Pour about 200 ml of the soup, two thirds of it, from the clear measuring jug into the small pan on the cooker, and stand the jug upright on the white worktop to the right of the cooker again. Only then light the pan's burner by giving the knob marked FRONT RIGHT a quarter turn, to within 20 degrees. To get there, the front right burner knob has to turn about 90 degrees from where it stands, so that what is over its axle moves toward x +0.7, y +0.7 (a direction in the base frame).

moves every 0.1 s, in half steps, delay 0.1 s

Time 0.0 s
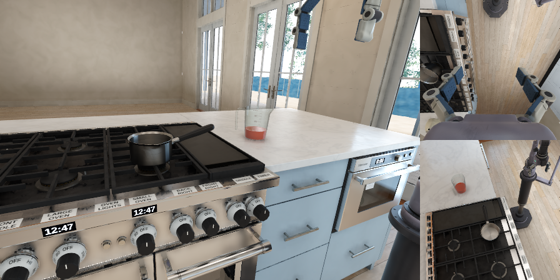C518 R548490351498600495542496409106

hold
R498504515502498499500
R495508537506494498500
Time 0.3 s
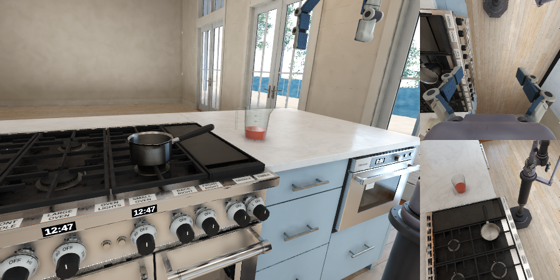C518 R548490353499600496543497410106

R492514561512488498500
R489520583516484497496
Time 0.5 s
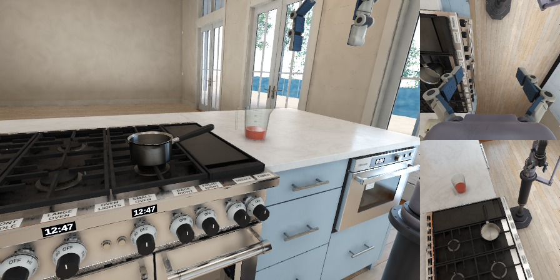C518 R548491358499600499546500411106

R489524598518482496500
R488524600519480494492
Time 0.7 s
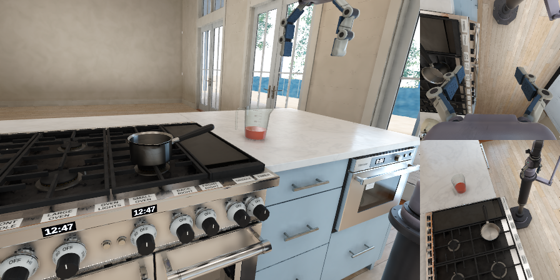C518 R546494368500600505552504415102

R486524603521480493500
R486524603519480494490
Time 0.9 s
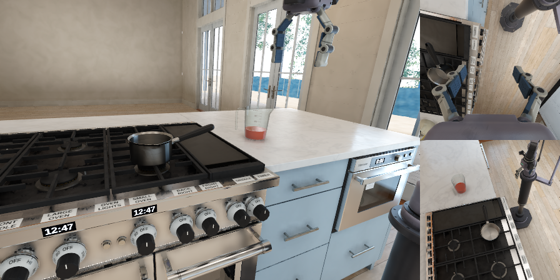C518 R545497380502599513559509419094

R486524603518480492500
R486526603520480491490
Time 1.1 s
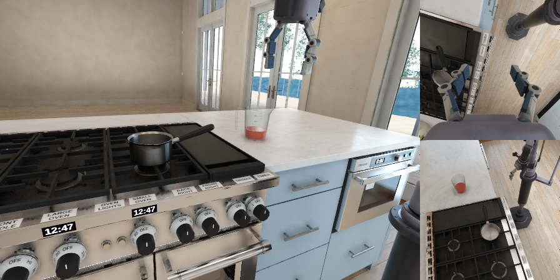C518 R544499391504598519565512425085

R486526603520480491500
R486524603518482492491
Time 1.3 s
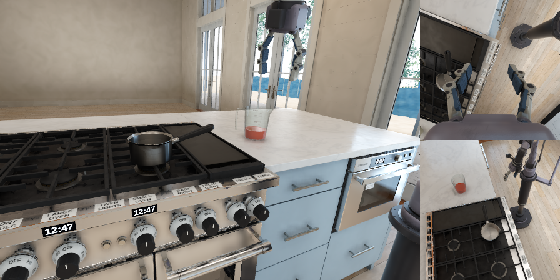C518 R542503405506596528572516432073

R488522602518482490500
R488524602520482490490
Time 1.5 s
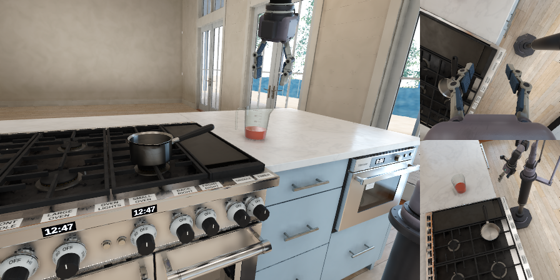C518 R541505413507594533576516437068

R486524603520482490500
R486524601517482488491
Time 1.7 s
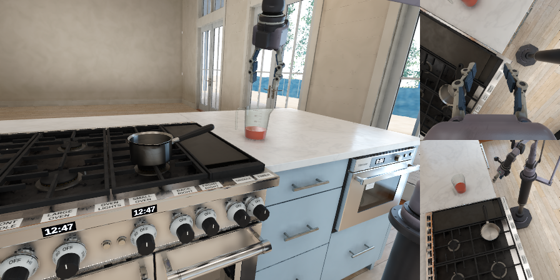C518 R540507424508591540581517443058

R486524601517482486500
R488524600517482486491
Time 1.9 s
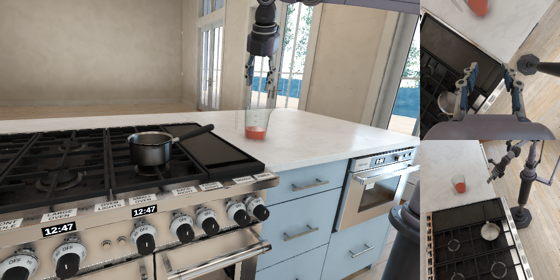C518 R539510435510588546585516450050

R486524603519482488500
R486524601519484486494
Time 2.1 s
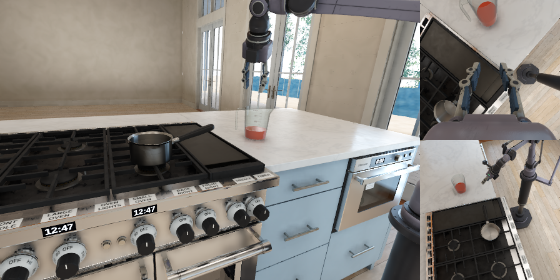C518 R537513449511583554590514459039

R486524601517484486500
R486524601517484486500
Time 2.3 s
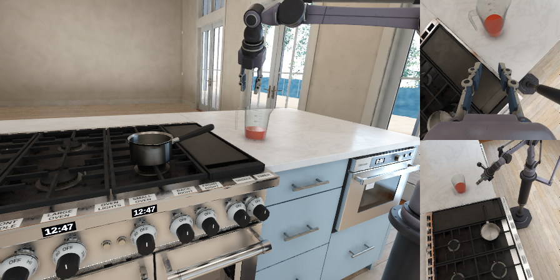C518 R536515458513581558592512463036

R488526600516484484500
R488526600517484482500
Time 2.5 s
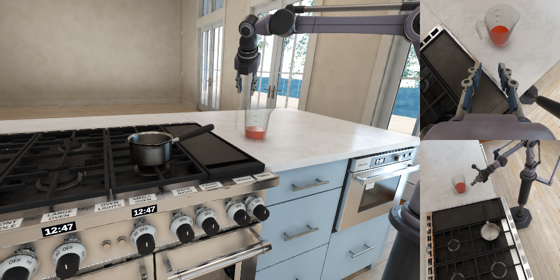C518 R535518469514576563595508469036

R487530598516486484500
R489534598515488487500
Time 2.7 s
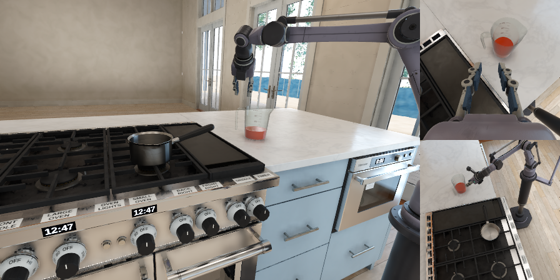C518 R533521480515571568597504475036

R492538588510492491500
R492540576505496494500
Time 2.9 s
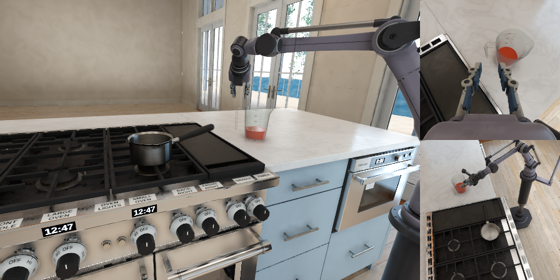C518 R533525490516568572598501478036

R495536556
R501530535502500499500
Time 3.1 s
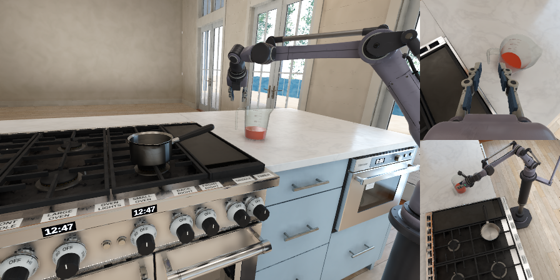C518 R532529496516567572598500479036

R501520516
hold
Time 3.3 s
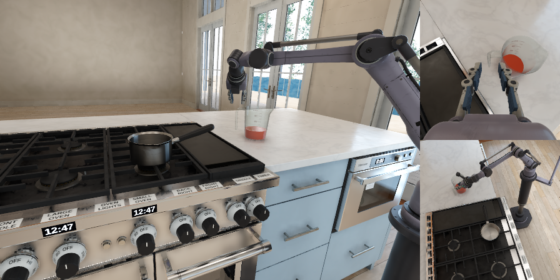C518 R532532499516567573598500479036

hold
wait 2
R500522506
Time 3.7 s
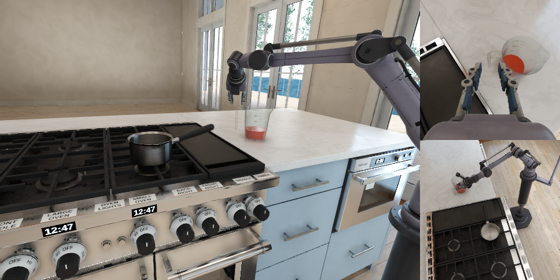C518 R532532499516567573598500479036

R502546514
R506564525
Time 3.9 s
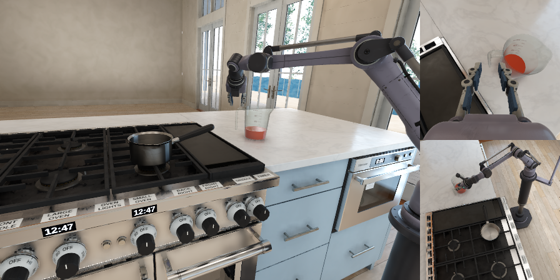C518 R532536500516567573598500479036

R506574534
R508570539
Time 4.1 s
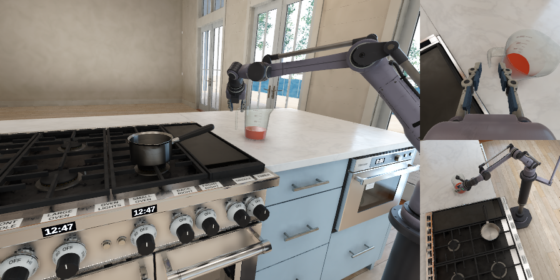C518 R533544504516567573598500479036

R509558543
R508542539
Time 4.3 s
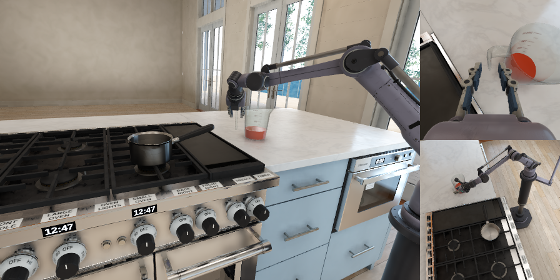C518 R534551508516567573598500479036

R505528530
R503514516
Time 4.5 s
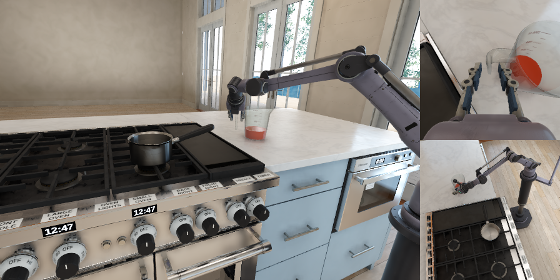C518 R535554512516567573598500479036

hold
hold
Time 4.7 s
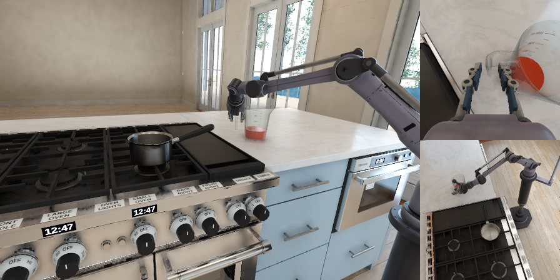C518 R535555512516567573598500479036

R499500498500500500464
hold
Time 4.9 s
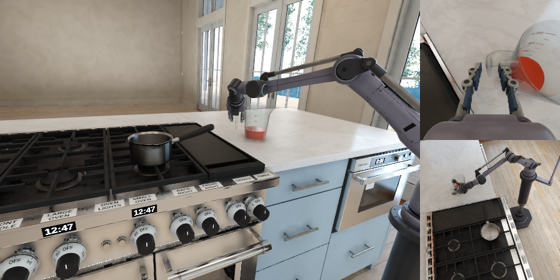C518 R535555512516567573598500479032

R500500500
hold
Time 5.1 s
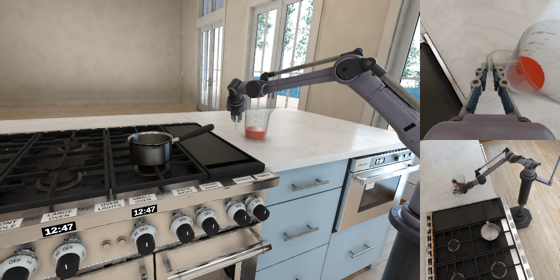C518 R535555512516567573598499479009

hold
hold
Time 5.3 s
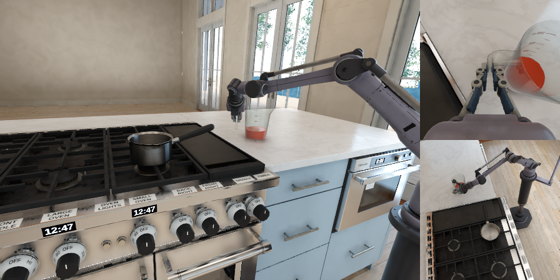C518 R535555512516567573598499479009

R499480498499500496500
R499454496498500492500
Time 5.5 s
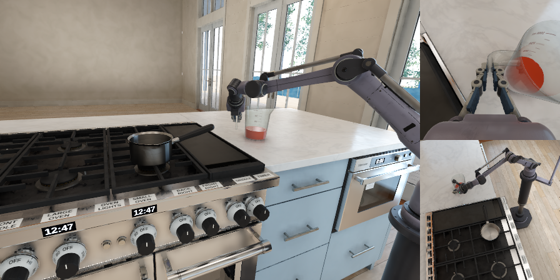C518 R535552512517567572598498479010

R492428488499492492500
R487410479500484494500
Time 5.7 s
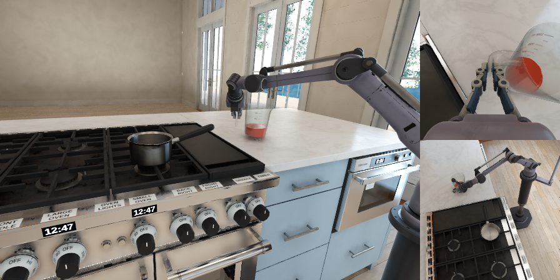C518 R534546511517567572598496481010

R473410462501474496500
R462418447501466497500
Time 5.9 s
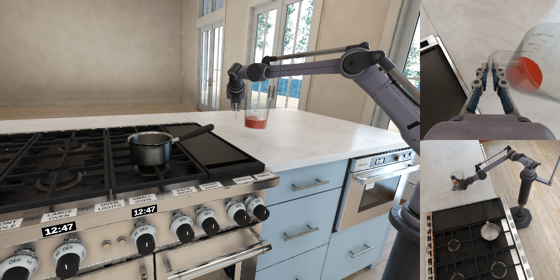C518 R532537508511567573599496490010

R454430433501464497500
R449442426501466497500
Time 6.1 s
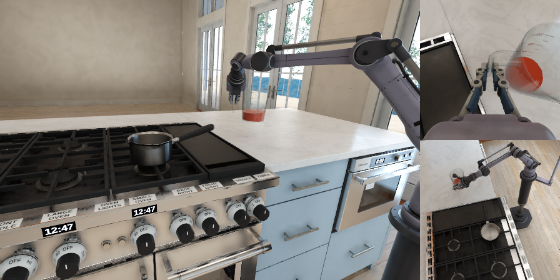C518 R527529500500567574600496504010

R446454421501470497500
R444460417501472497500
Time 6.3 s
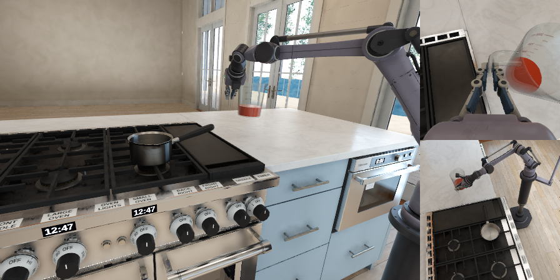C518 R521524492491567574599496515010

R442466416501472497500
R442470416501472497500
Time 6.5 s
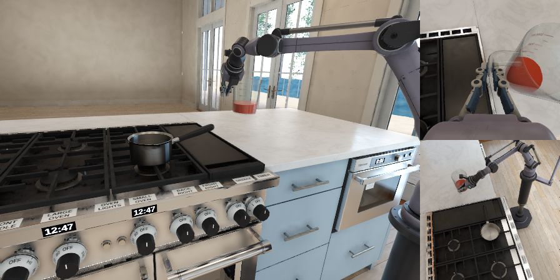C518 R513520481482567572596496528010

R444472415501472497500
R443470413501474497500
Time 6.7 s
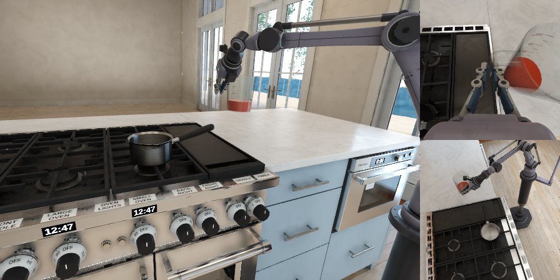C518 R508517474476567571593496535010

R443470413501474497500
R444472415501474497500
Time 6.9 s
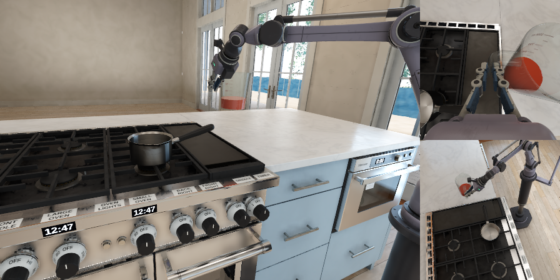C518 R502514464470567568590496544010

R444472415501476497500
R441474414501476497500
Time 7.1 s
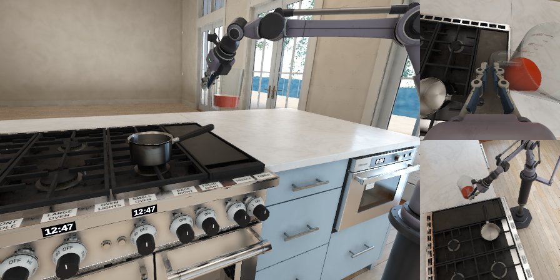C518 R495512455464567565585496552010

R441478414501476497500
R443482413502476499500
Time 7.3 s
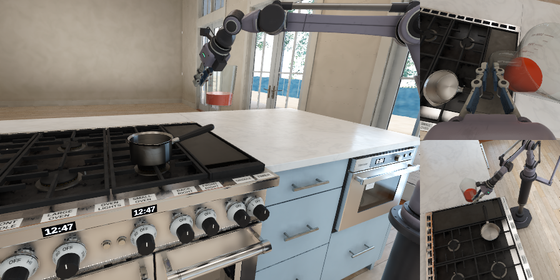C518 R489509446458567561580496560010

R443484413502476499500
R441486412501476497500
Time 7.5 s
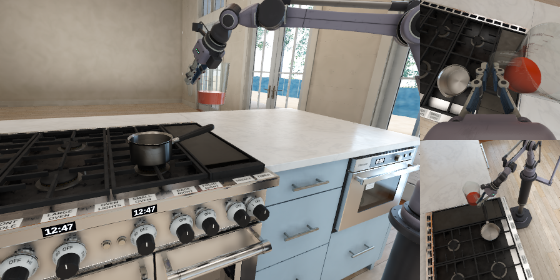C518 R483508436452567557574496567010

R440490410501478497500
R440494410502478499500
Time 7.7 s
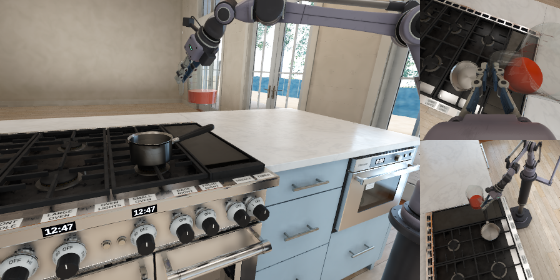C518 R476507427448567553569496573010

R441498412501478502500
R441502414499478503500
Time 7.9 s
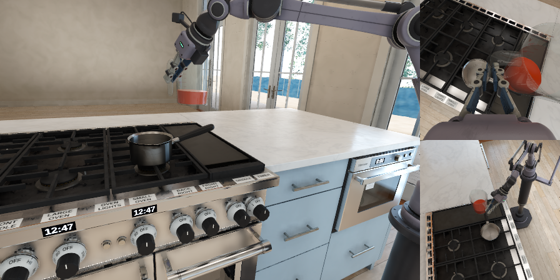C518 R468507415442567546561498579010

R443504411495478504500
R443506411490478507500
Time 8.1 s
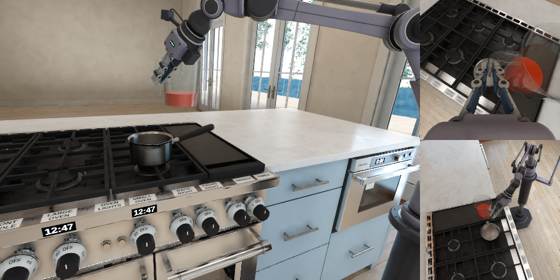C518 R463507407439567541556500583010

R441510414482480510500
R444512415476480512500
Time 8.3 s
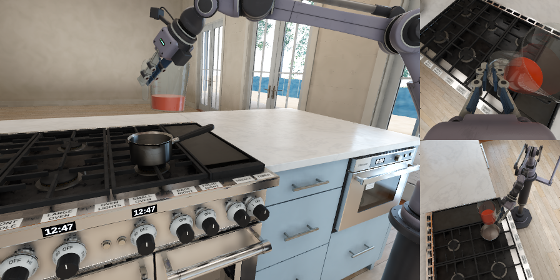C518 R456508398433567531549508587010

R447510418475482514500
R451508425473484515500
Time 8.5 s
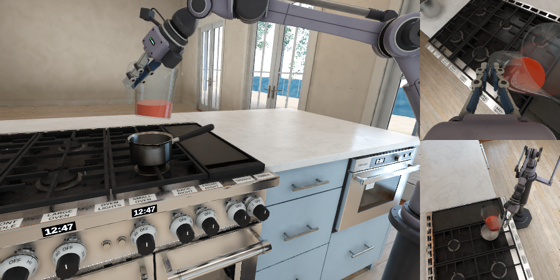C518 R450510389427566520542520589010

R458508434471486513500
R462508441468490512500
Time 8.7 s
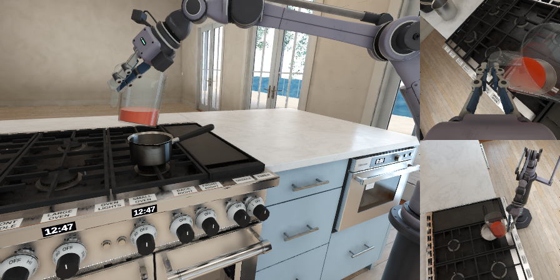C518 R445511382423563508536532588010

R468506451470494512500
R474504464476498510500
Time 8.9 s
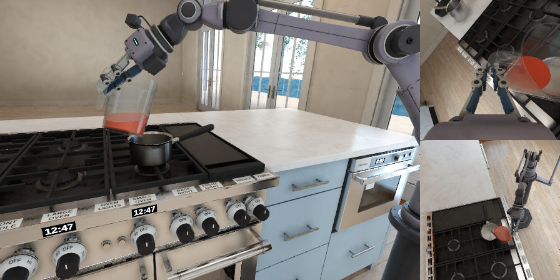C518 R441512375420559496531547583010

R486502481
R496500495498500501500
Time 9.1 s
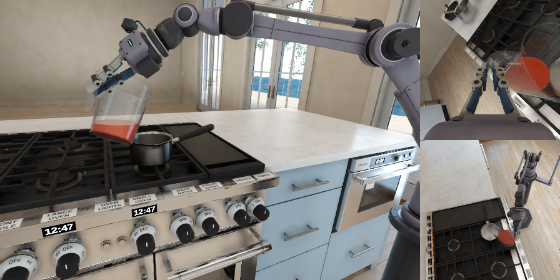C518 R439512373419558494530550581010

hold
R503498501
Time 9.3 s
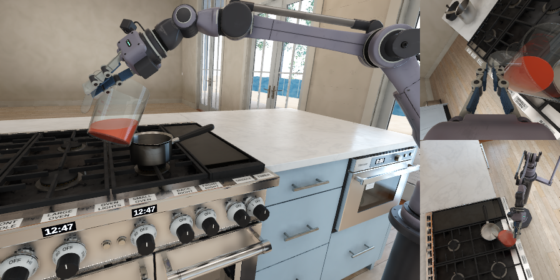C518 R439512373419558494530550581010

R503498501
R506502505495500504500
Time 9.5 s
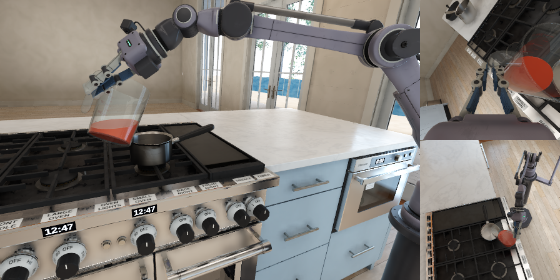C518 R439512373419558494530550581010

R507506508483500507500
R507508515476500510500
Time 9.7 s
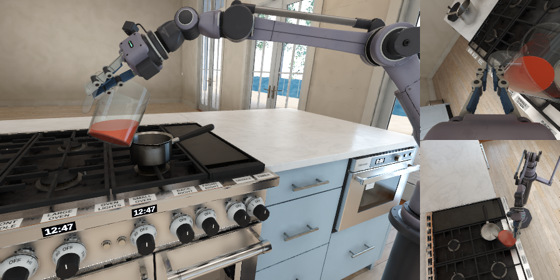C518 R440513374417554489528559576010

R508508518472500511500
R509506522472502511500
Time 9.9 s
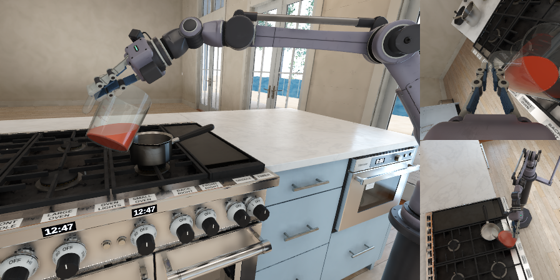C518 R441514377414548483525569568010

R509502520474500510500
R509498520477500507500
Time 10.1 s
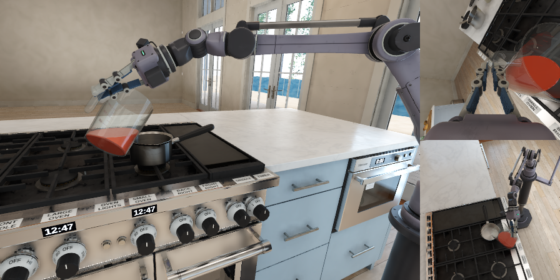C518 R442515378413544479523574563010

R508496518481500506500
R507494515485500507500
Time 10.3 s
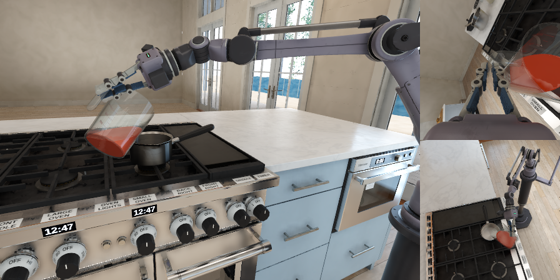C518 R443514380412540476521580557010

R505492515487502506500
R504492513489500504500
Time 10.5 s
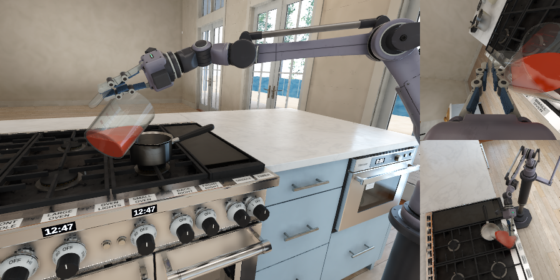C518 R443514382411537474519583552010

R506492511490500503500
R504494511490500503500
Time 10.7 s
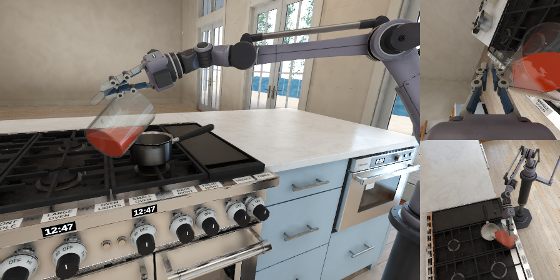C518 R444513383410535473518585549010

R504494511491500505500
R504494511491500505500
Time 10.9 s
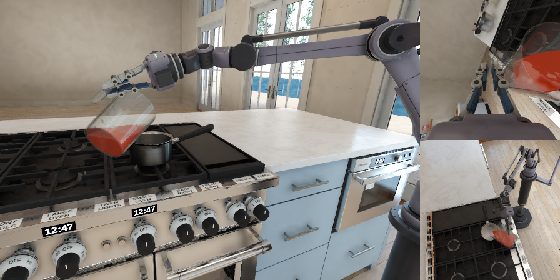C518 R444513384410532471517587546009

R505494509490500503500
R505492509492500502500
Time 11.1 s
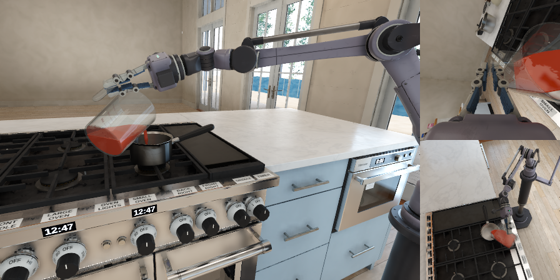C518 R444512385409530470516589542009

R503492510492500502500
R502494508492500502500
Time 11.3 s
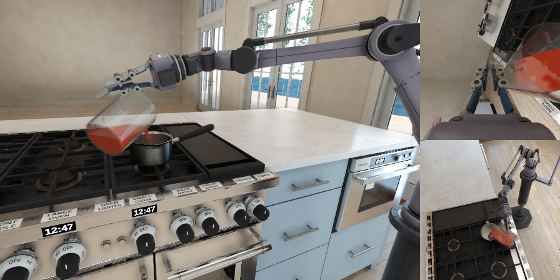C518 R445511386409528469515591539009

R502494508495500504500
R504494507495500504500
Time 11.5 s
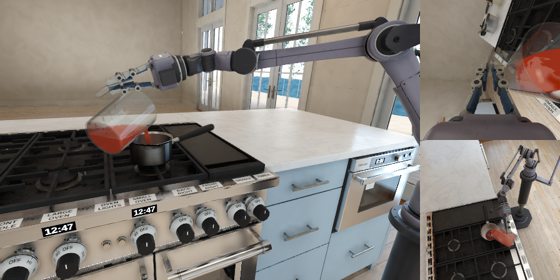C518 R445511387409526469514592537009

R504494507494500502500
R502496508494500502500
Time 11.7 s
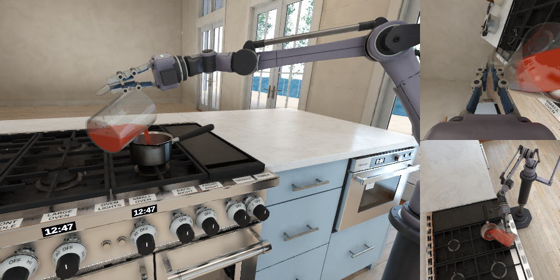C518 R445510388409525468513593535009

R502496508494500502500
R502496508495500504500
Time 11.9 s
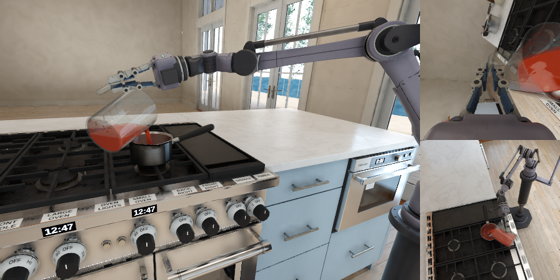C518 R446510389409524467512594533009

R502494506497502503500
R502494506496500501500
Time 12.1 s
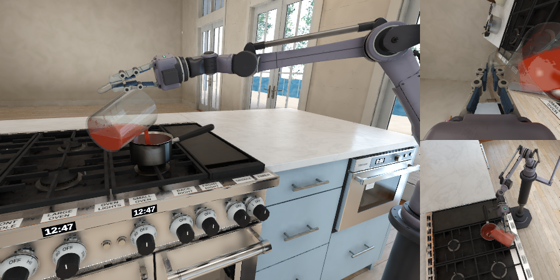C518 R446510389408522467511594532009

R503496503496500501500
R502498506496500501500
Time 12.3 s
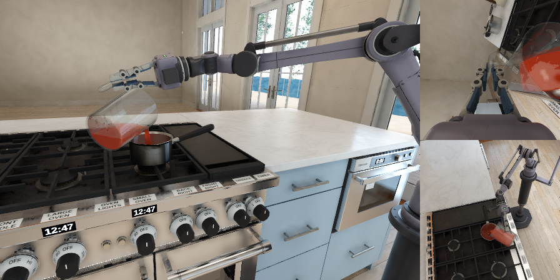C518 R446509390408521467511595530009

R501498504496500501500
R501496504496500501500
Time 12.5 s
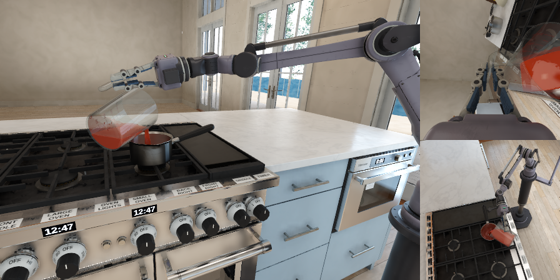C518 R446509390408520467511595528009

R503496503
R503498503498500501500
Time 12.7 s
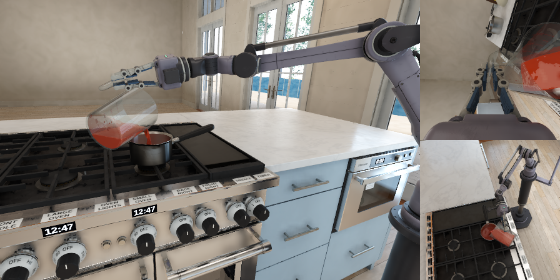C518 R446509391408520467511595528009

R501498504497500503500
R501498504
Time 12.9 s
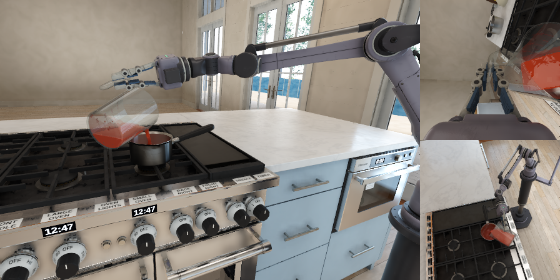C518 R447509391408519466510596527009

R501498504498500501500
R501498502498500501500
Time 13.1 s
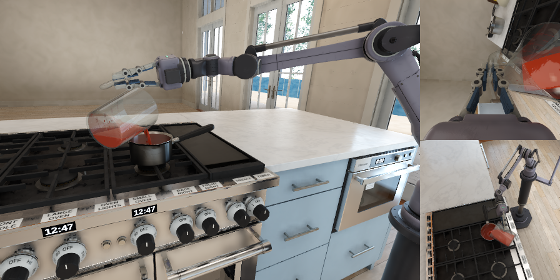C518 R447509391408518466510596526009

R501498502
R501498502498500501500
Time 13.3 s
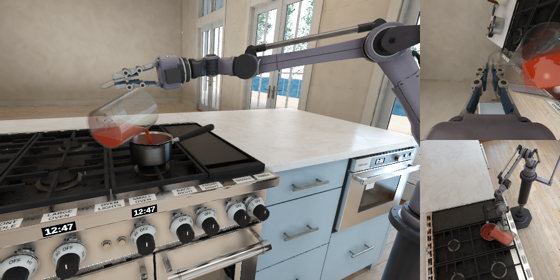C518 R447509391408518466509596526009

R501498504498500501500
R501498502
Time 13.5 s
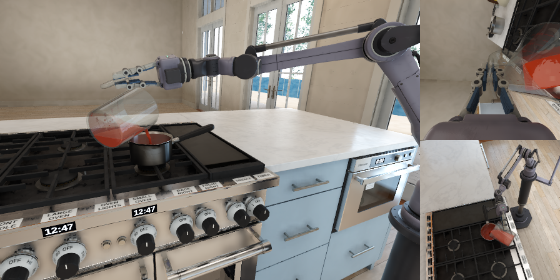C518 R447508392408518466509596525009

hold
hold
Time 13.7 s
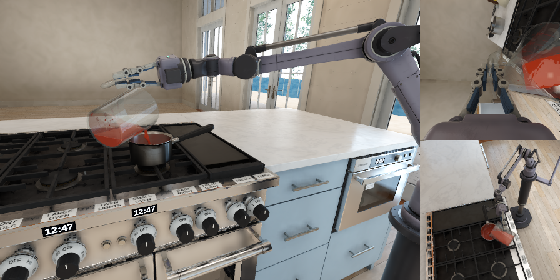C518 R447508392408517466509596525009

R494508481513500496500
R487518464528500489500
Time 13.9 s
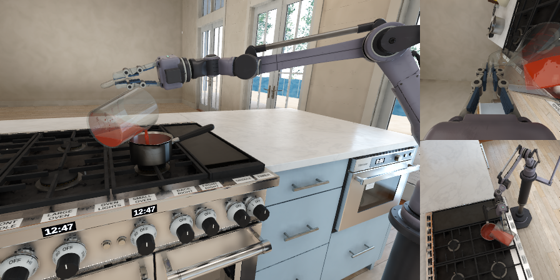C518 R446509391408520467510595528009

R484520457534500487500
R485518461536500489500
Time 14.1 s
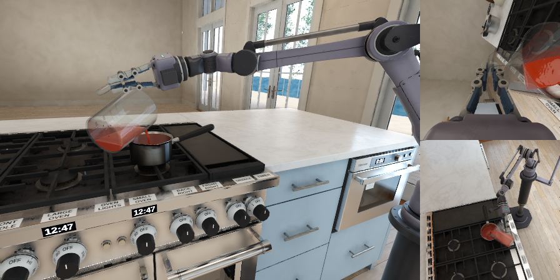C518 R444512385409531471516589543009

R488516462536500489500
R489514464536500487500
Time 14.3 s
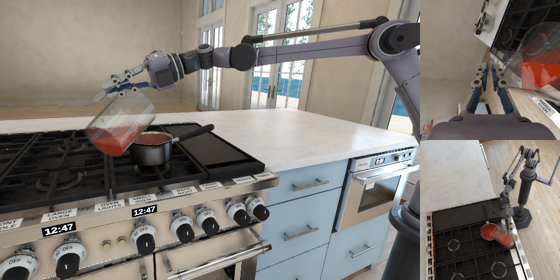C518 R443513382411537475519583553009

R488506470534500487500
R489500472534500487500
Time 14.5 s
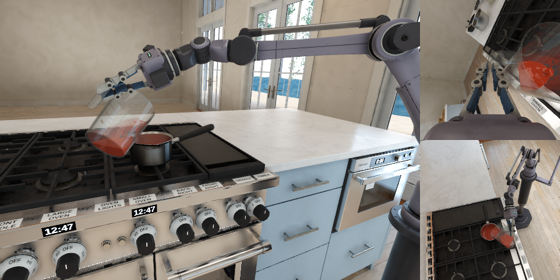C518 R442514378413545480524574563009

R492492475536500487500
R496488480536500489500
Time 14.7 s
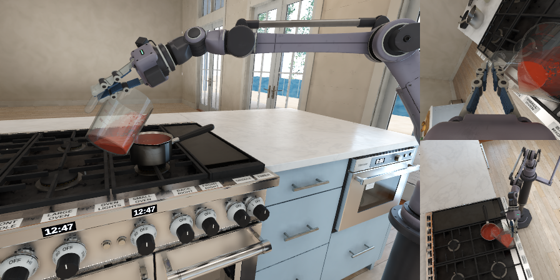C518 R441513375416553488528561574009

R503488497536500489500
R511488515536500487500
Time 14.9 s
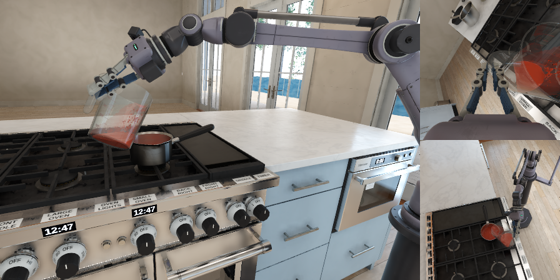C518 R441512375419558496531549581009

R524490536536502487500
R535490552536506487500
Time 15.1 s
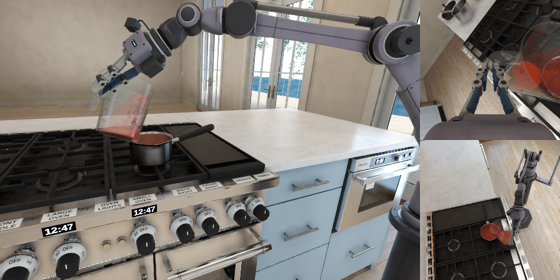C518 R443512378421561502533540586009

R541488563534510487500
R544488568533514485500
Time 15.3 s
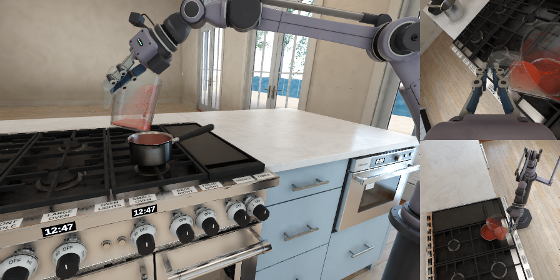C518 R448510385424564513538527589009

R551488576533516485500
R555486581529518487500
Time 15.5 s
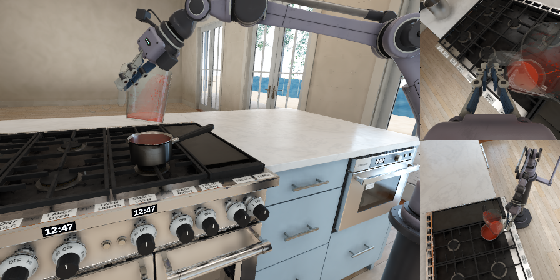C518 R453509393429566525544514589009

R557486589525520486500
R560488590519522488500
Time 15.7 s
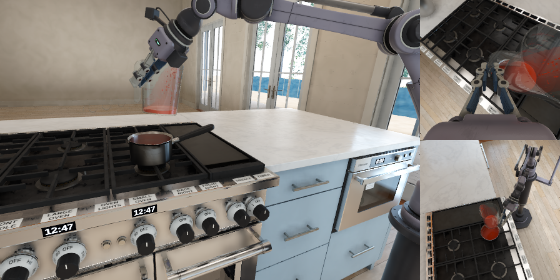C518 R459508402435567536551503586009

R560492590514522491500
R562494590509522495500
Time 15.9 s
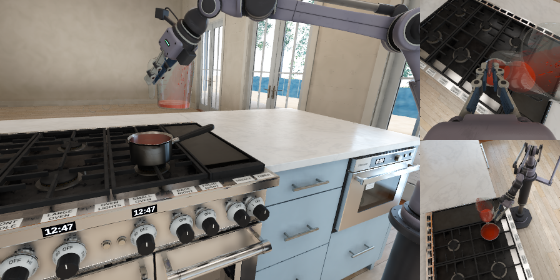C518 R466507412440567545558498581009

R559496588505522496500
R559500588503522497500
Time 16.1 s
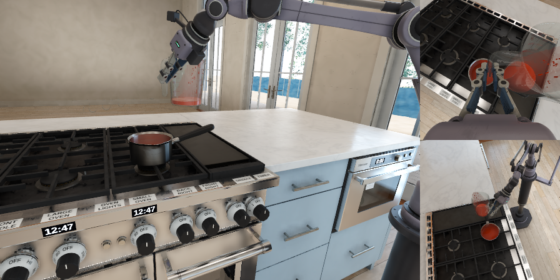C518 R473507422445567550565496576009

R559504588502522499500
R559508588502524499500
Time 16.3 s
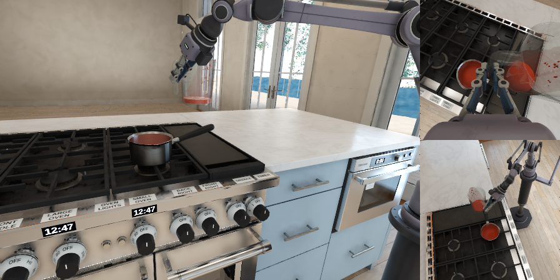C518 R479507431449567555571496571009

R559512588501524497500
R559514586501522497500
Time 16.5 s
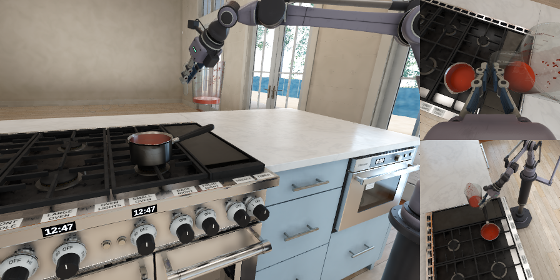C518 R486508441455567559577496564009

R559516586502524499500
R559520586502524499500
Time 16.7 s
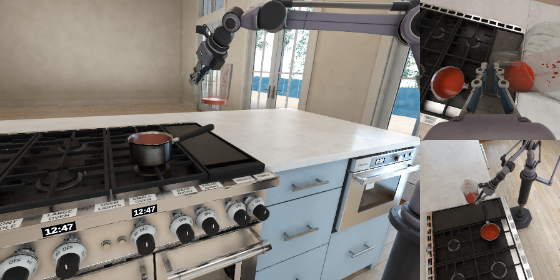C518 R494511452461567564583496555009

R557522587502524499500
R557526587500526500500
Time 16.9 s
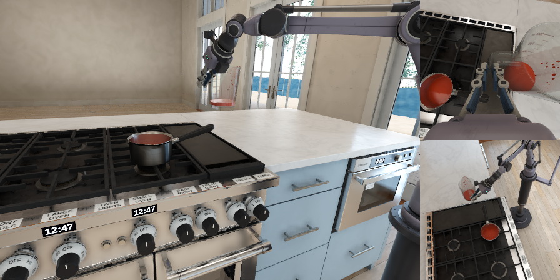C518 R500514462467566567588496547009

R558526584499526498500
R558526584501526497500
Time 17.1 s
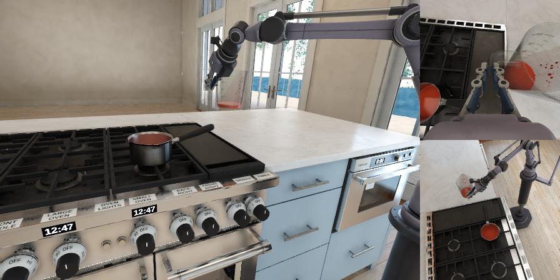C518 R505516469472567569591496541009

R559526586501526497500
R559528586502528499500
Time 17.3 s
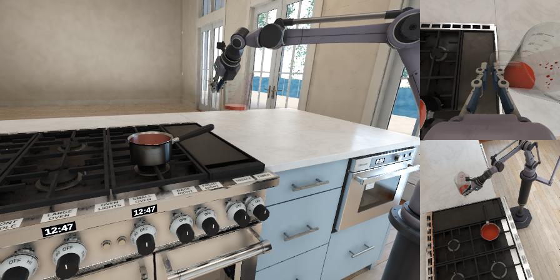C518 R511519478479567571595496532009

R558528584502528499500
R556530583499530498500
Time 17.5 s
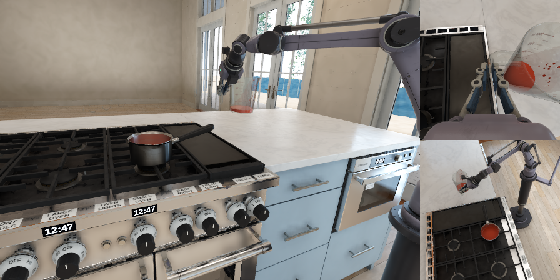C518 R517522487486566573598496522009

R555538581499530498500
R554546577501532497500
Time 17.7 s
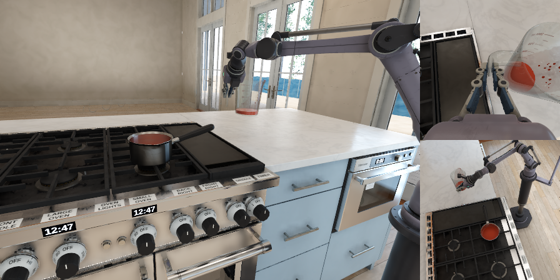C518 R523526496495567574599496510009

R552558572501534497500
R545566561499534498500
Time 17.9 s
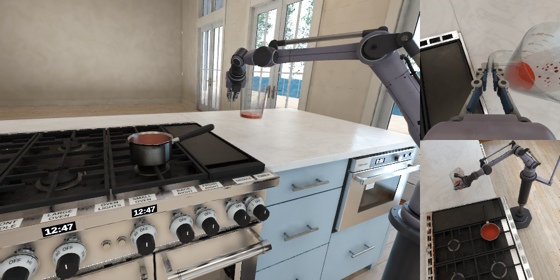C518 R529532504505567574600496497009

R533576546500530500500
R523582535500526500500
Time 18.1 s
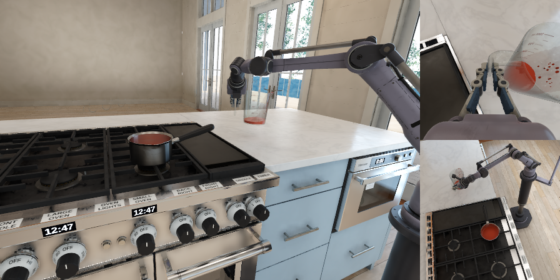C518 R533540510513567573599497486009

R514570517499516498500
R506554506
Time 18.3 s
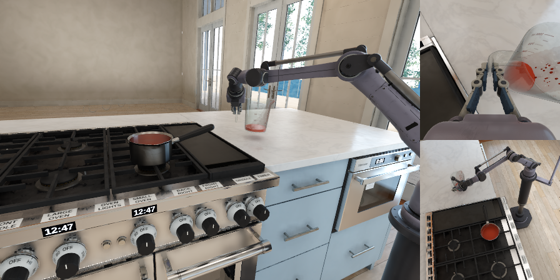C518 R535549512518567572598497479009

R503538501
R501524502
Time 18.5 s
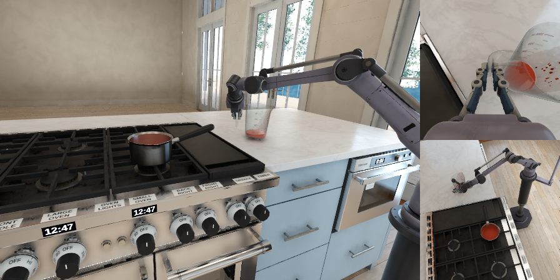C518 R535553512518567572598496478009

R500512500
R499506498499500498526
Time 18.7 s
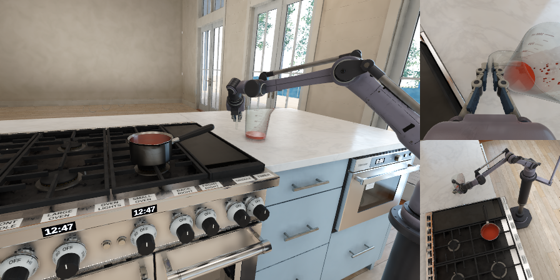C518 R535555512519567572598496479009

hold
hold
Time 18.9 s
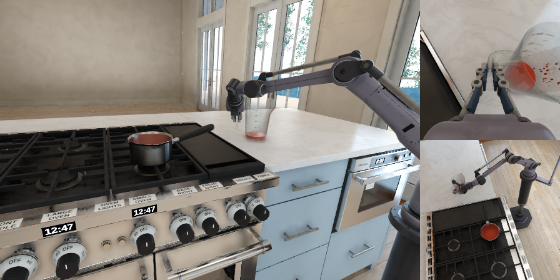C518 R535555512519567572598495479023

hold
hold
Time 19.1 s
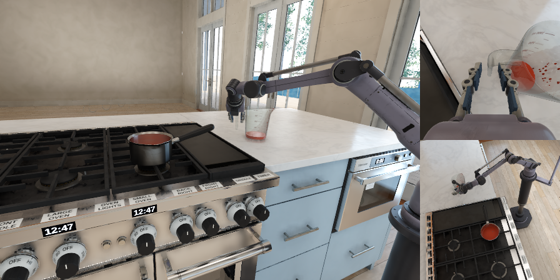C518 R535555512519567572598495479035

hold
R495484483
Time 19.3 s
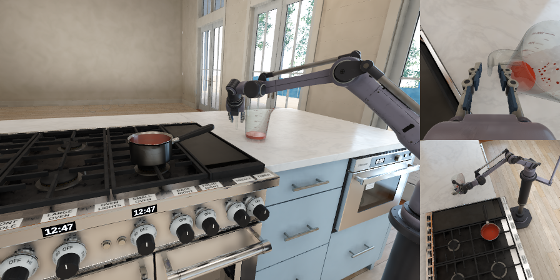C518 R535555512519567572598495479035

R490466463
R485454440
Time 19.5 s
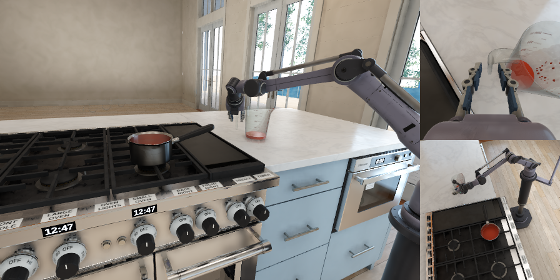C518 R534552508519567572598496479035

R486452423502498499500
R485464406506494498500
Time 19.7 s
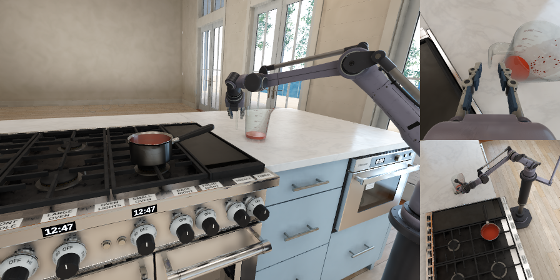C518 R532546500518567572598496479035

R491482398507492496500
R492496394508488493500
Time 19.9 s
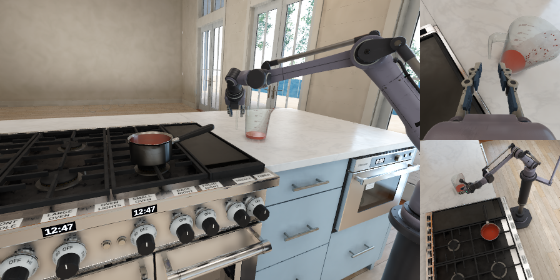C518 R531544489517564575598495482035

R493504393510486493500
R495508390511486494500
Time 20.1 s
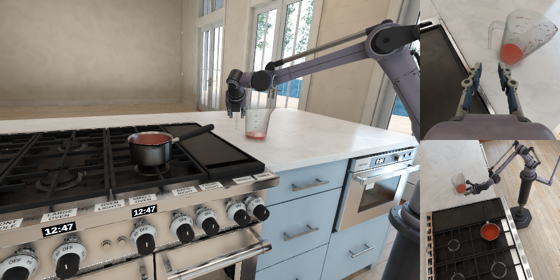C518 R530545477514561578599493488035

R495510390511486494500
R495512392512488492500
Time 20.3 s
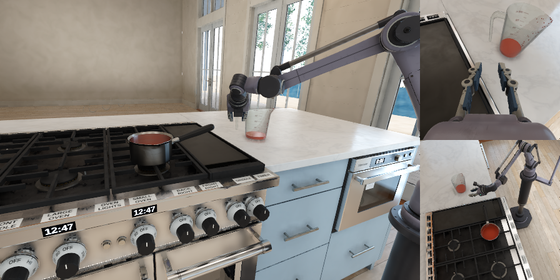C518 R530546465511557581599491493035

R495512392512488492505
R495510392512486492500
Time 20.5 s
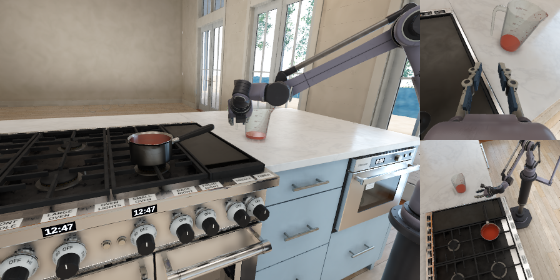C518 R529547454509553585599488497037

R495510392510488493509
R493510393510488493500
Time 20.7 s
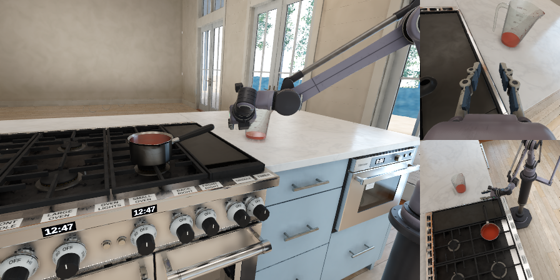C518 R529548442506549587599486501045

R493510391512488490504
R495512392512488490500
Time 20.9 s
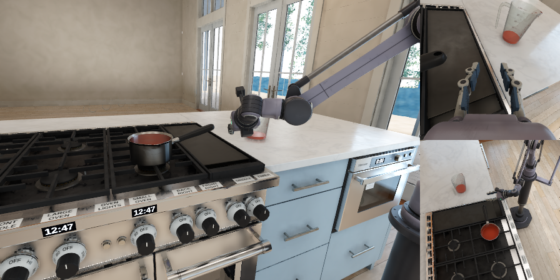C518 R528549430503544590598482505050

R495512390512488492505
R495512390512490492500
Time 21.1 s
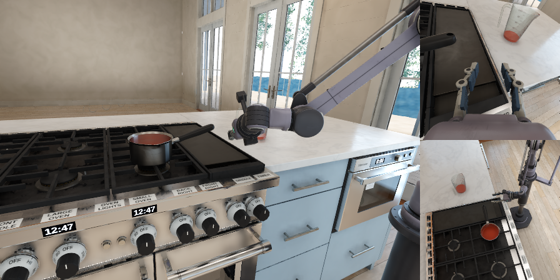C518 R528550419500540592597479509055

R493512391514490491505
R493512393514490491500
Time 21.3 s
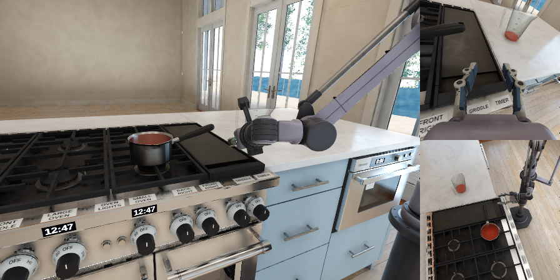C518 R527552404497533594596474512060

R493514393514490491500
R492520394512490490500
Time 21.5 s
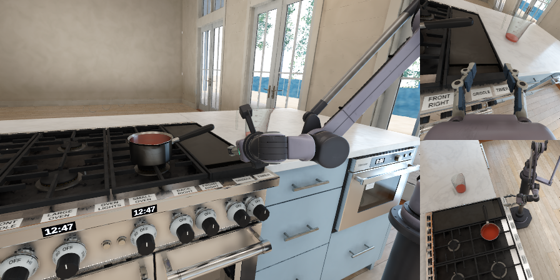C518 R526553395495530595595472514060

R488528397512490490500
R484542402513490489500
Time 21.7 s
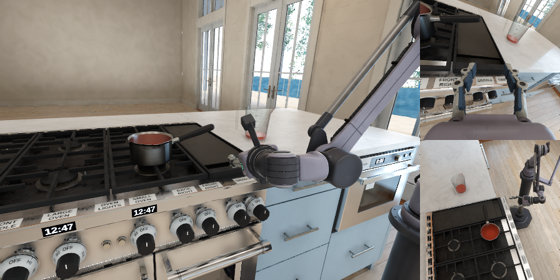C518 R525555384492526596593467517060

R478556410516490491503
R473574429514492491500
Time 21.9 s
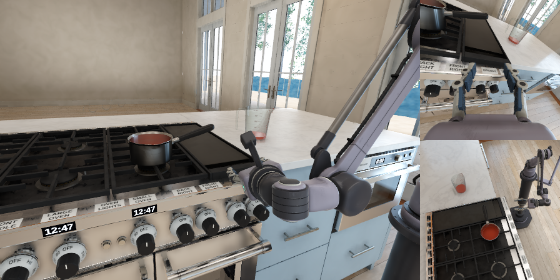C518 R522563372488519598591462518063

R469588447514492491500
R468596472513492489500
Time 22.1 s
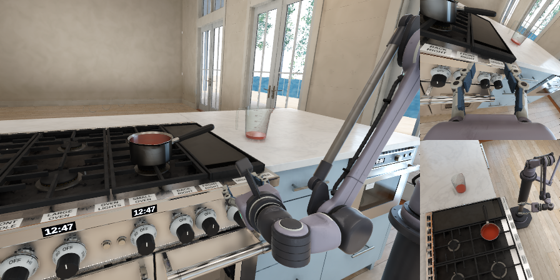C518 R520570368486515598589459519063

R465602490513492489500
R464604507514492491500
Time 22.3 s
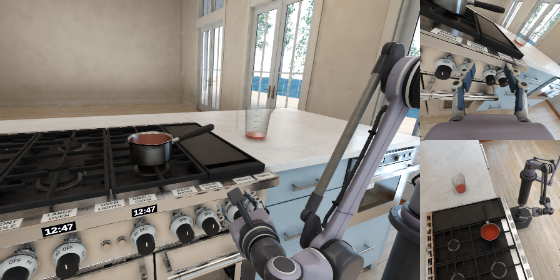C518 R515584366483509598587454519063

R467598517512494492500
R471590520506496494500
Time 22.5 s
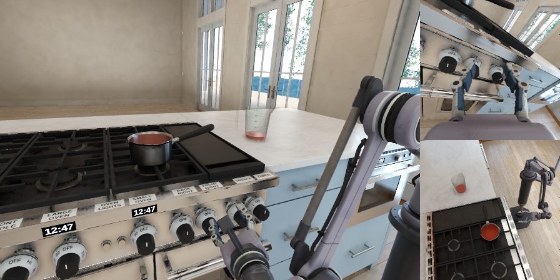C518 R511595369481505598585450518063

R476576516503498497500
R483554512
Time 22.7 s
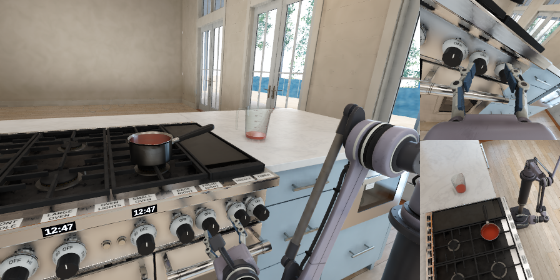C518 R509602370481503598584450518063

R487534506
R494516502
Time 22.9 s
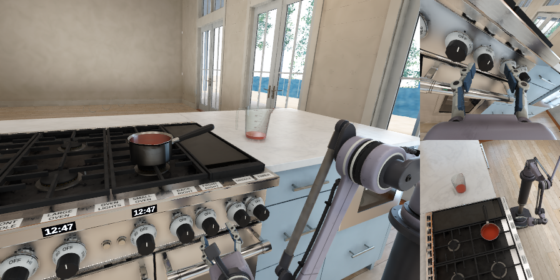C518 R508605371481503598584450518063

R498506501
hold
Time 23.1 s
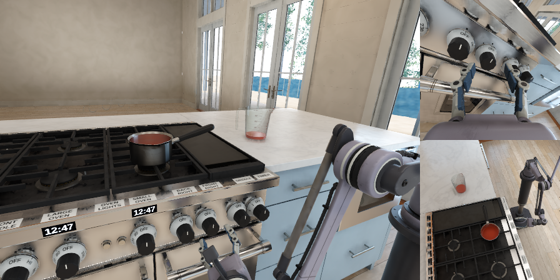C518 R508605371481504598584450518063

hold
R498506513
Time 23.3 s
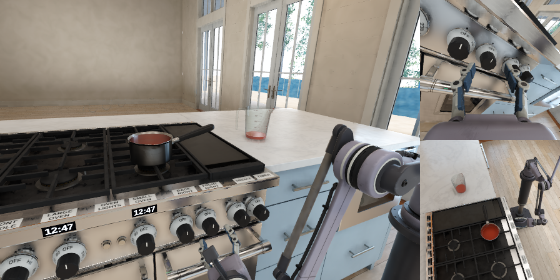C518 R508606371481504598584450519063

R496512528
R494512540
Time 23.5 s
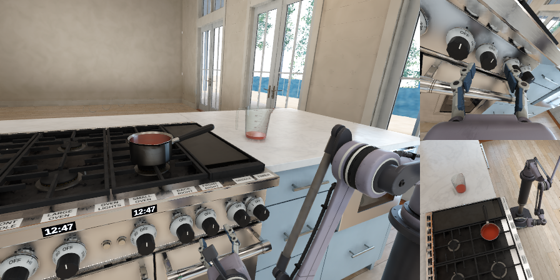C518 R507607374481504598584450518063

R492510540
R493506538
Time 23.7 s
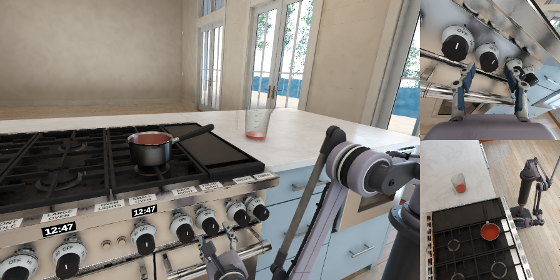C518 R507608378481504598584450518063

R494502527
R497500516
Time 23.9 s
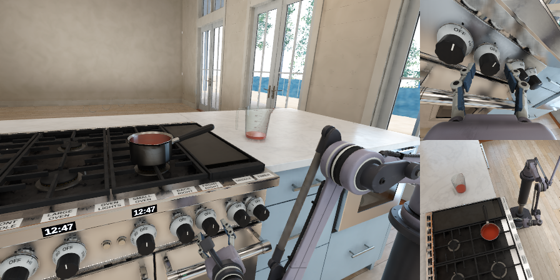C518 R506608382481504598584450518063

hold
hold
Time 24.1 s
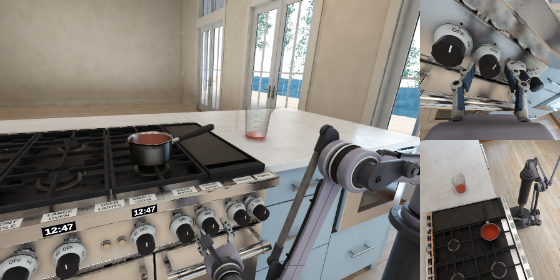C518 R506608382481504598584450519063

R500500500500498500460
R500500500500500500460
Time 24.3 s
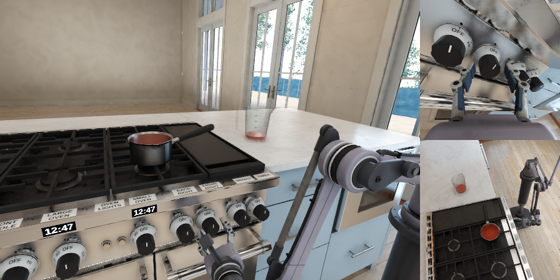C518 R506608382480504598584450519062

R500500500500500500460
R500500500500500500460
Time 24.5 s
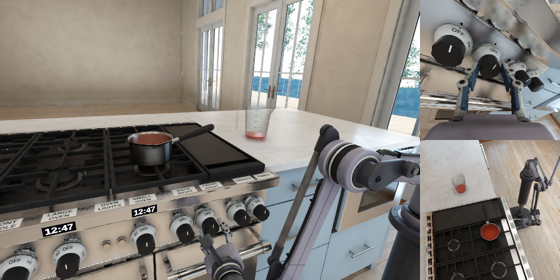C518 R506608382480504598584450519046

R503500501500500500490
R503500501500500500490
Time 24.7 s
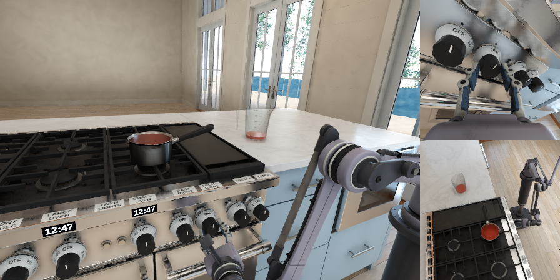C518 R506608382480504598584450519046

R501500502500502500490
hold
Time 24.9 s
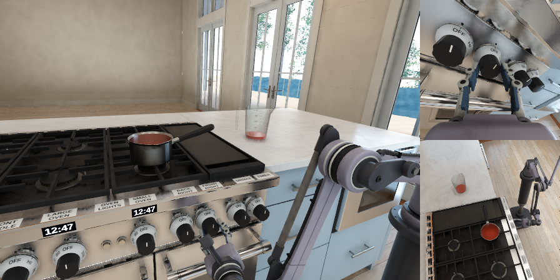C518 R506608382480504598584450520046

hold
hold
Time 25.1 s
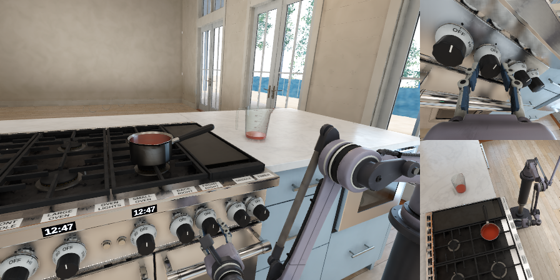C518 R506608382480504598584450520046

hold
R501500502505500477500
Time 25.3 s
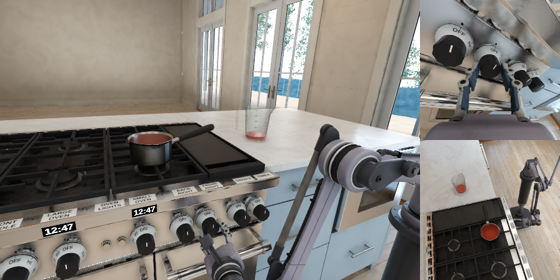C518 R506608382480504598584450520046

R501500502512500452500
R501500502516498426500
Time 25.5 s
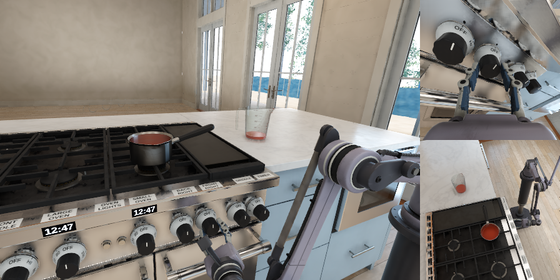C518 R506608382481503598575436517046

R501500502519496406500
R501500502519496400500
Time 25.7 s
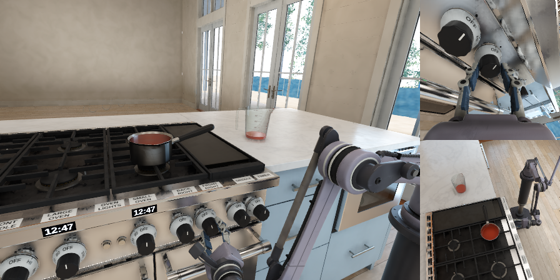C518 R506608382481503598550414513045

R500500500519496395500
R500500500521496395500
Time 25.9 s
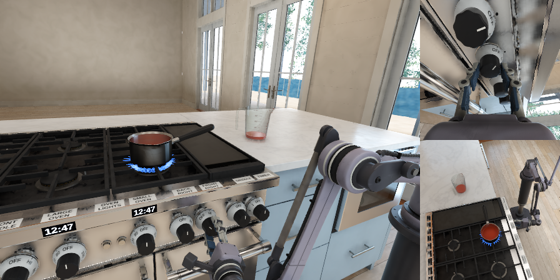C518 R506608382480503598514401506043

R500502500521496399490
R500502500513498416500
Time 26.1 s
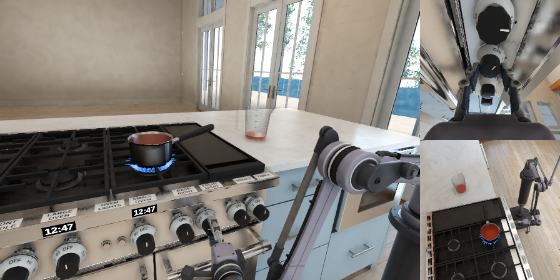C518 R506608382480501598477403496044

R500502500506500433500
R500504500499502458500
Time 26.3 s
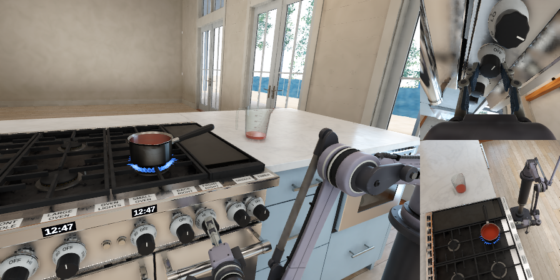C518 R506608382479501598455411491045

hold
hold
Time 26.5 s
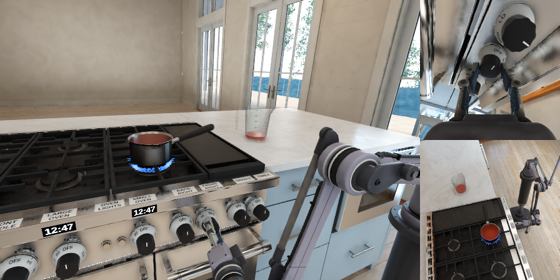C518 R506608382479501598450414490045

R500504500493504498517
hold
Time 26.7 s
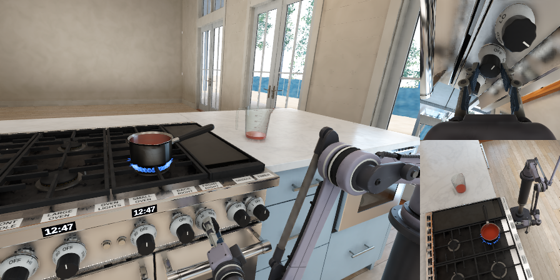C518 R506608382479501598450414490045

hold
hold
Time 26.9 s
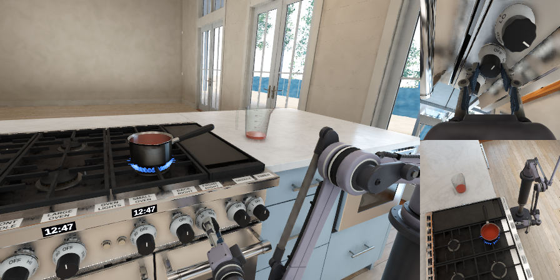C518 R506608382479501598450414490046

hold
hold
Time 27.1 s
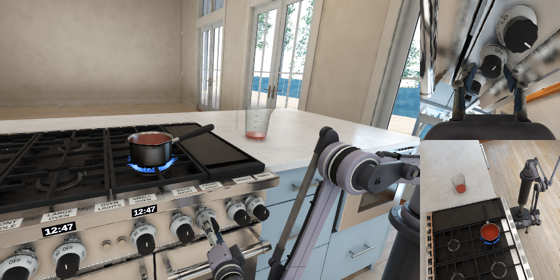C518 R506608382480503598449414492062

R501498497497502499504
R505498484
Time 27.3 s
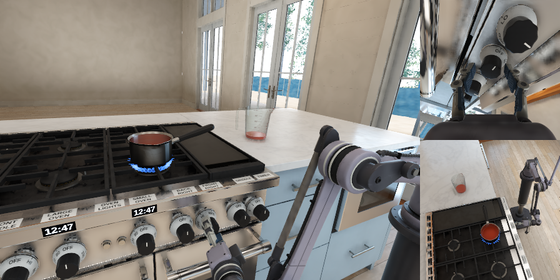C518 R506608382480504598449415493066

R511496463500500500508
R518488444
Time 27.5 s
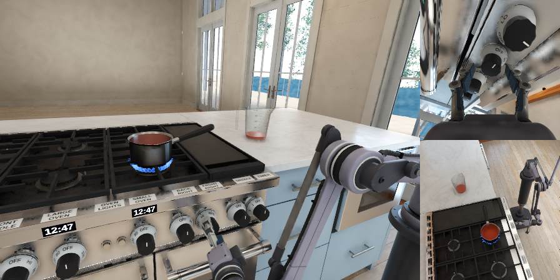C518 R507608378480504598448415493074

R521478435500500500507
R521472433
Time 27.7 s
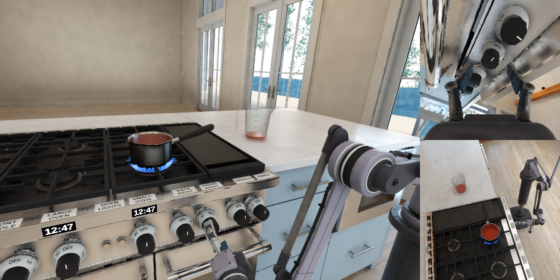C518 R510605369480504598448415493081

R521472439500500500504
R517476453
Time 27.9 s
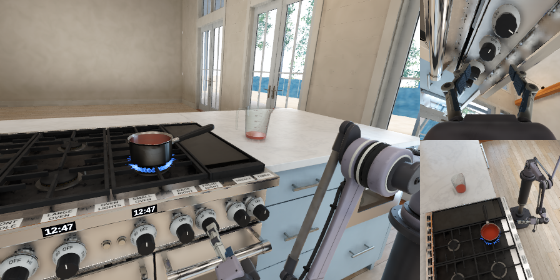C518 R511603364480504598448415493084

R511482467
R505492482
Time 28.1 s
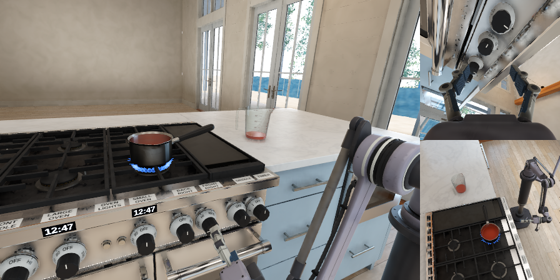C518 R513601360480504598448415493084

hold
R500500500
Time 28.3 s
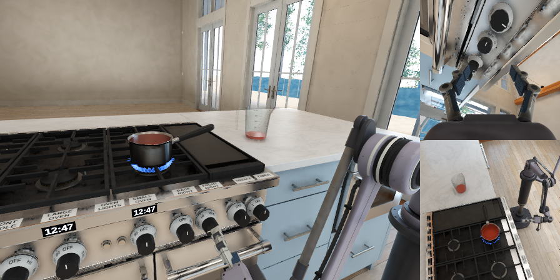C518 R513600360480504598448415493084

hold
hold
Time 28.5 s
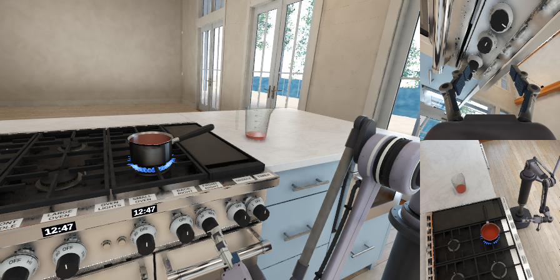C518 R513600360480504598448415493084

hold
hold
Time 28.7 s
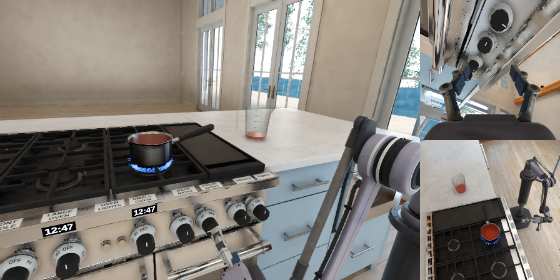C518 R513600360480504598448415493084

hold
hold
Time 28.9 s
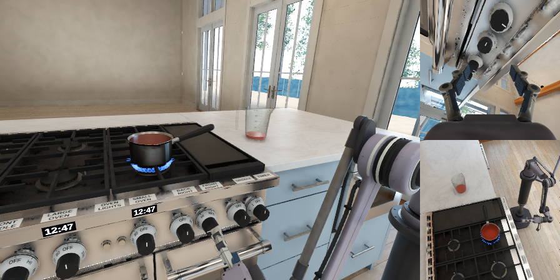C518 R513600360480504598448415493084

hold
hold
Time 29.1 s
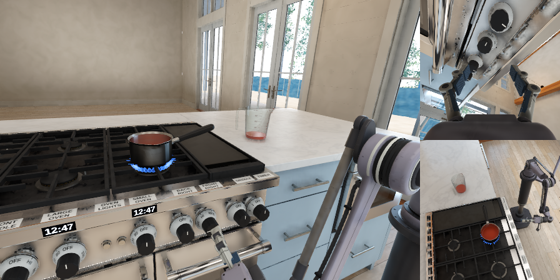C518 R513600360480504598448415493084

hold
hold
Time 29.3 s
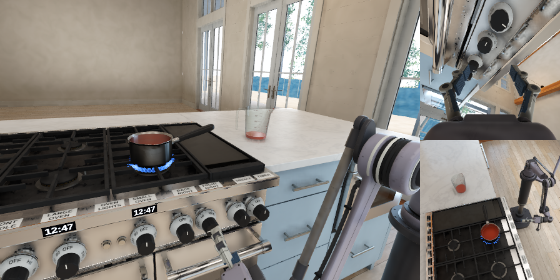C518 R513600360480504598448415493084

hold
hold
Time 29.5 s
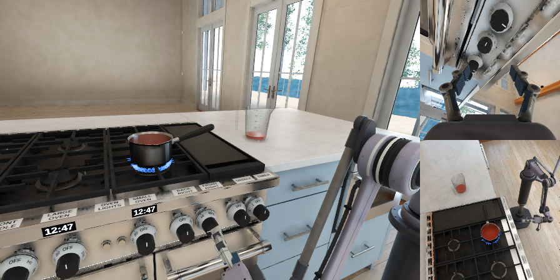C518 R513600360480504598448415493084

hold
hold
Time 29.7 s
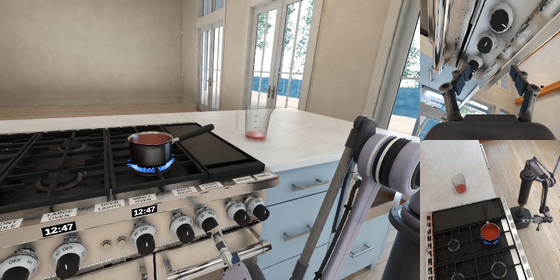C518 R513600360480504598448415493084

done
